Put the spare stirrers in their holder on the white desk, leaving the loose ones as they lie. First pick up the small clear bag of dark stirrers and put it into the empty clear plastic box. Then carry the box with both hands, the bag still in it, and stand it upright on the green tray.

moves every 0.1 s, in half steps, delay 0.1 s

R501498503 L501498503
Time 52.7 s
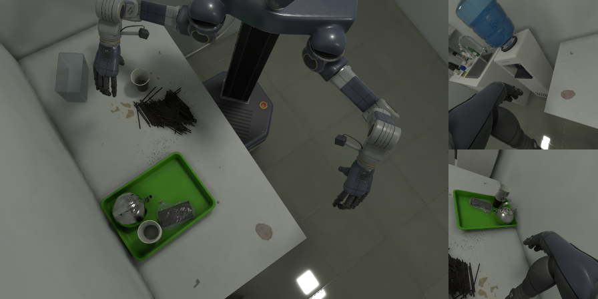C573 R441765380500600500481500402096t515488623i521606624m504606625r487607622l472604602e446772456 L623751291500600500519500598096t515512623i521394624m504394625r487393622l472396602e668755355

hold
Ri501500500r500489501l500498501
Ri502500500m501500500r500458494l502476507
Rm502500500r502436467l506446496 L502500501
Rm502500500r503448447l507438468
Ri501500500r502475456l504461454
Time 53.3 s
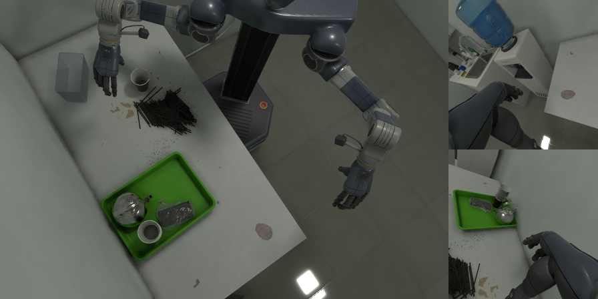C573 R441765380500600500481500402096t515488623i523605624m505606625r488564615l474579609e445772456 L623751291500600500519500598096t515512623i521394624m504394625r487393622l472396602e668755355

Rr501496478l502488462
hold
R502500501t500501500i500499500m500499500r500501495l501500494
R509506491499498502500t500505501i500494501m500495500
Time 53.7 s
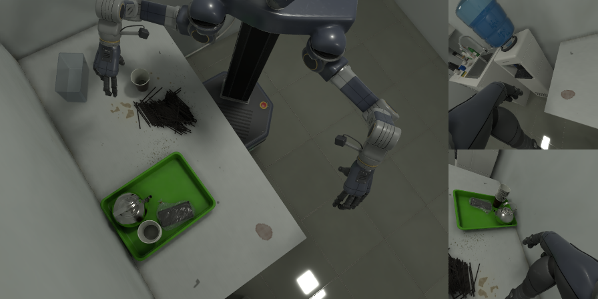C573 R441765380500600500481500402096t515488623i524605624m506606625r490539571l479539562e445772456 L623752290500600500519500598096t515512623i521394624m504394625r487393622l472396602e668755355

R523516474499496506500i500494501
R535526455499492511500t500505501m500495500
R546534443500490513500t500505501i500498500m500499500r500500499
R552540435499490515500t500509502i500496501m500497501r500500498l500501499
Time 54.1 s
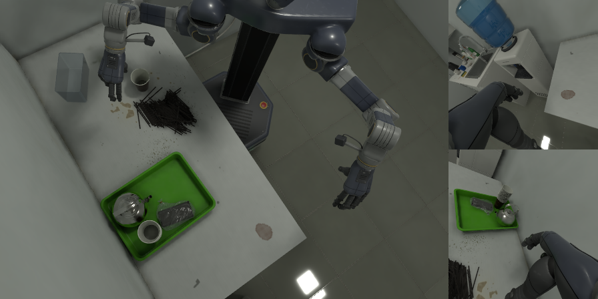C573 R445769374495600500484499401092t515493624i524599625m506601625r490540567l479539560e445774452 L623751291500600500519500598096t515512623i521394624m504394625r487393622l472396602e668755355

R556542428498488517500t500501500i501500500m500498500r500500499l500501500e491508452
R559542427498486517500i500501500e490502445
R559544427498488517500t500496499r500500501l500500501e491502439
R558544424498488517500e493504431
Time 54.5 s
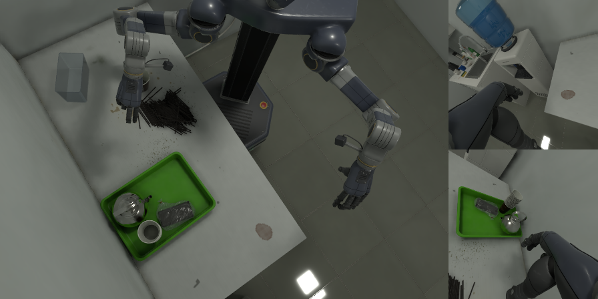C573 R457778358483599498493497400086t515497625i524598626m506599626r490540565l479540559e443776441 L623752290500600500519500598096t515512623i521394624m504394625r487393622l472396602e668755355

R558544424496486516500e499504429 L501498503
R559544427496488516500e502502427
R559544427498488517500e505500421
R557546426498488517500e512502418
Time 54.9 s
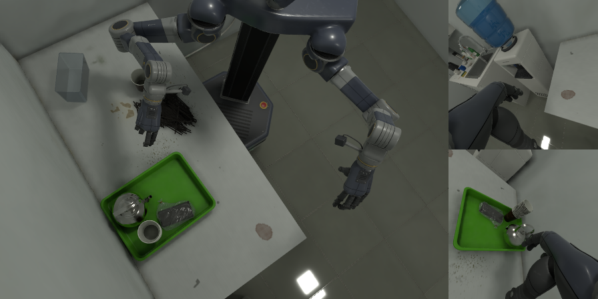C573 R469788341471596495503496400089t515495624i524599626m506599625r490540566l478539560e442776426 L623751290500600500519500598096t515512623i521394624m504394625r487393622l472396602e668755355

R557546426498488517500e516502418
R557544426498486517500e523502417
R557544426498486517500e529502420
R556546428498488517500e535504421
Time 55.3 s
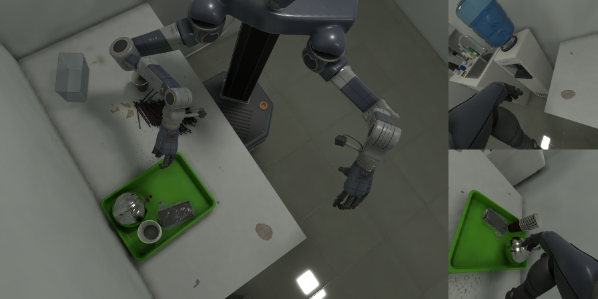C573 R481798324459591491514496401089t515495624i524599626m506599625r490540566l478539560e446776407 L623752290500600500519500598096t515512623i521394624m504394625r487393622l472396602e668755355

R556546428496488516500e540502424
R554546427496488516500
R554544427498488517500
R553548426498488517500
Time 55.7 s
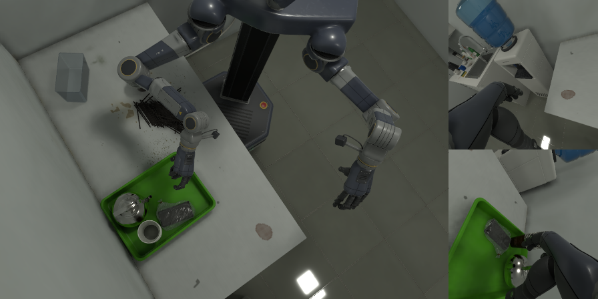C573 R494809307449585485524497403089t515495624i524599626m506599625r490540566l478539560e454776390 L623751290500600500519500598096t515512623i521394624m504394625r487393622l472396602e668755355

R550552427497488514500
R543554435498490512500
R533554445498494508500e551508459
R522550458498496504500
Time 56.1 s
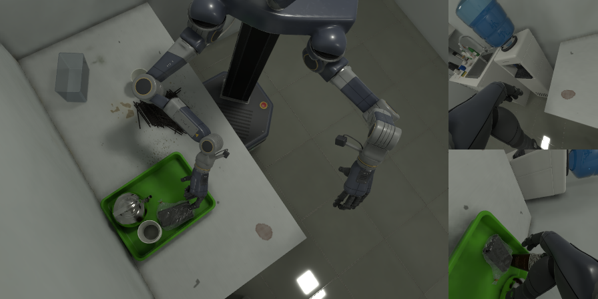C573 R505820290441578480532500405089t515495624i524599626m506599625r490540566l478539560e467778377 L623752290500600500519500598096t515512623i521394624m504394625r487393622l472396602e668755355

R511542470499498502500
R503528481
R499510493
hold
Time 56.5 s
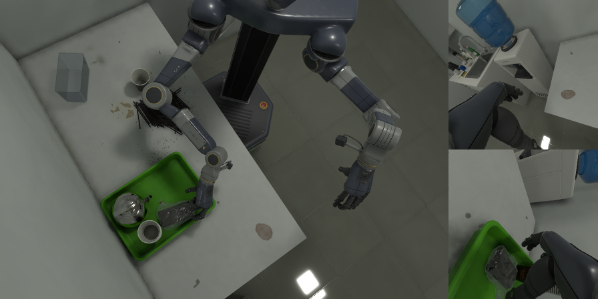C573 R509829282439577478534500406089t515495624i524599626m506599625r490540566l478539560e474780372 L623752290500600500519500598096t515512623i521394624m504394625r487393622l472396602e668755355

hold
hold
hold
R498498504
R497498505
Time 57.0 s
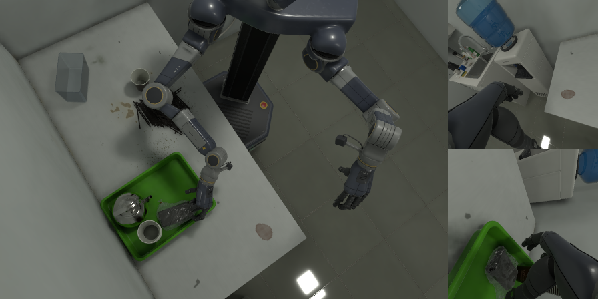C573 R509829282440577478534500406089t515495624i524599626m506599625r490540566l478539560e474781372 L623752290500600500519500598096t515512623i521394624m504394625r487393622l472396602e668755355

hold
hold
hold
R487520495t500505500i500495500m500495500
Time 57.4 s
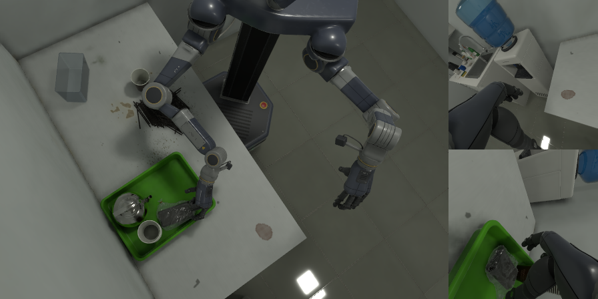C573 R509829283440577478534500406089t515495624i524599626m506599625r490540566l478539560e474781373 L623752290500600500519500598096t515512623i521394624m504394625r487393622l472396602e668755355

R473542490
R471556491t500505500m500495500
R479556493t500505500i500496500m500495500e506518505
R488550498t500505500i500496500m500495500e508514502
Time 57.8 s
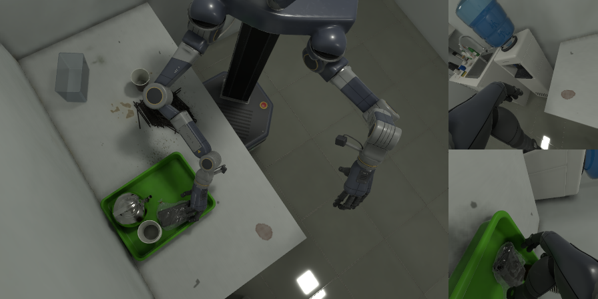C573 R504839281440577479534500406078t515500624i523594626m506594625r490540566l478539560e474784374 L623752290500600500519500598096t515512623i521394624m504394625r487393622l472396602e668755355

R496538500t500505500i500496500m500495500
R499522502t500505500i500496500m500495500
Rt500504500i501496500m501495500
Rt500504500i501496500m501495500
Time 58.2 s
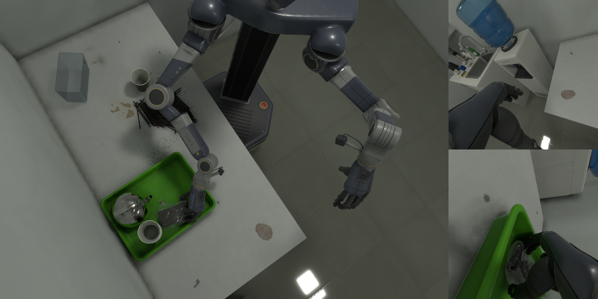C573 R503845280440577478534499406067t515506624i523589625m505587625r490540566l478539560e475787375 L623751291500600500519500598096t515512623i521394624m504394625r487393622l472396602e668755355

Rt500504500i501496500m501495500
Rt500504500i500496500m500495500
Rt500504500i500496500m500495500
Rt500504500i500495500m500495500
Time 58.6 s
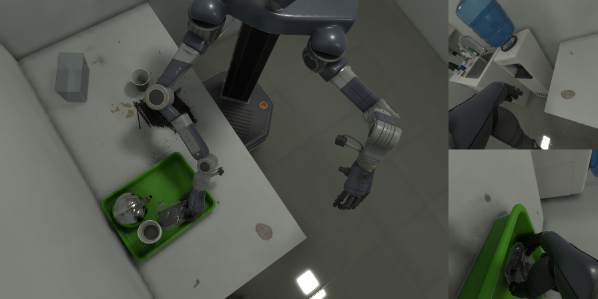C573 R503846280440577478534499406058t515510624i523585625m506581625r490540566l478539560e475787375 L623752290500600500519500598096t515512623i521394624m504394625r487393622l472396602e668755355

Rt500504500m500495500
Rt500504500i501495500m500495500
Rt500504500i501495500m500495500
Rt500504500i501495500m500495500
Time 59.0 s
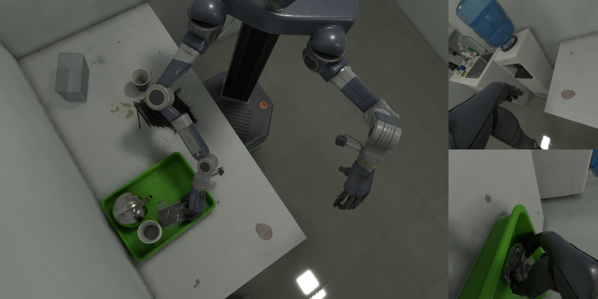C573 R503846280440577478534500406050t515513624i523581625m506576626r490540566l478539560e476787375 L623752290500600500519500598096t515512623i521394624m504394625r487393622l472396602e668755355

Rt500504500i500495500m500494500
Rt500505500i500495500m500494500
Ri500495500m500494500
Rt500505500i500495500m500494499
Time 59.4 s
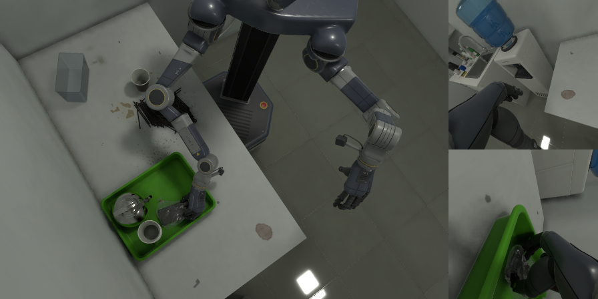C573 R503846280440577478534500406043t515516625i523577626m506571626r490540566l478539560e476787375 L623752290500600500519500598096t515512623i521394624m504394625r487393622l472396602e668755355

Rt500505500i500494500m500493499
Rt500505500m500493499
Rt501506500i501494500m500494500
Rt501507500i501494500m500494500
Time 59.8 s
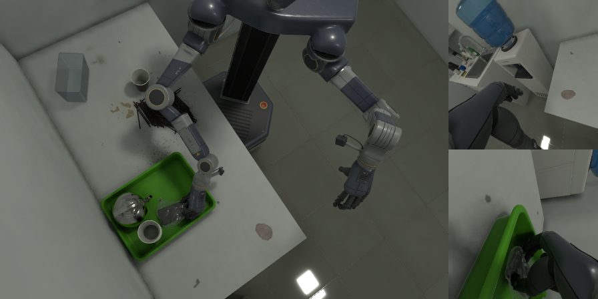C573 R503846280440577478534500406036t514518625i523573626m506566626r490540566l478539560e476787375 L623752290500600500519500598096t515512623i521394624m504394625r487393622l472396602e668755355

Rt501507499i500493499m500494499
Rt500508499i500493499m500493499
Rt500508499i500493499m500493499
Rm500493499
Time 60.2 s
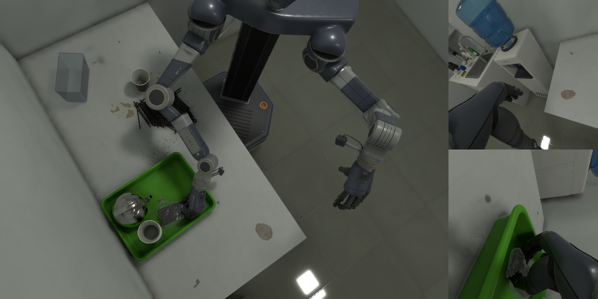C573 R503846280440577478534500406027t515522625i524567625m506561626r490540566l478539560e476787375 L623752290500600500519500598096t515512623i521394624m504394625r487393622l472396602e668755355

Rt500507500i500495500m500493499
Rt501504500i500495500m500493499
Rt501502500i500495500m500493499
R500484504i500494500m500492499
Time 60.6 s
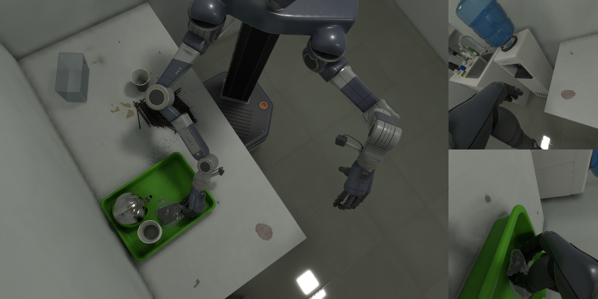C573 R503846280440577478534500406020t514525625i524563626m507556627r490540566l478539560e476787375 L623752290500600500519500598096t515512623i521394624m504394625r487393622l472396602e668755355

R502462505i500493499m500492498
R503438508t500503499i500493499m499492498
R504422514i500493499e482468495
R506414523i500495500e477462497
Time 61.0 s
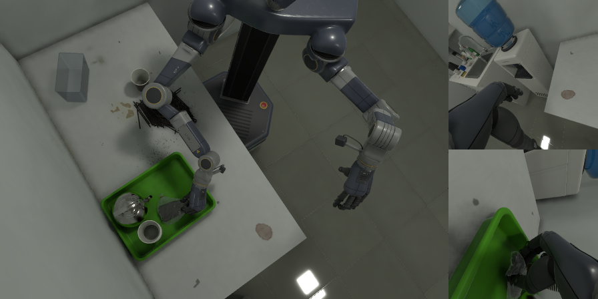C573 R504836281440577478534500406016t515522625i524556625m507551627r490540566l478539560e474784375 L623752290500600500519500598096t515512623i521394624m504394625r487393622l472396602e668755355

R506412532i500495500e477464501
R506424532i500494500m500497499e480472503
R504440527i499494499e486478501
R502464517t500508499i499497499
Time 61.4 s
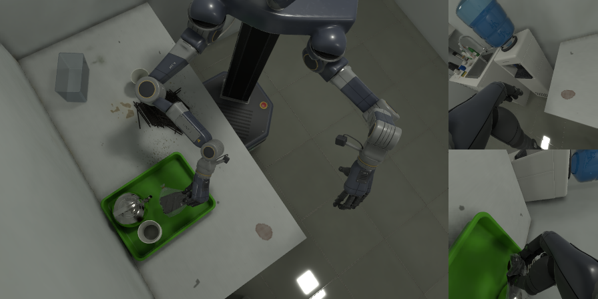C573 R505819287440577478534500406013t515522625i525552626m506549627r490540566l478539560e468777375 L623752291500600500519500598096t515512623i521394624m504394625r487393622l472396602e668755355

R499486506t501514498i498496498m499494497r500500499l500500499
Rt501519496i498494497m499492495r500500497l501500497
Rt502520495i498493497m499491495
Rm499491495r500500497
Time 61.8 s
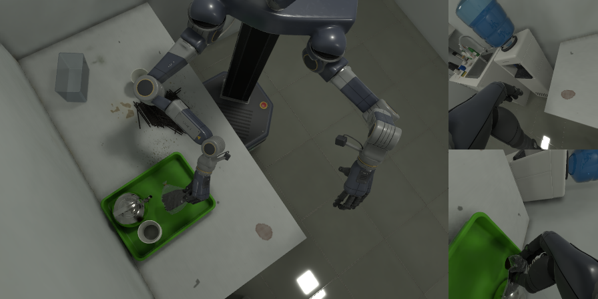C573 R505816289440577478534500406006t515528624i524549625m506548626r490540564l479540558e467775375 L623752290500600500519500598096t515512623i521394624m504394625r487393622l472396602e668755355

Ri498494498r500500497l501500498
Rl500500498
Ri498493498r500500497l500500498
Rt501516496r500500497l500500498
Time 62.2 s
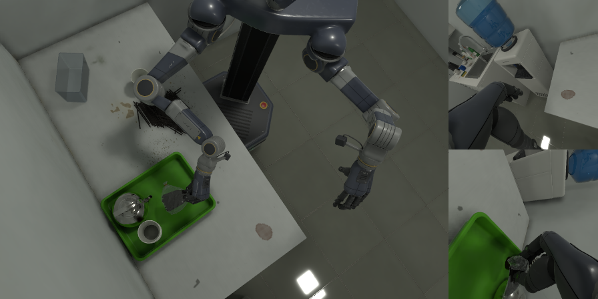C573 R505816289440577478534500406004t515529624i523549625m506548626r490540561l479540555e467775375 L623752290500600500519500598096t515512623i521394624m504394625r487393622l472396602e668755355

Ri498493497l500501498
Ri498493497r500501497l500501498
Rt502517495i498493497l500501498
Rl500501498
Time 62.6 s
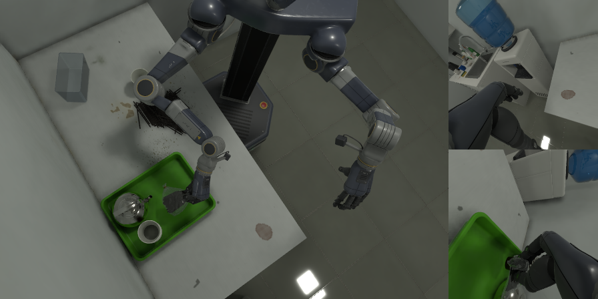C573 R505816289440577478534500406003t514530624i523548625m506548626r490541558l478541553e467775375 L623752290500600500519500598096t515512623i521394624m504394625r487393622l472396602e668755355

Rr500501499
Rl500501499
hold
Rr499501499
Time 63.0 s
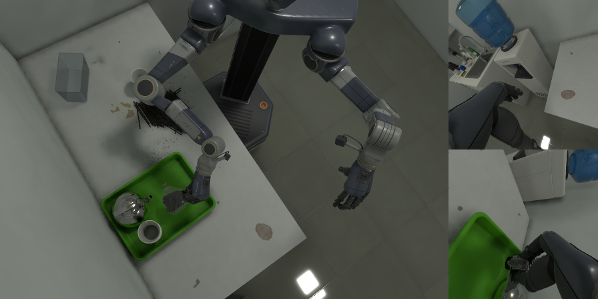C573 R505816289440577478534500406003t514530624i523548625m506548626r490542557l478542551e467775375 L623752290500600500519500598096t515512623i521394624m504394625r487393622l472396602e668755355

hold
Rr500501499
hold
hold
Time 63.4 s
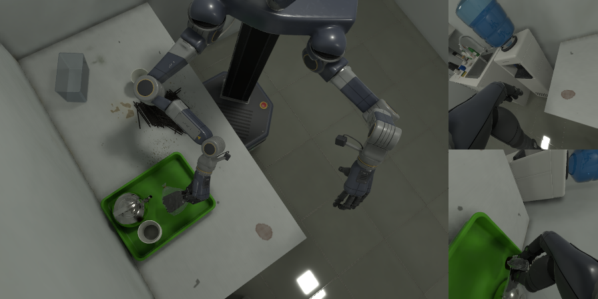C573 R505816289440577478534500406003t514530624i523549625m506548626r490542556l478542551e467775375 L623752290500600500519500598096t515512623i521394624m504394625r487393622l472396602e668755355

hold
hold
hold
hold
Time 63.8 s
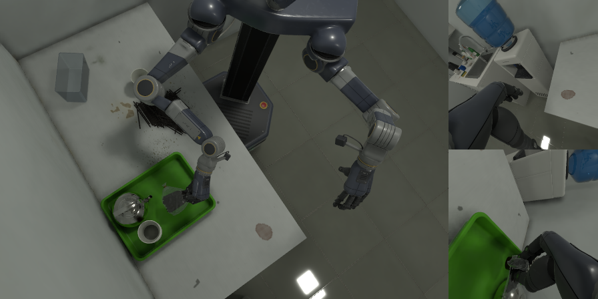C573 R505816289440577478534500406003t515530624i524549625m506548626r490543556l478542551e467775375 L623752290500600500519500598096t515512623i521394624m504394625r487393622l472396602e668755355

hold
hold
hold
hold
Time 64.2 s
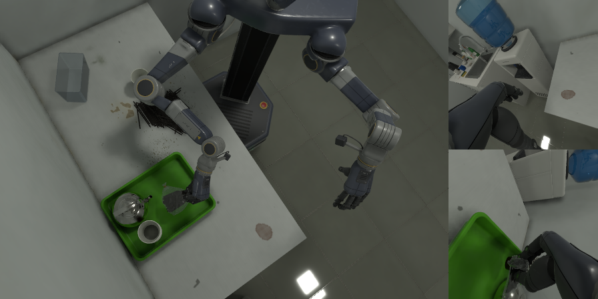C573 R505816289440577478534500406003t515530624i524549625m506548626r490543556l478542551e467775375 L623752290500600500519500598096t515512623i521394624m504394625r487393622l472396602e668755355

hold
hold
hold
hold
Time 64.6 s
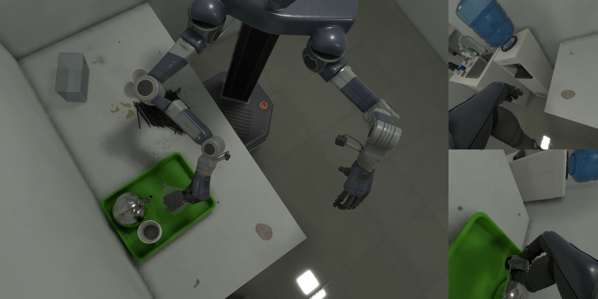C573 R505816289440577478534500406003t515530624i524549625m506548626r490543556l478542551e467775375 L623752290500600500519500598096t515512623i521394624m504394625r487393622l472396602e668755355

hold
hold
hold
hold
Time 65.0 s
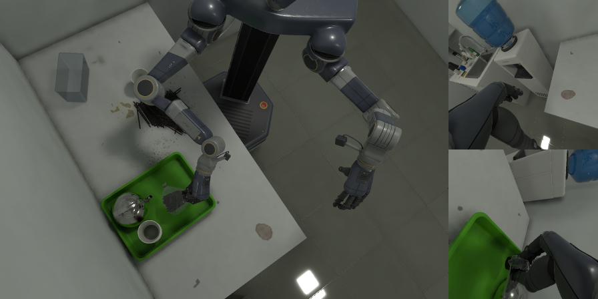C573 R505816289440577478534500406003t515530624i524549625m506548626r490543556l478542551e467775375 L623752290500600500519500598096t515512623i521394624m504394625r487393622l472396602e668755355

hold
hold
hold
hold
hold
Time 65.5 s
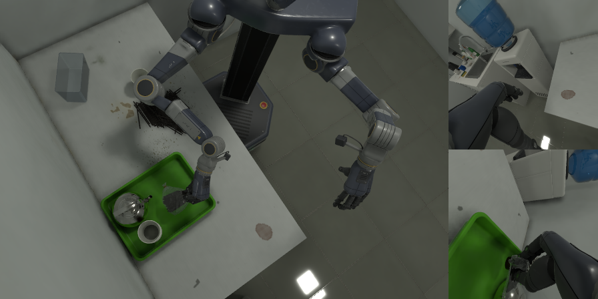C573 R505816289440577478534500406003t515530624i524549625m506548626r490543556l478542551e467775375 L623752290500600500519500598096t515512623i521394624m504394625r487393622l472396602e668755355

hold
hold
hold
hold
hold
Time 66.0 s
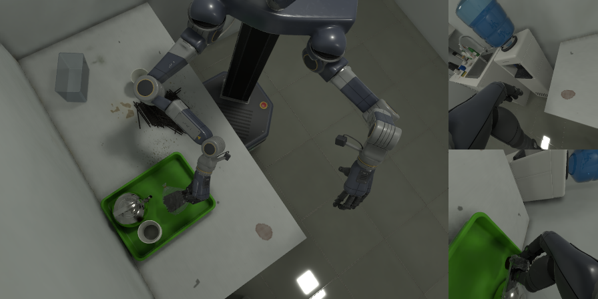C573 R505816289440577478534500406003t515530624i524549625m506548626r490543556l478542551e467775375 L623752290500600500519500598096t515512623i521394624m504394625r487393622l472396602e668755355

hold
hold
hold
hold
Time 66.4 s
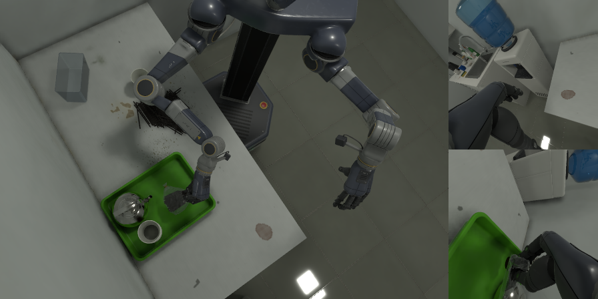C573 R505816289440577478534500406003t515531624i524549625m506548626r490543556l478542551e467775375 L623752290500600500519500598096t515512623i521394624m504394625r487393622l472396602e668755355

hold
hold
hold
hold
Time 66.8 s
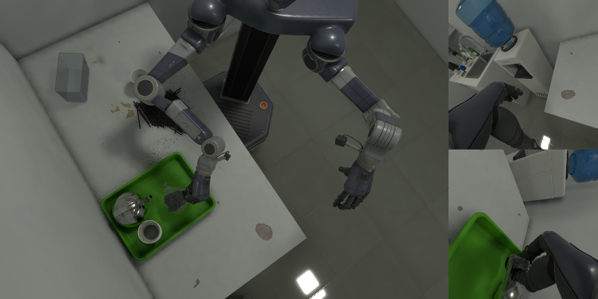C573 R505816289440577478534500406003t515531624i524549625m506548626r490543556l478542551e467775375 L623752290500600500519500598096t515512623i521394624m504394625r487393622l472396602e668755355

hold
hold
hold
hold
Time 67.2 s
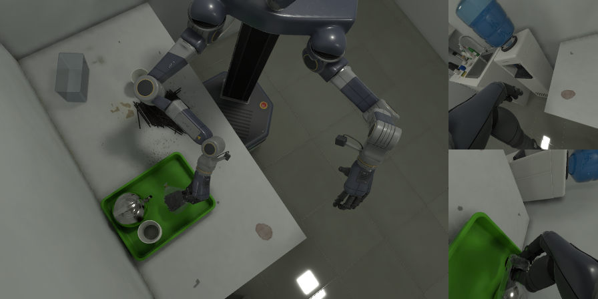C573 R505816289440577478534500406003t515530624i524549625m506548626r490543556l478542551e467775375 L623752290500600500519500598096t515512623i521394624m504394625r487393622l472396602e668755355

hold
hold
hold
hold
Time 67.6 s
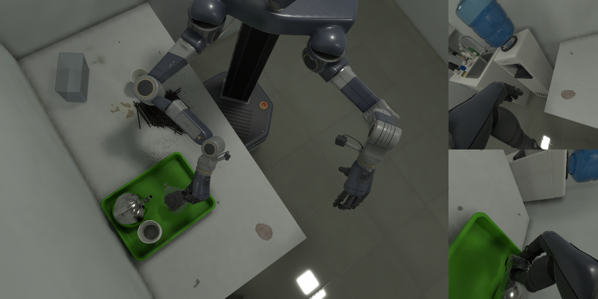C573 R505816289440577478534500406003t515530624i524549625m506548626r490543556l478542551e467775375 L623752290500600500519500598096t515512623i521394624m504394625r487393622l472396602e668755355

hold
hold
hold
hold
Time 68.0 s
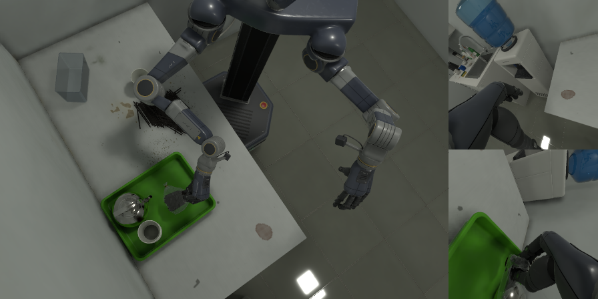C573 R505816289440577478534500406003t515530624i524549625m506548626r490543556l478542551e467775375 L623752290500600500519500598096t515512623i521394624m504394625r487393622l472396602e668755355

hold
hold
hold
hold
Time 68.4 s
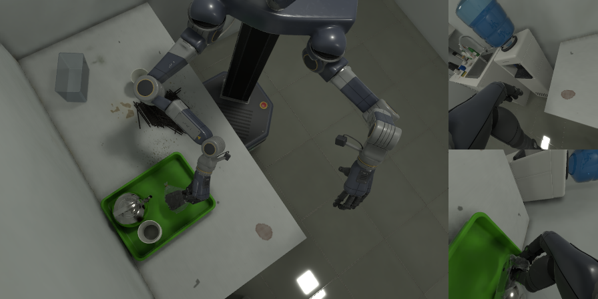C573 R505816289440577478534500406003t515530624i524549625m506548626r490543556l478542551e467775375 L623752290500600500519500598096t515512623i521394624m504394625r487393622l472396602e668755355

hold
hold
hold
hold
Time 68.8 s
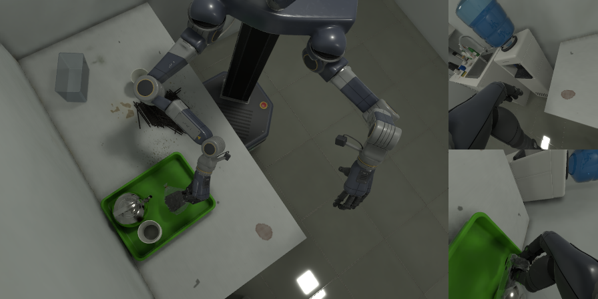C573 R505816289440577478534500406003t515530624i524549625m506548626r490543556l478542551e467775375 L623752290500600500519500598096t515512623i521394624m504394625r487393622l472396602e668755355

hold
hold
hold
hold
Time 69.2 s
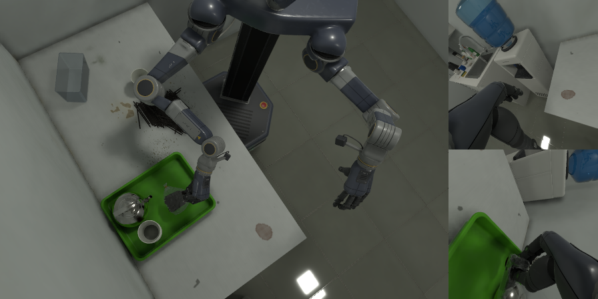C573 R505816289440577478534500406003t515530624i524549625m506548626r490543556l478542551e467775375 L623752290500600500519500598096t515512623i521394624m504394625r487393622l472396602e668755355

hold
hold
hold
hold
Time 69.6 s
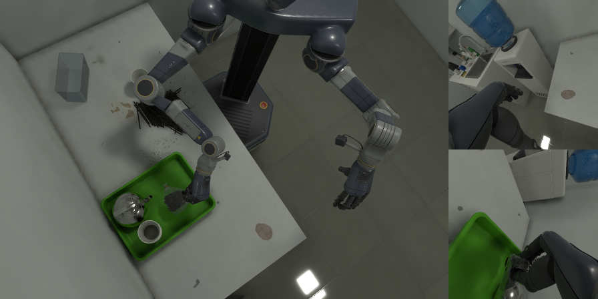C573 R505816289440577478534500406003t515530624i524549625m506548626r490543556l478542551e467775375 L623752290500600500519500598096t515512623i521394624m504394625r487393622l472396602e668755355

hold
hold
hold
hold
hold
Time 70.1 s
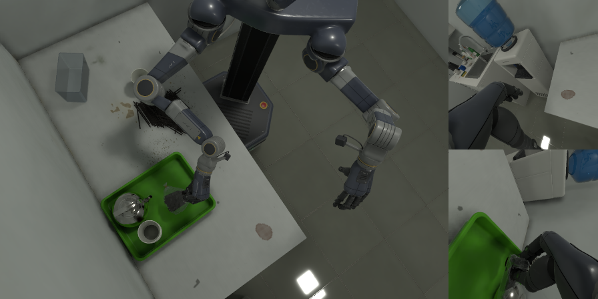C573 R505816289440577478534500406003t515530624i524549625m506548626r490543556l478542551e467775375 L623752290500600500519500598096t515512623i521394624m504394625r487393622l472396602e668755355

hold
hold
hold
hold
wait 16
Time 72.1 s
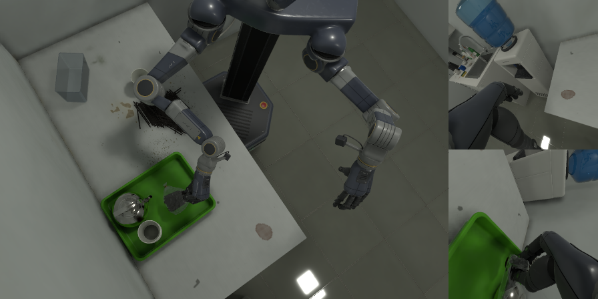C573 R505816289440577478534500406003t515530624i524549625m506548626r490543556l478542551e467775375 L623752290500600500519500598096t515512623i521394624m504394625r487393622l472396602e668755355

R484484517499502497500 Lt500498501i500502501m500502500r500503500l500502501
R467470532498504495500 L495500504t500490501i500510501m500511500r500511500l500508504
R452458545497504492500 L483502511497504501500t500489501i500511501m500512500r500512500l500508504
R442452553498506490500e447488553 L468506517496508503500t500486500i500513500m500512500r500512500
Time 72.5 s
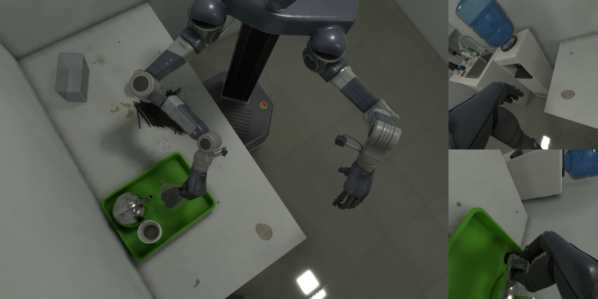C573 R501812293441578479532498405003t515530624i524549625m506548626r490543556l478542551e463775378 L623752291500600500520500598091t515506624i521401626m504400625r487400622l472400605e668755355

R434450560497508489500e447486562 L454510523495510504500t500488500i500511500m500512500r500512500l501505503
R430450565497508489500 L443514527495512506500t500488500i500512500m500512500r500512500l501512503
R428452568498508487500 L429518532492516507500t500493500i500503500m500502500r500507500l501510503
R427456570499508488500 L420520537492520507500t501482499i500508500m500504500r500504500l500508501
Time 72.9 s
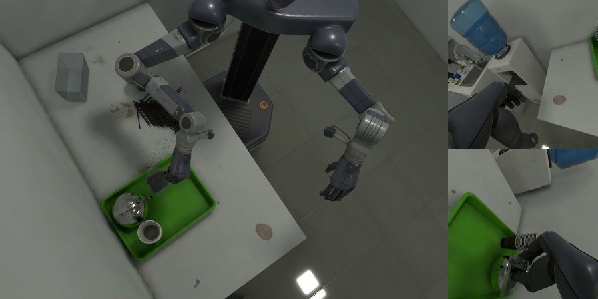C573 R486801306447582480527493404003t515530624i524549625m506548626r490543556l478542551e451773393 L612755295496600496528505596061t515491624i521416626m504415625r488415622l473412610e666759354

R426462572499508488500e462496589 L416522539491520509500t500497500i500502500m500501500l499500499e481532490
R426466572498508487500e470498595 L411522541491520509500t500487498i500509499m500507499l499498498e479530489
R427472574497508489500e479506600 L411522541491522509500t499507500i500499500m500502500l499498499e473530488
R426478576498508490500e489510603 L411524541491522509500m500501500l499497499e471532487
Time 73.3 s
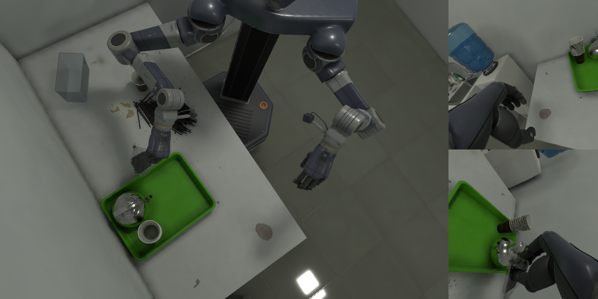C573 R470793322454587481520489403003t515530624i524549625m506548626r490543556l478542551e443773414 L592760304489599490542514590045t515480624i521422625m504418625r488417622l473417611e662766352

R425482578499508488500e499514606 L412524542491520509500l499498499e469532486
R425486578499508488500e509516604 L413524540491520509500e467530485
R427492579498508490500e517518601 L413524540490522511500e464530488
R427494579498508490500e526520597 L413524540490522511500e462530487
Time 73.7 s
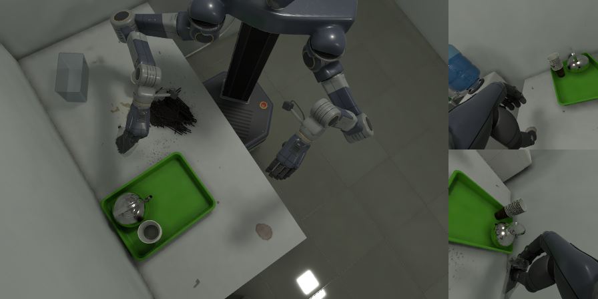C573 R454790339461590482513486402003t515530624i524549625m506548626r490543556l478542551e442776438 L572765312481597485555523580055t515488624i521418626m504418625r488417622l472415609e655773348

R426494581497508489500e532520589 L413522540491520509500e459526487
R426496581498508490500e537524576 L413524540491520509500e456526488
R427496579498506490500e540544548 L413524540491522509500e457528491
R427496579498506490500e542564520 L414524538490522511500e455526495
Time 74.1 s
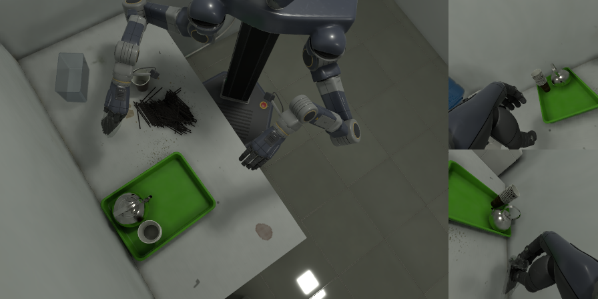C573 R437789357467593482507484402003t515530624i524549625m506548626r490543556l478542551e450781458 L551771321472594482565532569055t515488624i521418626m504418625r488417622l472415609e646779346

R427496579498508490500e538564500 L412524537490520511500e454526494
R427496579498508490500e530554486 L413524540491520509500e451524494
R426496581498506490500e518542478 L413524540491522509500e450522496
R426496581498508490500e508528472 L414524538490522511500e451522499
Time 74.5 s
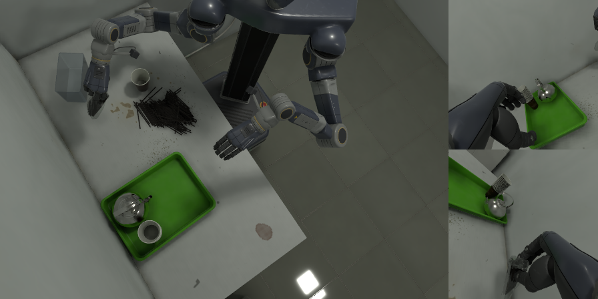C573 R421789374474595482500481402003t515530624i524549625m506548626r490543556l478542551e458795460 L531776329463591481573541555055t515488624i521418626m504418625r488417622l472415609e636784344

R429496580500508491500e498516470 L414524538490520511500e450522501
R429494578500506491500e490504468 L414522538491520509500e449520502
R429496578498506490500e483492473 L417522538491520509500e448518504
R430496576498508490500e480478492 L422522536491520509500e452514504
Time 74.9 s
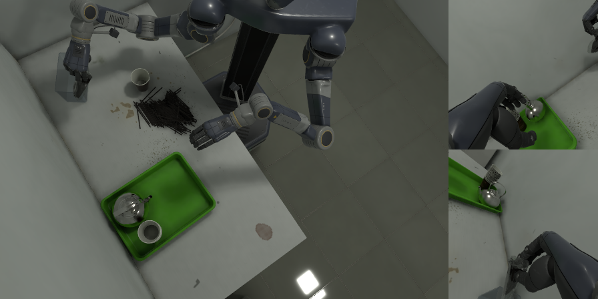C573 R404788392480596481494480402003t515530624i524549625m506548626r490543556l478542551e459799453 L511781337454587482577550539055t515488624i521418626m504418625r488417622l472415609e624788344

R437496568499508493500e479468509 L431520532493516510500e459512505
R448494561501506494500 L442516528494514508500
R459494548500504496500 L455512521495512506500
R471494534499504497500 L467508516495508504500
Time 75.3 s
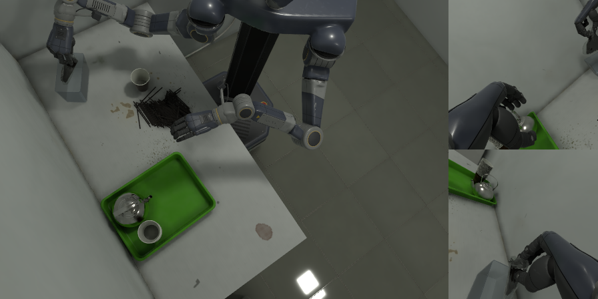C573 R391788406486597481488479403003t515530624i524549625m506548626r490543556l478542551e455793454 L495785344447583483579556527055t515488624i521418626m504418625r488417622l472415609e615790345

R485496519 L484504509498504504500
hold
hold
hold
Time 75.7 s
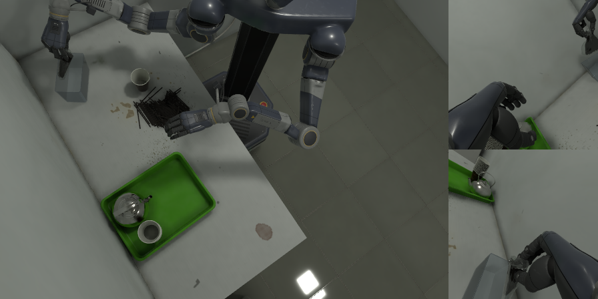C573 R388788410487597481486479403003t515530624i524549625m506548626r490543556l478542551e453790455 L492787345445582483578557524055t515488624i521418626m504418625r488417622l472415609e611791345

hold
hold
R504498500 L503496504
hold
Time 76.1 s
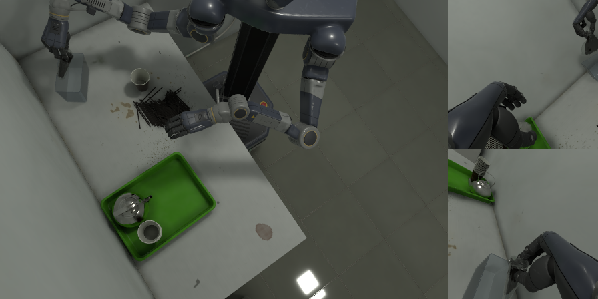C573 R388788410487597481486479403003t515530624i524549625m506548626r490543556l478542551e453790455 L492786345445582483578558524055t515488624i521418626m504418625r488417622l472415609e612791345

hold
R504498502 L504498502
hold
hold
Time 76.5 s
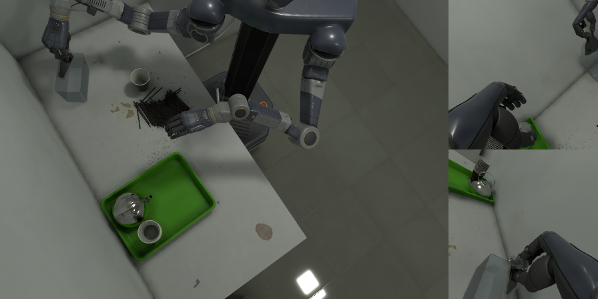C573 R388788409487597481486479403003t515530624i524549625m506548626r490543556l478542551e453791455 L492786346445582483578558524055t515488624i521418626m504418625r488417622l472415609e611791345

hold
hold
hold
hold
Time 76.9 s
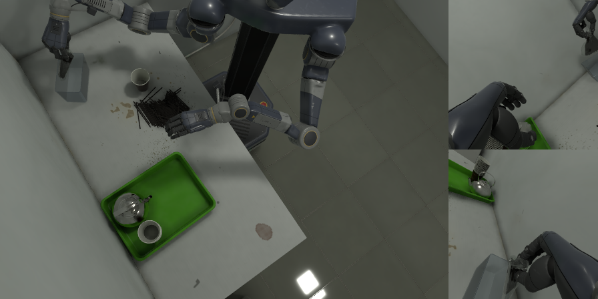C573 R388788410487597481486479403003t514530624i524549625m506548626r490543556l478542551e453791455 L492786346445582483578558524055t515488624i521418626m504418625r488417622l472415609e612791345

hold
hold
hold
hold
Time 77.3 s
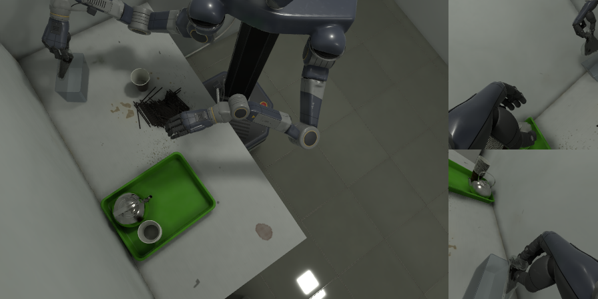C573 R388788410487597481486479403003t514530624i524550625m506548626r490543556l478542551e453791455 L492786346445582483578558524055t515488624i521418626m504418625r488417622l472415609e612791345

hold
hold
hold
hold
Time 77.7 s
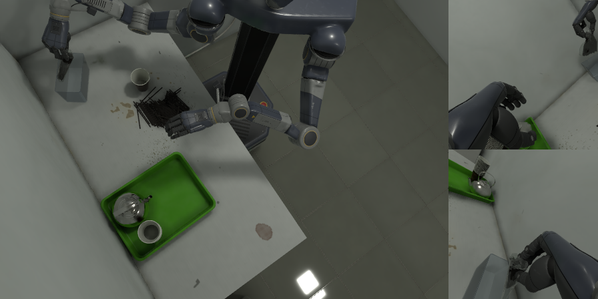C573 R388788410487597481486479403002t513531624i524550626m506547626r490543556l478542551e453791455 L492786346445582483578558524055t515488624i521418626m504418625r488417622l472415609e612791345

Rt503515496
hold
hold
hold
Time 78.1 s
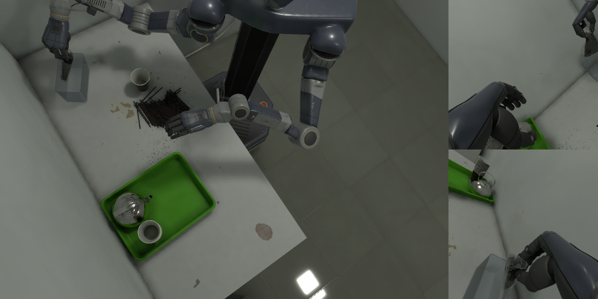C573 R388788410487597481486479403001t512532624i524550626m506547625r490543556l478542551e453791455 L492786346445582483578558524055t515488624i521418626m504418625r488417622l472415609e612791345

hold
hold
hold
hold
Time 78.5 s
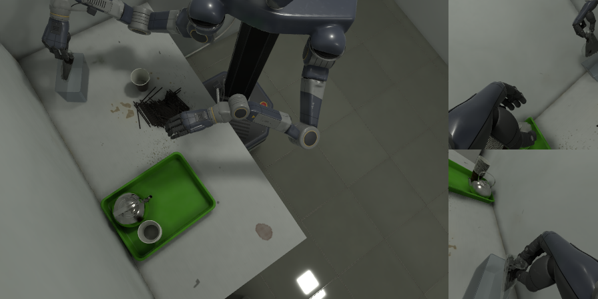C573 R388788410487597481486479403001t512532624i524550626m506547625r490543556l478542551e453791455 L492786346445582483578558524055t515488624i521418626m504418625r488417622l472415609e612791345

hold
hold
hold
hold
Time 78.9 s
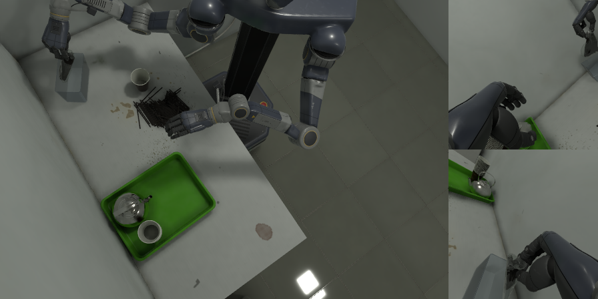C573 R388788410487597481486479403000t512533624i524550626m506546625r490543556l478542551e453791455 L492786346445582483578558524055t515488624i521418626m504418625r488417622l472415609e612791345

hold
hold
hold
hold
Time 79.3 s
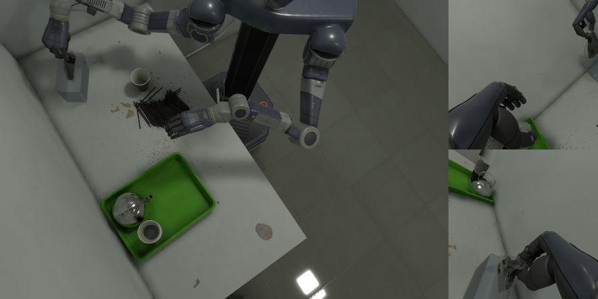C573 R388788410487597481486479403000t512536623i524550626m505543623r490543556l478542551e453791455 L492786346445582483578558524055t515488624i521418626m504418625r488417622l472415609e612791345

hold
hold
hold
hold
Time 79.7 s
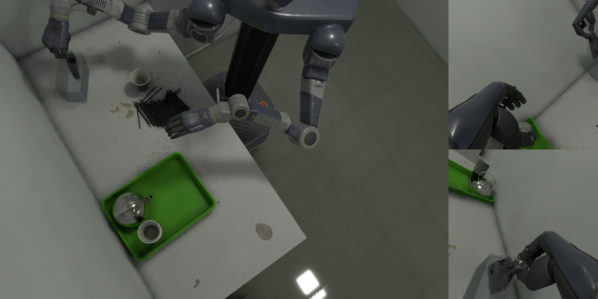C573 R388788410487597481486479403000t513535623i524550626m505542623r490543556l478542551e453791455 L492786346445582483578558524055t515488624i521418626m504418625r488417622l472415609e612791345

hold
hold
hold
hold
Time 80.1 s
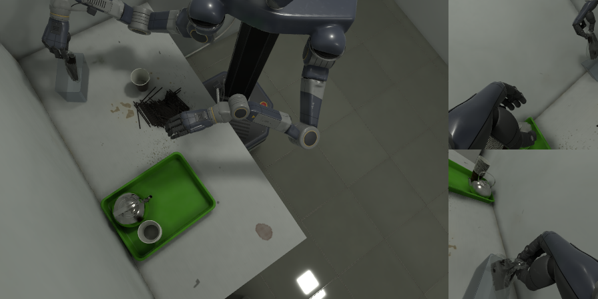C573 R388788410487597481486479403000t513535623i524550626m505542623r490543556l478542551e453791455 L492786346445582483578558524055t515488624i521418626m504418625r488417622l472415609e612791345

hold
hold
hold
hold
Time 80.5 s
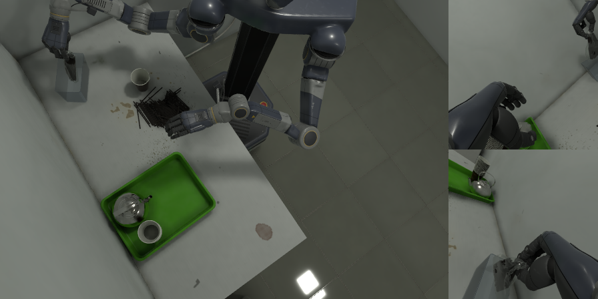C573 R388788410487597481486479403000t513535623i524550626m505542623r490543556l478542551e453791455 L492786346445582483578558524055t515488624i521418626m504418625r488417622l472415609e612791345

hold
hold
hold
hold
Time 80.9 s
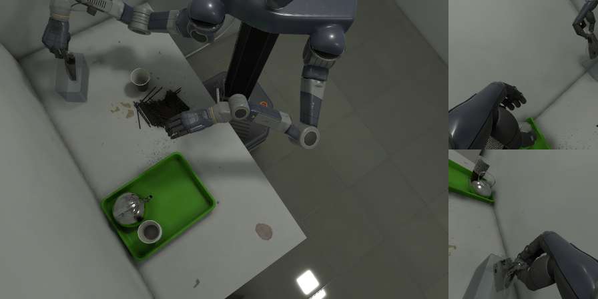C573 R388788410487597481486479403000t513535623i524550626m505542623r490543556l478542551e453791455 L492786346445582483578558524055t515488624i521418626m504418625r488417622l472415609e612791345

hold
hold
hold
hold
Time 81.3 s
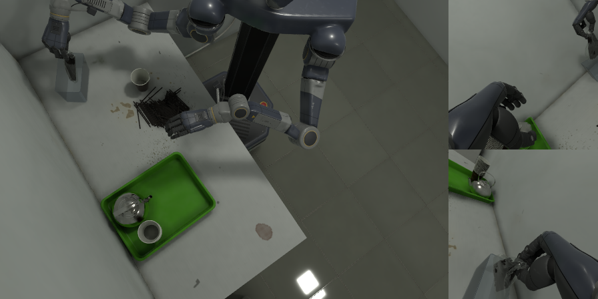C573 R388788410487597481486479403000t513535623i524550626m505542623r490543556l478542551e453791455 L492786346445582483578558524055t515488624i521418626m504418625r488417622l472415609e612791345

hold
hold
hold
hold
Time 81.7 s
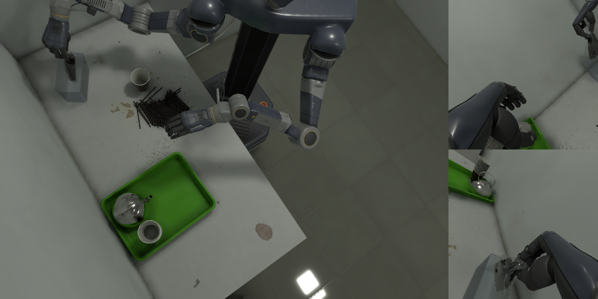C573 R388788410487597481486479403000t513535623i524550626m505542623r490543556l478542551e453791455 L492786346445582483578558524055t515488624i521418626m504418625r488417622l472415609e612791345

hold
hold
hold
hold
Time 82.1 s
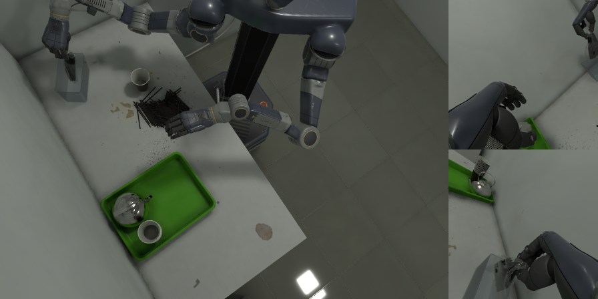C573 R388788410487597481486479403000t513535623i524550626m505542623r490543556l478542551e453791455 L492786346445582483578558524055t515488624i521418626m504418625r488417622l472415609e612791345

hold
hold
hold
hold
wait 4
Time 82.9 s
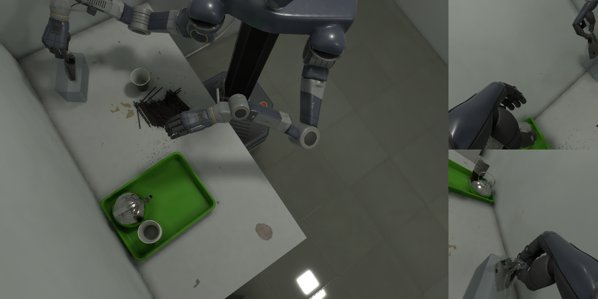C573 R388788410487597481486479403000t513535623i524551626m505542623r490543556l478542551e453791455 L492786346445582483578558524055t515488624i521418626m504418625r488417622l472415609e612791345

hold
hold
hold
hold
hold
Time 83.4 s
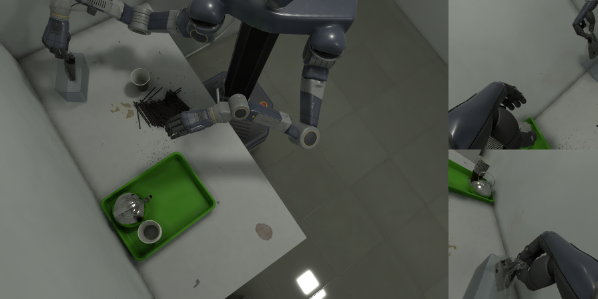C573 R388788410487597481486479403000t513535623i524551626m505542623r490543556l478542551e453791455 L492786346445582483578558524055t515488624i521418626m504418625r488417622l472415609e612791345

hold
hold
hold
hold
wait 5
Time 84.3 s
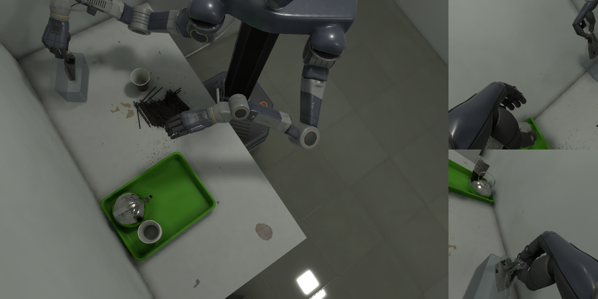C573 R388788410487597481486479403000t513535623i524551626m505542623r490543556l478542551e453791455 L492786346445582483578558524055t515488624i521418626m504418625r488417622l472415609e612791345

hold
hold
hold
hold
hold
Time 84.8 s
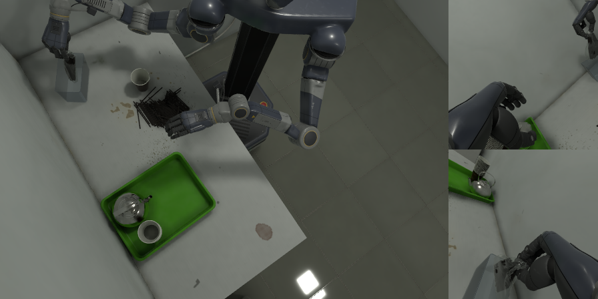C573 R388788410487597481486479403000t513535623i524551626m505542623r490543556l478542551e453791455 L492786346445582483578558524055t515488624i521418626m504418625r488417622l472415609e612791345

hold
hold
hold
hold
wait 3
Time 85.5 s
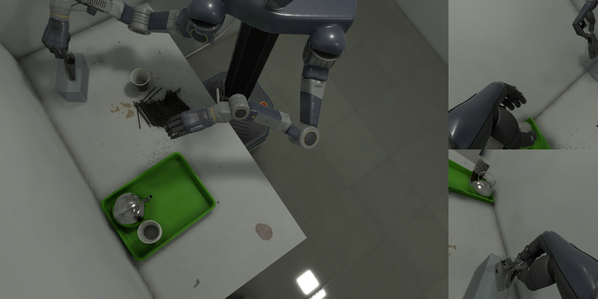C573 R388788410487597481486479403000t513535623i524551626m505542623r490543556l478542551e453791455 L492786346445582483578558524055t515488624i521418626m504418625r488417622l472415609e612791345

hold
hold
hold
hold
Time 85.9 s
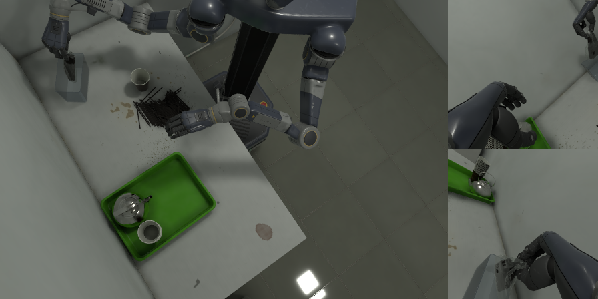C573 R388788410487597481486479403000t513535623i524551626m505542623r490543556l478542551e453791455 L492786346445582483578558524055t515488624i521418626m504418625r488417622l472415609e612791345

hold
hold
R497514510
R493534517498500499500
R492550516
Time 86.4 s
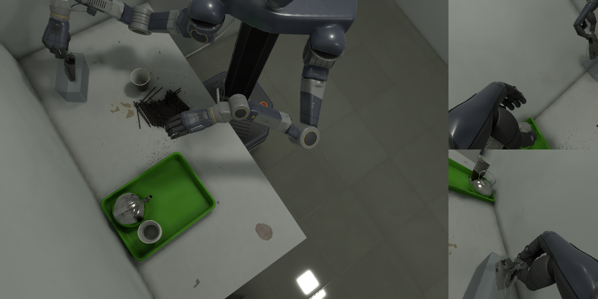C573 R387790411487597481486479403000t513535623i524551626m505542623r490543556l478542551e454791455 L492786346445582483578558524055t515488624i521418626m504418625r488417622l472415609e612791345

R493558510
R495564504499500502500e517532484
R495566502e517532480
R493568501
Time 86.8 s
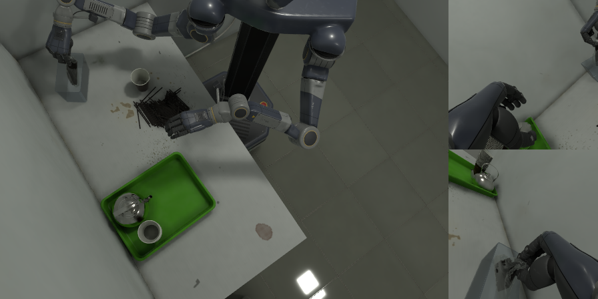C573 R385804412487597480486478403000t513535623i524551626m505542623r490543556l478542551e457797454 L492786346445582483578558524055t515488624i521418626m504418625r488417622l472415609e612791345

R493566501e512524481
R493560501e508520477
R495550502e507514483
R506532501
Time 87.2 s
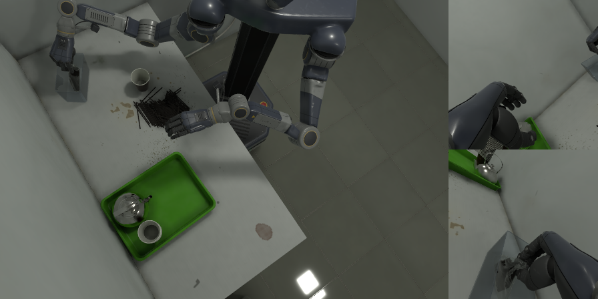C573 R383818412487597480486478403000t513535623i524551626m505542623r490543556l478542551e460802450 L492786346445582483578558524055t515488624i521418626m504418625r488417622l472415609e612791345

R520518501
R515506501
R506502501
hold
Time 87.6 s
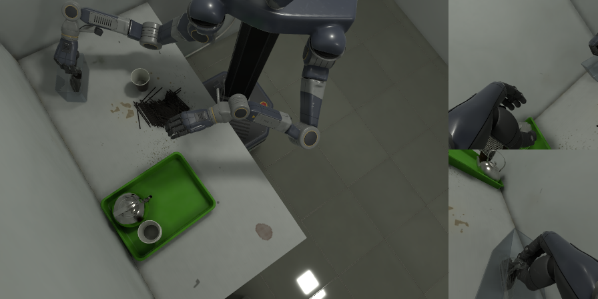C573 R385822412486597480486478403000t513535623i524551626m505542623r490543556l478542551e463805449 L492786346445582483578558524055t515488624i521418626m504418625r488417622l472415609e612791345

hold
hold
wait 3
Rt503508498i498493498m500501500r499500501
Rt502497500i500507501m501513502r499500503l500500502
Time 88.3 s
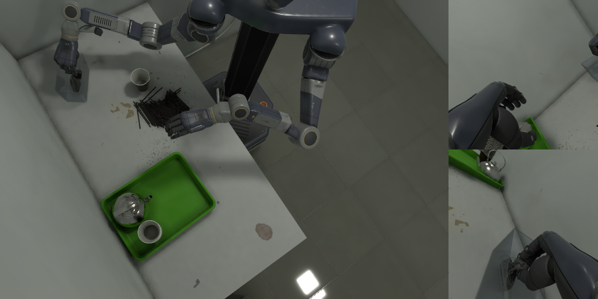C573 R385822412487597480486478403000t513535623i524551626m505542623r490543556l478542551e463805449 L492786346445582483578558524055t515488624i521418626m504418625r488417622l472415609e612791345

Rt502485501i500519501m501531505r500498508l501497505
Rt502481501i501523500m501531504r500499506l501497507
Rt501483501i500524497m500523500
Rt500491500i499516496m500515497r500500502l500500504
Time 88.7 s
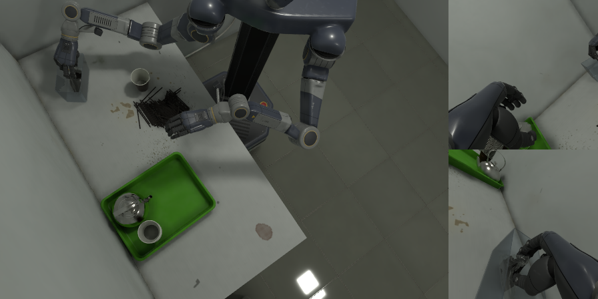C573 R385822412487597480486478403034t515521624i525569627m506571627r490541563l479539557e463805449 L492786346445582483578558524055t515488624i521418626m504418625r488417622l472415609e612791345

Rt500497500i499506499m500506499r500500502l500500502
Rm500502500
Ri500498501m500498501r500500502
Rr500499501
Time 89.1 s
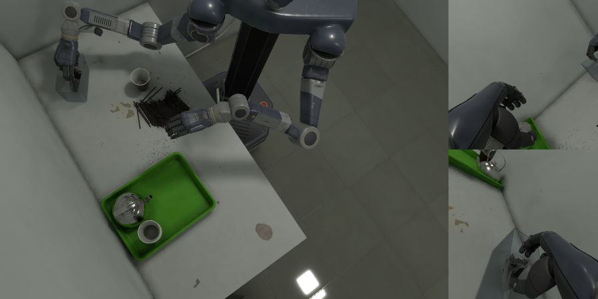C573 R385822412487597480486478403048t515516624i524579625m506579625r490541565l478539559e463805449 L492786346445582483578558524055t515488624i521418626m504418625r488417622l472415609e612791345

R503488504
R504472505
R505454507
R507440508
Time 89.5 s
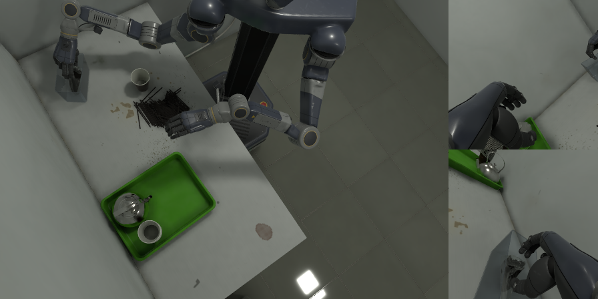C573 R386819413487597480486478403047t515516624i524578625m506578626r490540566l478539559e462805449 L492786346445582483578558524055t515488624i521418626m504418625r488417622l472415609e612791345

R507438508
R507444508
R506460505
R503482504
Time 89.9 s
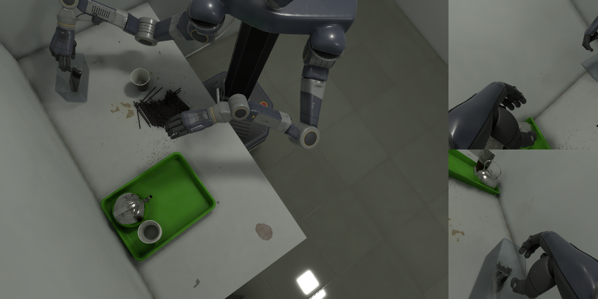C573 R387806414486597480486478403047t515516624i524578625m506578626r490540566l478539559e459801450 L492786346445582483578558524055t515488624i521418626m504418625r488417622l472415609e612791345

R502494501
R502498501
hold
hold
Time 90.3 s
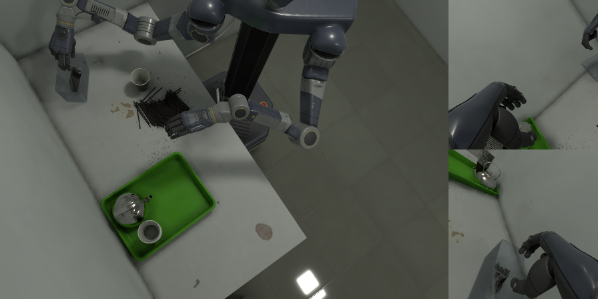C573 R387805414487597480486478403047t515516624i524578625m506578626r490540566l478539559e458800450 L492786346445582483578558524055t515488624i521418626m504418625r488417622l472415609e612791345

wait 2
R499502511510496503500
R497504523519494508500
R495506531522492509500
R493508535527490510500
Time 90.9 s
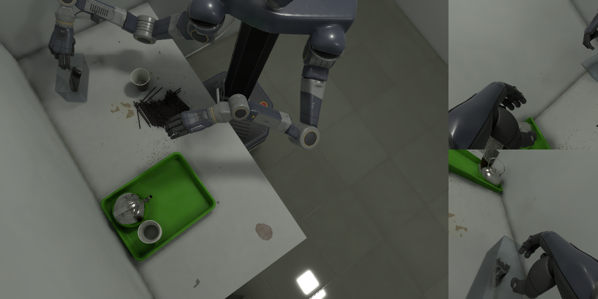C573 R386806417484598486489485402047t515516624i524578625m506578626r490540566l478539559e458799451 L492786346445582483578558524055t515488624i521418626m504418625r488417622l472415609e612791345

R492508537530490511500
R493508535529490513500
R494508533527490512500
R494508533526490511500
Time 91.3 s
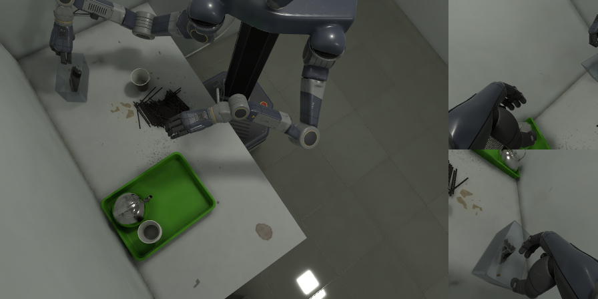C573 R384808425477597506497506400047t515516624i524578625m506578626r490540566l478539559e457796454 L492786346445582483578558524055t515488624i521418626m504418625r488417622l472415609e612791345

R496508529522492509500
R497506523519494508500
R498502512512496504500
hold
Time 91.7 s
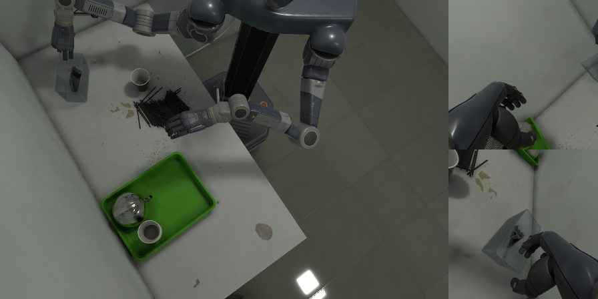C573 R382810432469593521502523403047t515516624i524578625m506578626r490540566l478539559e457795456 L492786346445582483578558524055t515488624i521418626m504418625r488417622l472415609e612791345

hold
R504520502t500504500i500496500m500495500
R503540504500498500500t500505500i500495500
R503552504m500495500e515530481
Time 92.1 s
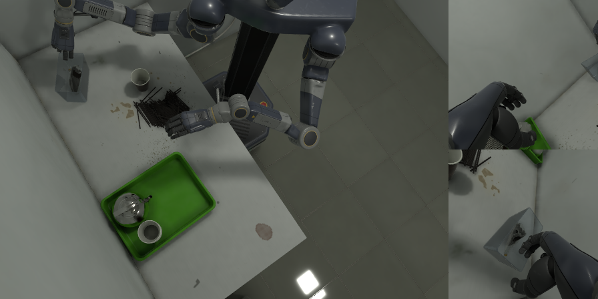C573 R382812432469592522503524403046t515516624i524577625m506577626r490540566l478539559e457796456 L492786346445582483578558524055t515488624i521418626m504418625r488417622l472415609e612791345

R502552501499498502500t500504500i500496500m500494500e514534469
R503546499t500504500i500496500m500495500e512526477
R504532502t500504500i500496500m500494500
R504516502t500504500i500496500m500494500
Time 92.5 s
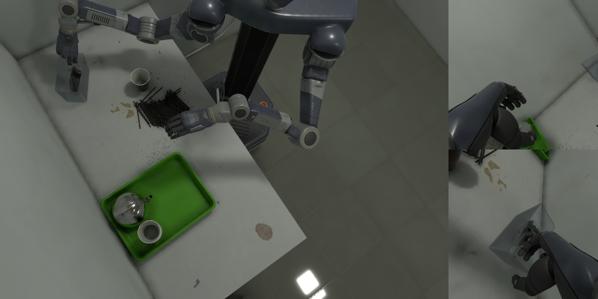C573 R382823432468592522504524403033t515522624i524571625m506569626r490540566l478539559e461802452 L492786346445582483578558524055t515488624i521418626m504418625r488417622l472415609e611791345

R502504501t500504500i500496500m500494500
Rt500504500i500496500m500494500
R502498501t500504500i500496500m500494500 L499500502
Rt500505500i500496500m500494500 L486504509500502500500
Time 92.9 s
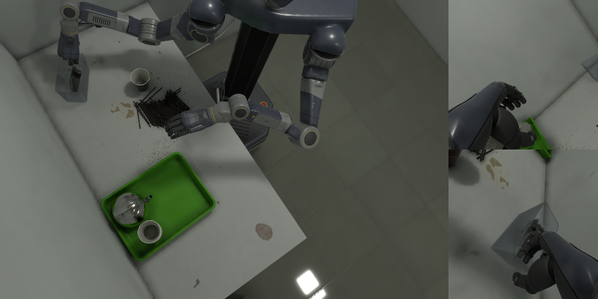C573 R382826432468592522504524403023t515526624i524566625m506562626r490540566l478539559e461803451 L492786346445582483578558524055t515488624i521418626m504418625r488417622l472415609e612791345

Rt500505500i500496500m500494500 L472508519
Rt500505500i500496500m500494500 L458510528500502500500
Rt500505500i500496500m500499499 L447514531500502500500
Rt500505500i500495500m500500499 L438518535500504500500e443496510
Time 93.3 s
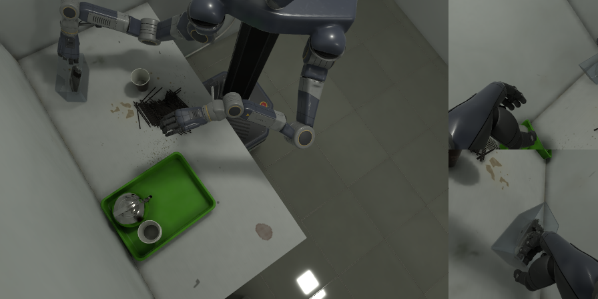C573 R382826432468592522504524403012t515532624i524562625m506556626r490540566l478539559e461803451 L486788349445582484579557523055t515488624i521418626m504418625r488417622l472415609e606792346

Rt500505500i500495500 L434518540e439494513
Rt500505500i500495500 L433518542499504502500e438496519
R504498500t500505500i500495500 L433518542499504502500e438496524
R515498492498498499500t499505500i500498500 L432518539499504502500e437494525
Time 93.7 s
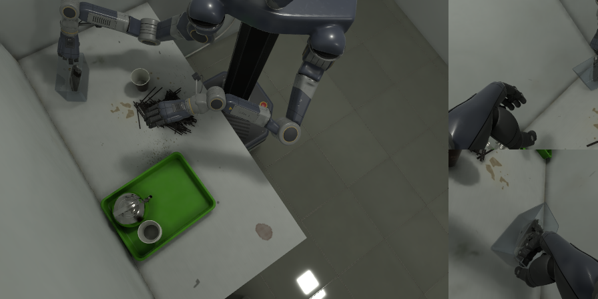C573 R381826432468592522504524403003t516538625i524556625m506556625r490540566l478539559e461803452 L471792357445582486580557521055t515488624i521418626m504418625r488417622l472415609e592791349

R527498483t500503499m500499500 L432518539499504502500e438492528
R540498471500496500500t501509496i499497498m500497498r500500499l501500499 L433518542500504500500e438488533
R548498464500494500500t502514494i498493497m500494497r500500497l501500497 L433518542500504500500e438486535
R556498457500494500500t501515494i498492497 L432520539499504502500e438486540
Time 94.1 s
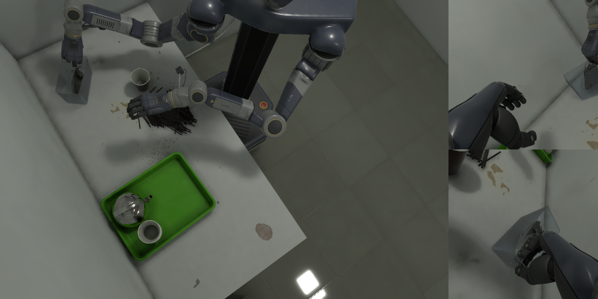C573 R387826429468592521506524403001t515539625i524556626m506555625r490540565l479539559e464806451 L455797366444582488580557518055t515488624i521418626m504418625r488417622l472415609e579788355

R563498454500492500500t501513496i498491497r500500497 L432518539e439482543
R564498452500492500500t500513495r500500497l501501497 L434518540501504503500
R563498454501492498500 L437520537
R558498458501492498500r500500497 L447526531500502500500
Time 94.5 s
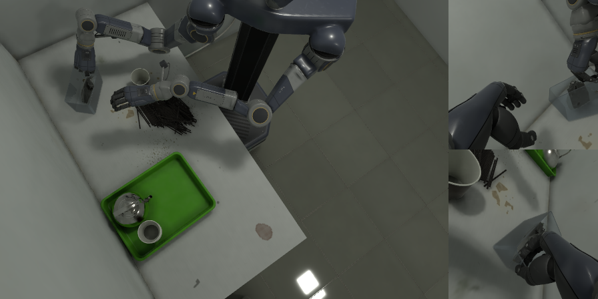C573 R399826418466592519511524404000t516540624i524556626m507552623r490540562l479539556e471813447 L439802375444582489580557516055t515488624i521418626m504418625r488417622l472415609e565785365

R552498462500494500500r500501497l500500498 L458530523
R544498469500496500500 L476530515499502502500
R532498478500496500500 L492528507
R517498489r500501498l500501498 L499518502
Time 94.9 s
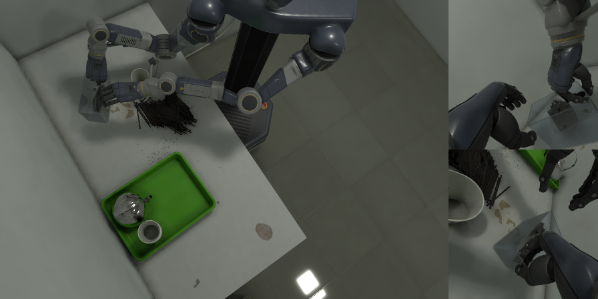C573 R410826409466592518515524404000t516540624i524556626m507552623r490541558l479540553e477817444 L430808380444582490581557514055t515488624i521418626m504418625r488417622l472415609e557783374

hold
hold
Rm499497499r499501499l500501499
hold
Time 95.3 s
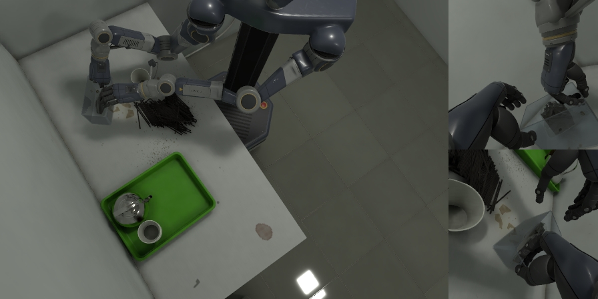C573 R412826408466592518516524404000t516540624i524556626m507552623r490542557l479541551e478818443 L429811380443582490581557514055t515488624i521418626m504418625r488417622l472415609e557783375

hold
L504496500
hold
hold
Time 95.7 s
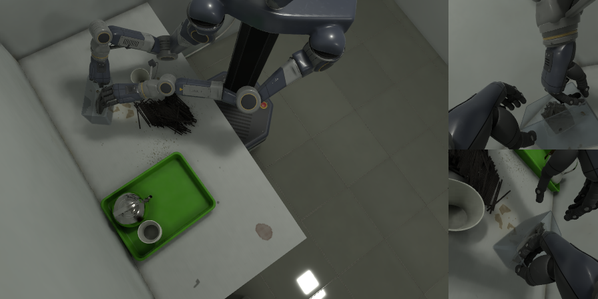C573 R412826408466592517516524404000t516540624i524556626m506551623r490542556l478542551e478818443 L429811380443582490581557514055t515488624i521418626m504418625r488417622l472415609e557783375

hold
R504498502
hold
hold
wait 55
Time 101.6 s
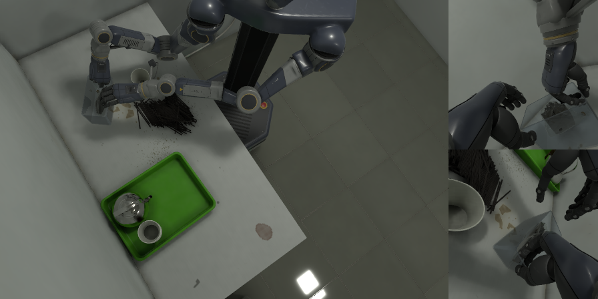C573 R412826408466592517516524404000t516540624i524556626m506551623r490542556l478542551e478818443 L429811380443582490581557514055t515488624i521418626m504418625r488417622l472415609e557783375

hold
hold
hold
hold
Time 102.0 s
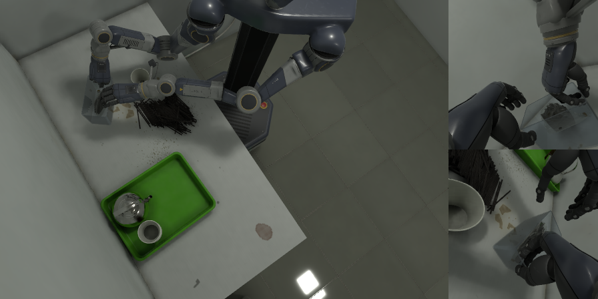C573 R412826408466592517516524404000t516540624i524556626m506551623r490542556l478542551e478818443 L429811380443582490581557514055t515488624i521418626m504418625r488417622l472415609e557783375

hold
hold
hold
hold
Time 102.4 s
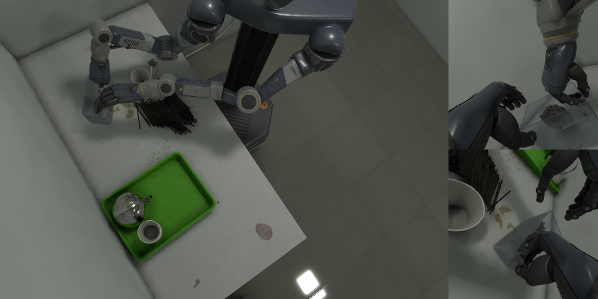C573 R412826408466592517516524404000t516540624i524556626m506551623r490542556l478542551e478818443 L429811380443582490581557514055t515488624i521418626m504418625r488417622l472415609e557783375

hold
hold
hold
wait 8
R505498498500494500500
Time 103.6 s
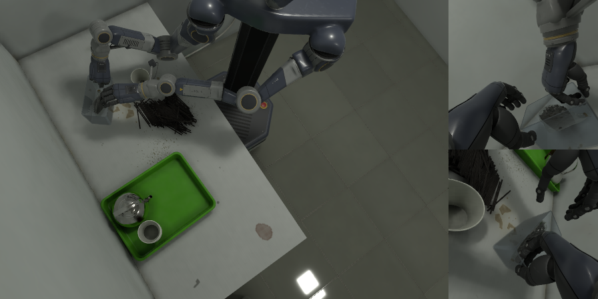C573 R412826408466592517516524404000t516540624i524556626m506551623r490542556l478542551e478818443 L429811380443582490581557514055t515488624i521418626m504418625r488417622l472415609e557783375

R506498497500488500500
R510498494500486500500
R513498493500484500500
R511498492500484500500
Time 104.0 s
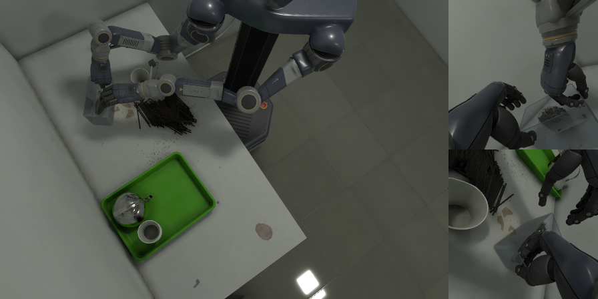C573 R414826407464592514524524406000t516540624i524556626m506551623r490542556l478542551e477818444 L429811380443582490581557514055t515488624i521418626m504418625r488417622l472415609e557783375

R509498496500486500500
R505498498
hold
hold
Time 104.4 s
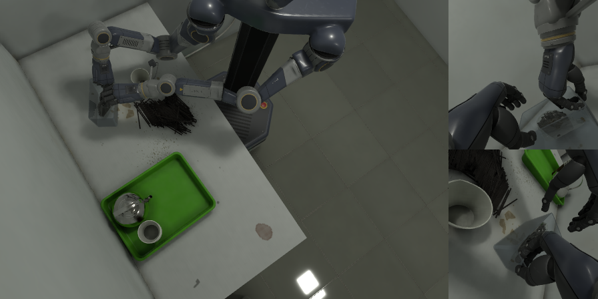C573 R415826405463592511531524408000t516540624i524556626m506551623r490542556l478542551e477818444 L429811380443582490581557514055t515488624i521418626m504418625r488417622l472415609e557783375

hold
hold
hold
L502518492499510502500t500494500i500505500m500505500r500505500l500505500
L501538480499518502500
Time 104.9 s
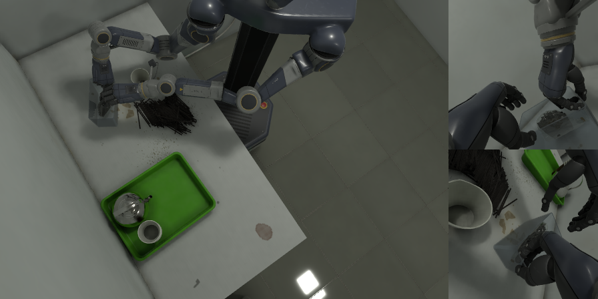C573 R415826405463592512531524408000t516540624i524556626m506551623r490542556l478542551e477818444 L429811380443582490581557514055t515488624i521418626m504418625r488417622l472415609e557783375

L500550478501514503500i500505500m500505500r500505500l500505500
L500550487501508503500t500496500i500506500m500505500r500505500l500505500
L504542497t500497500m500505500r500505500l501505500
L504530502t500497500i500506500m500505500r500505500l501505500
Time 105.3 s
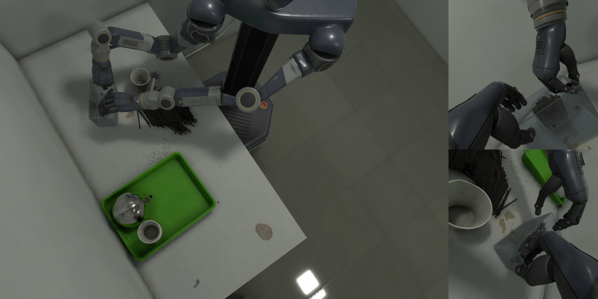C573 R415826405463592512531524408000t516540624i524556626m506551623r490542556l478542551e477818444 L429821376442581496581559506044t515482624i521424626m504424625r488423622l472421609e556780374

L505520503t500497500i500506500m500505500r500505500l500505500
Lt500497500i500506500m500505500r500505500l500505500
Lt500496500i500506500m500505500r500505500l500505500
Lt500496500i500506500m500505500r500505500l500505500
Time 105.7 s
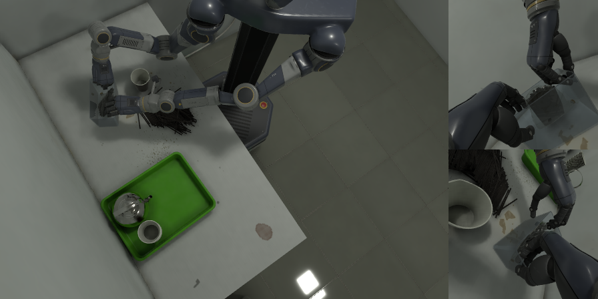C573 R415826406463592512531524408000t516540624i524556626m506551623r490542556l478542551e477818444 L429826376441581496581559506033t515479624i521432626m504430625r488429622l472428609e555780376

Lt500496500i500506500m500505500r500505500l500505500
Lt500496500i500506500m500505500r500505500l500505500
Lt500496500i500506500m500505500r500505500l500505500
Lt500496500i500506500m500505500r500505500l500505500
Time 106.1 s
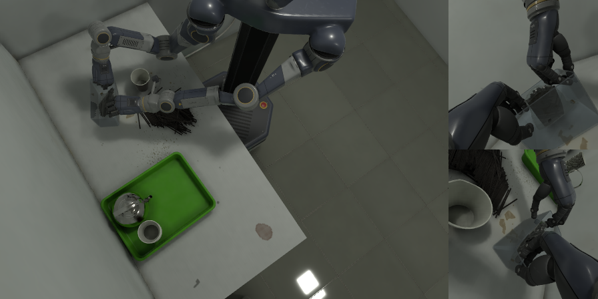C573 R415826406463592512531524408000t516540624i524556626m506551623r490542556l478542551e477818444 L429826376441581496581559506022t515474624i521439626m504436625r488436622l472434609e555780376

Lt500501500i500507500m500505500r500505500l500506500
Lt500501500i500507500m500505500r500505500l500506500
Li500507499m500505500r500505500l500506500
Li500507498m500505500r500505500l499506500
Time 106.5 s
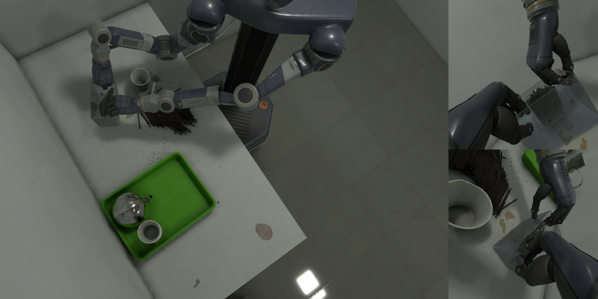C573 R415826405463592512531524408000t516540624i524556626m506551623r490542556l478542551e477818444 L429826376441581496581559505015t515474624i521446626m504443625r488442622l473439610e555780376

Lm500505500r500505500l499506500
Li500501500m500505500r500506500l499507499
Lm500505500r500506500l499507499
Lt501495500m500501500r500505500
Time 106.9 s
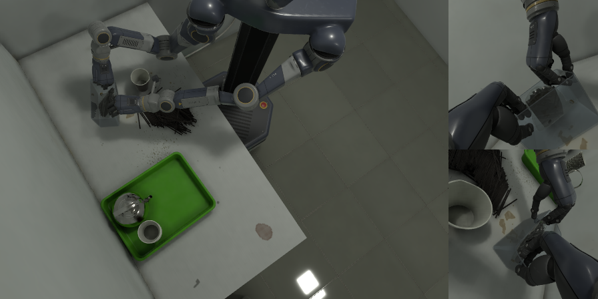C573 R415826405463592511531524408000t516540624i524556626m506551623r490542556l478542551e477818444 L429825376441581496581559505010t514475624i521451625m504449626r488448622l474446610e555780376

Lt501489499i499504499m500501499
R502498501 Lt502484497i499508497m500502498
R502490501e498488504 L504492500t502481495i499510496m500504498e500494504
R502476501e498474504 L504476500t502481495i499510496e500478504
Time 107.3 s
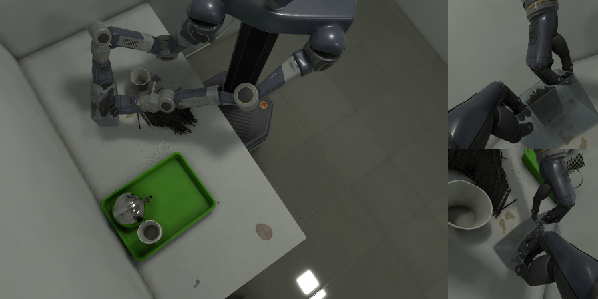C573 R415826405463592511531524408000t516540624i524556626m506551623r490542556l478542551e477818443 L429826376442581496581558505007t515473625i521450625m504451625r488453622l475450609e555780376

R501460503e497460501 L503456504m500503499e499464502
R503448504e494454499 L503442504t502481495i499508497e502456496
R503446504e493454501 L505440503e503456495
R503454504e496456500 L505446503e503458495
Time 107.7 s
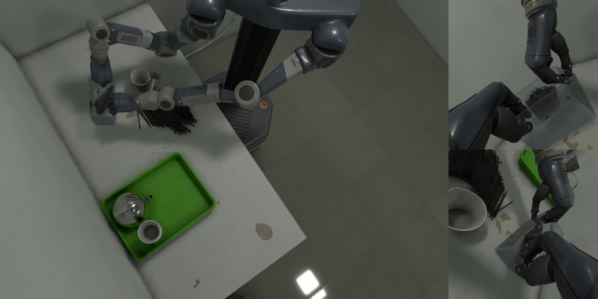C573 R415818405463592512531524408000t516540624i524556626m506551623r490542556l478542551e476810444 L429818376442582496581558506002t514471625i521454624m504455623r488453622l476451609e555773376

R501460503e497458501 L505454503e501460498
R501468503e502462501 L504462502e498462504
R503480504e507470499 L504474502e496468507
Le496484507
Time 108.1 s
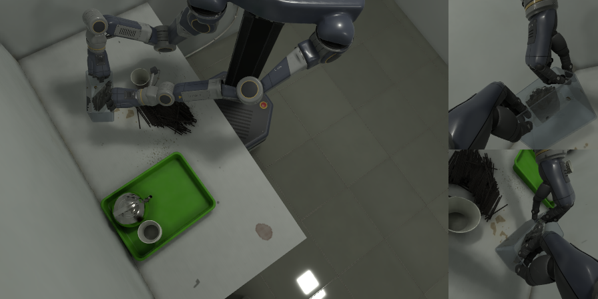C573 R415808405463592511531524408000t516540624i524556626m506551623r490542556l478542551e476801444 L429809376442581496581558505002t514471625i521453624m504455623r488453622l476450609e555764375

hold
R502500501
hold
hold
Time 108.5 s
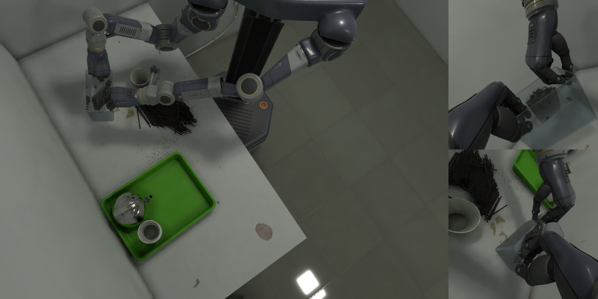C573 R415808405463592511531524408000t516540624i524556626m506551623r490542556l478542551e477799444 L429808376442581496581558505002t514471625i521453624m504455623r488453622l476450609e555762376

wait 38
Rt498513495r500501500
hold
hold
hold
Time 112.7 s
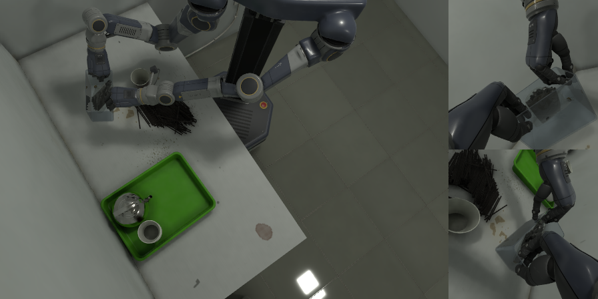C573 R415808405463592511531524408000t516540624i524556626m506552623r490543556l478542551e477799444 L428808376442581496581558505002t514471625i521453624m504455623r488453622l476450609e555762376

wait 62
Rt498512496i498490496m500498499
hold
hold
hold
hold
hold
hold
hold
hold
hold
hold
hold
hold
hold
hold
hold
hold
hold
hold
hold
hold
hold
hold
hold
hold
hold
hold
hold
hold
hold
hold
hold
hold
hold
hold
hold
hold
hold
hold
hold
hold
hold
hold
hold
hold
hold
hold
hold
hold
hold
hold
hold
hold
hold
Rt499513495
hold
hold
hold
hold
hold
hold
hold
hold
hold
hold
R512498490500498500500 L516498495
R520498479501496498500 L527498483502496501500
R530498468503494499500 L537496472502494501500
R538498457503492499500 L547494462502492501500
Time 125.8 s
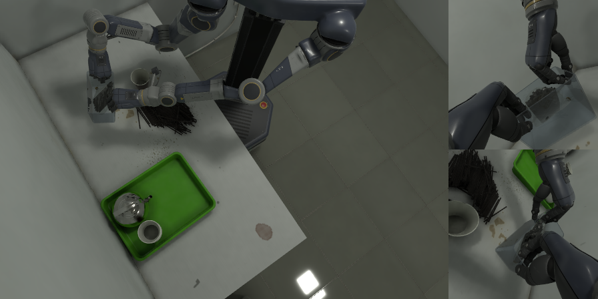C573 R417808403464593511532524408000t516540624i524556626m506552623r490543556l478542551e478800443 L431808374442582495581558507002t514470625i521453624m504455623r488453622l476450609e558767374

R546498447501490498500 L557494451502490501500
R553498438501488498500 L566494444502490501500
R559500431502488496500 L571494438500490500500
R562500429502488496500 L575496435501488498500
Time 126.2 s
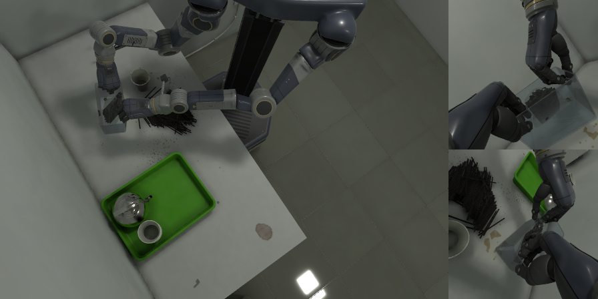C573 R426807391464593510539524411000t516540624i524556626m506552623r490543556l478542551e479801439 L443808363443582492581557513002t514470625i521453624m504455623r488453622l476450609e571779369

R563500427501486498500 L576496434503488499500
R563498427501486498500 L576496434503488499500
R562498426502488496500 L576496434503488499500
R562500424502488496500 L576498434503488499500
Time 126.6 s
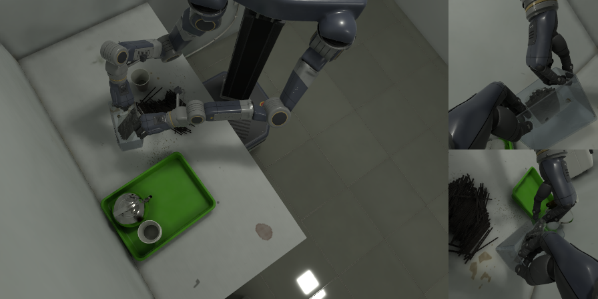C573 R440807374464593507548525416000t516540624i524557626m506552623r490543556l478542551e480802433 L459807348446583487580556521002t514471625i521453625m504455623r488453622l476450609e585786364

R562500424502486496500e482490470 L575498431503488499500
R562500424501486498500e479488466 L575498431503488499500
R562500422501486498500e480486460 L572496432501488498500
R560500421502486496500 L573498430501486498500
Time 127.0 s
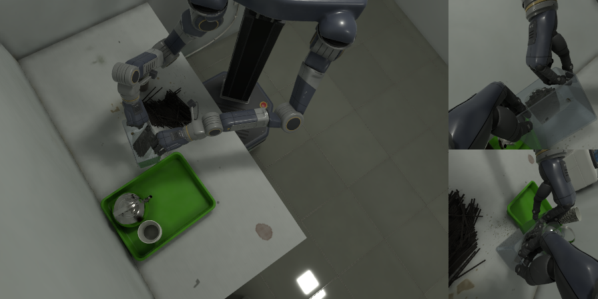C573 R453807357466594505556524421000t516541624i524557626m506552623r490543556l478542551e476800426 L475807333449584483579554529002t514471625i521453625m504455623r488453622l476450609e598790362

R558500420502488496500 L571496429503486499500
R556500419501488498500 L568498427503488499500
R555502418501486498500 L565498428503488499500
R553502417501486498500 L564498425503488499500
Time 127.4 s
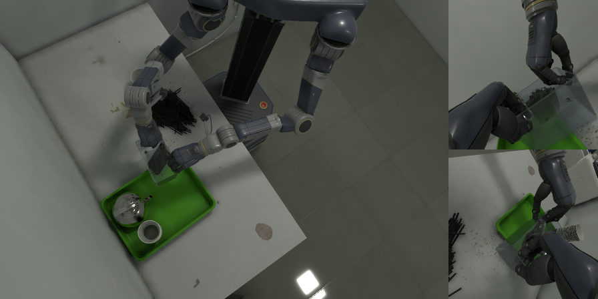C573 R466807338467594503564524427000t516541624i524557626m506552623r490543556l478542551e473796415 L490807316452585479576552538002t514470625i521453625m504455623r488453622l476450609e608791360

R553504417501488498500 L563502427501488498500
R550512418501488498500 L561508428501488498500
R540530433499490497500 L549524442502490501500
R527550458499492497500 L533546463502494501500
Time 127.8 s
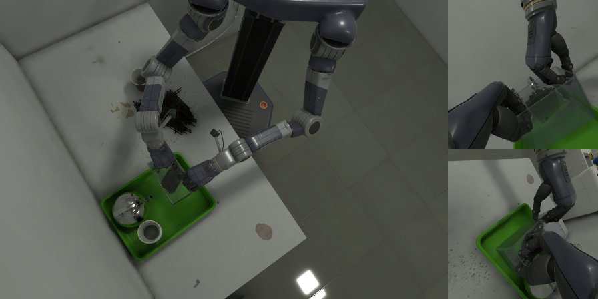C573 R478809320469595501571524434000t516541624i524557626m506552623r490543556l478542551e472790401 L504809300457587475574550545002t514470625i521453625m504455623r488453622l476450609e615789358

R513558480 L518556482500496500500
R504556493 L507552495499498502500
R499546502 L502542501
R500536504 L501530503
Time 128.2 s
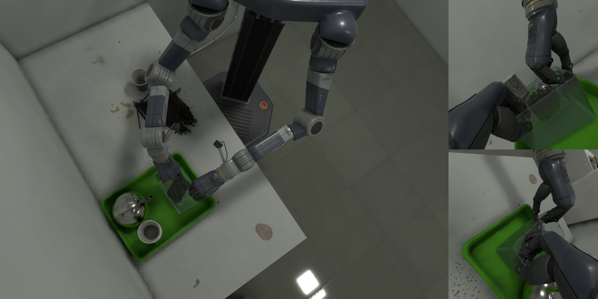C573 R482820313470595500574523437000t516541624i524557626m506552623r490543556l478542551e475791399 L508820294458587474572549548002t514470625i521453625m504455623r488453622l476450609e617790359

R501522503 L503516504
hold
hold
R498504504 L501498503
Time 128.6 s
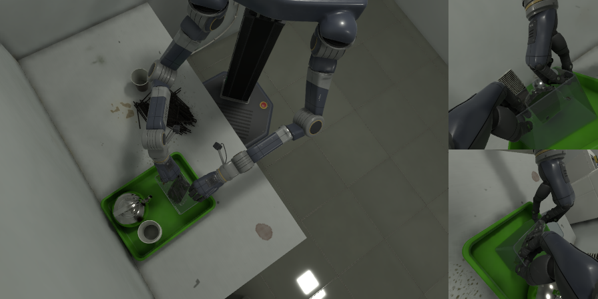C573 R482825313470595499574523437000t516540624i524556626m506552623r490543556l478542551e476793400 L508825294457587474572550548002t514470625i521453625m504455623r488453622l476450609e616790359

hold
hold
hold
hold
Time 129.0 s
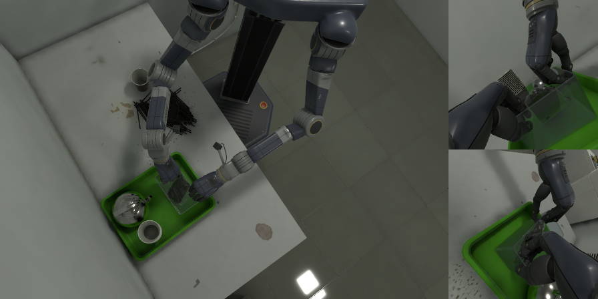C573 R482825313470595499574523437000t516540624i524556626m506552623r490543556l478542551e476793400 L508825294458587475572549548002t514470625i521453625m504455623r488453622l476450609e616790359

hold
hold
hold
hold
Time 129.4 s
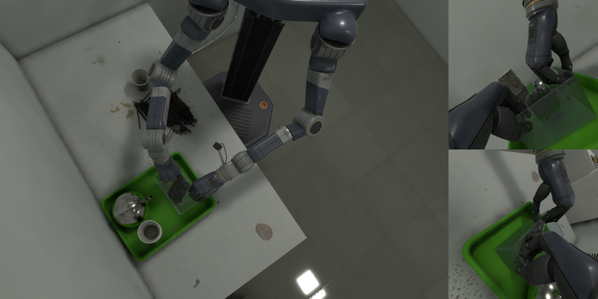C573 R482825313470595499574523437000t516540624i524556626m506552623r490543556l478542551e476793400 L508825294458587475572549548002t514470625i521453625m504455623r488453622l476450609e616790359

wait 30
Rt500512496i498489496m500498500
hold
hold
hold
hold
hold
hold
hold
hold
hold
hold
hold
hold
hold
hold
hold
hold
hold
hold
hold
hold
hold
hold
hold
hold
hold
hold
hold
Rt500508497i498494498 L501500503t502483495i499507497m500501500r500499500l497499500
Rt500501500i500499500m500499500 Lt502490497i500495501m500493502r499492500l495494501
Rt500499500i500501500m500501500 Lt501500499i501487502m500486502r500485500l495482502
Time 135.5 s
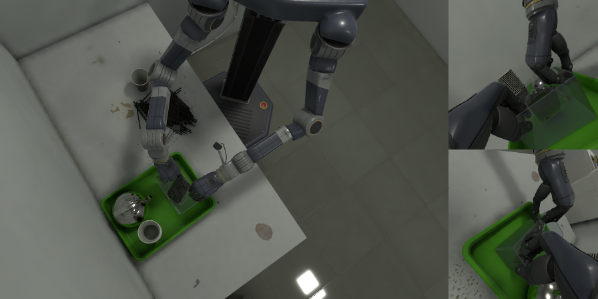C573 R482825313470595499574523437000t516540624i524556626m506552624r490543556l478542551e476793400 L508825294458587474572550548002t514470625i521453625m504454624r488452622l476449609e616790359

Rt500498500i500502500m500503500 Lt501506500i501481501m499479502r500482501l496481501
Rt500497500i500504500m500505500 L502498501t500509501i500483501m500484501r501489500l498484500
Rt500494500i500506500m500507501r500499501l500499501 Li500489499m500489500r500491499l499491499
Rt499487500i501514499m500514501r500500503 Lr500495499l500495498
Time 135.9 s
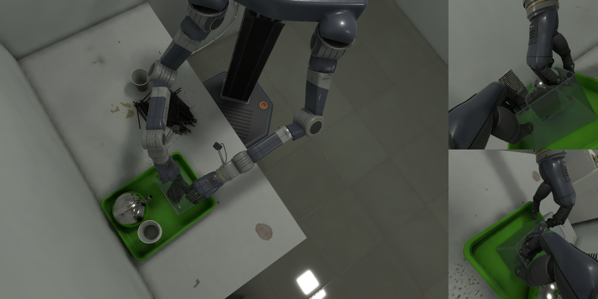C573 R482826313470595500574523437005t516537625i524559626m506555624r490543556l478542551e476793400 L508825294457587474572550548026t515474624i521434626m504434626r488435622l473430610e616790359

Ri500510499r500498506l500499504 Li500499499l500499499
Ri500505500m500509501r500499504l501498505 Ll500501500
Ri499500500r500497504l501499506 Lt500499500
Rr500498503l501500503 L501498503
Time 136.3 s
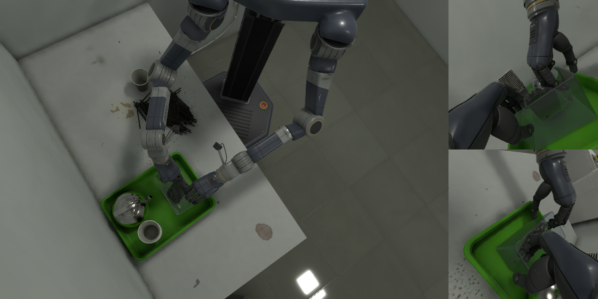C573 R482826313470595500574523437028t515525624i524570625m506568625r490541561l478539555e476793400 L508825294457587474572550548030t515476625i521431625m504431625r487431621l473428609e616790359

Rr500499503l500500503
hold
Rr500500502
R502490501r500501502 L501490503
R502472501l501500501 L501470503
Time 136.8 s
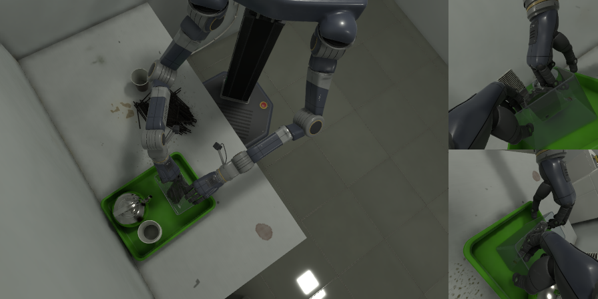C573 R482826313470595499574523437029t515525624i524569625m506569625r490540565l478539559e476793400 L508825294457587474572550548029t515475625i521431625m504431625r487431621l472428609e616790359

R501454503e483482489 L505450503
R500440509 L513434505
R496430520 L530430511e528494494
R488432544 L559438517
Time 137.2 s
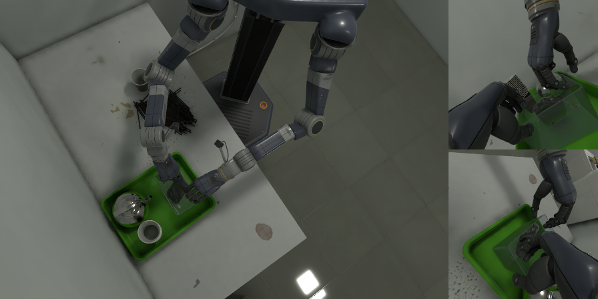C573 R481817313470595499574523437029t515524624i524569625m506569625r490540566l479539560e473790399 L509816294457587474572550548029t515475625i521431625m504431625r487431621l472428609e618790359

R483438561 L577450520
R484448564 L578460523
R485458558 L569468523
R488468548 L556476518
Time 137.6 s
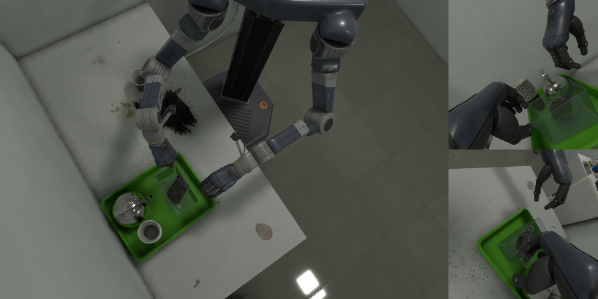C573 R478803325470595499574523437029t515524624i524569625m506569625r490540566l479539560e470790403 L524804298457586474572550548029t515475625i521431625m504431625r487431621l472428609e630792363

R491478534 L541484513
R496488516 L521492507
L505498503
hold
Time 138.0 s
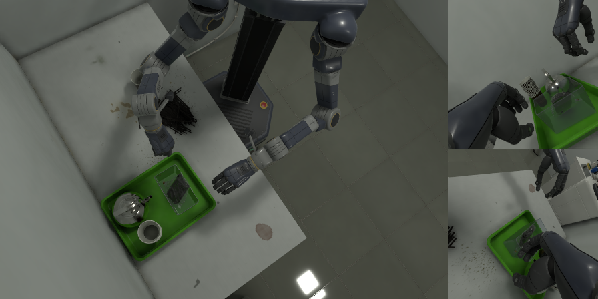C573 R476798332470595499574523437029t515524624i524569625m506569625r490540566l479539560e469790405 L533800301457586474572550548029t515475625i521431625m504431625r487431621l472428609e635794367

hold
hold
hold
hold
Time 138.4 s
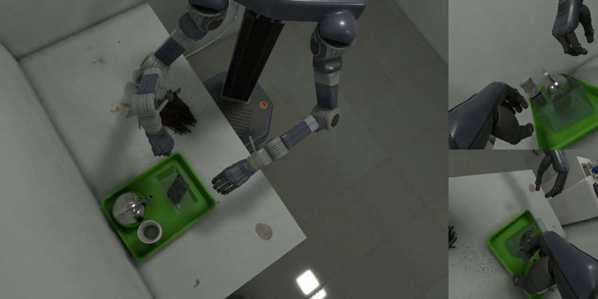C573 R476798332470595499574523437029t515524624i524569625m506569625r490540566l479539560e469790405 L533800301457587474572550548029t515475625i521431625m504431625r487431621l472428609e635794367

L501500503
hold
hold
hold
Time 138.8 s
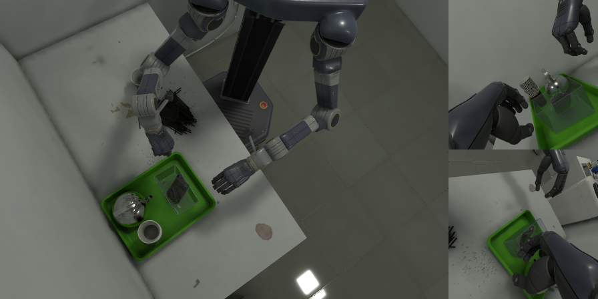C573 R476798332470595499574523437029t515524624i524569625m506569625r490540566l479539560e469790405 L533800301457587474572550548029t515475625i521431625m504431625r487431621l472428609e635794367

hold
hold
hold
hold
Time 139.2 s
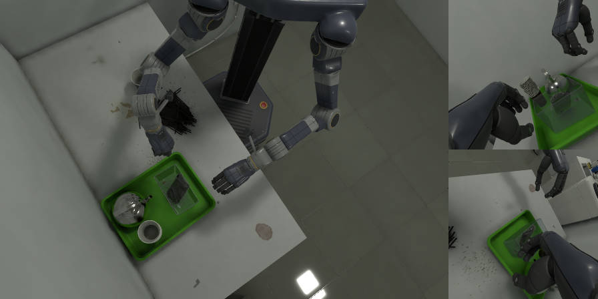C573 R476798332470595499574523437029t515524624i524569625m506569625r490540566l479539560e469790405 L532800301457587474572550548029t515475625i521431625m504431625r487431621l472428609e635794367

done
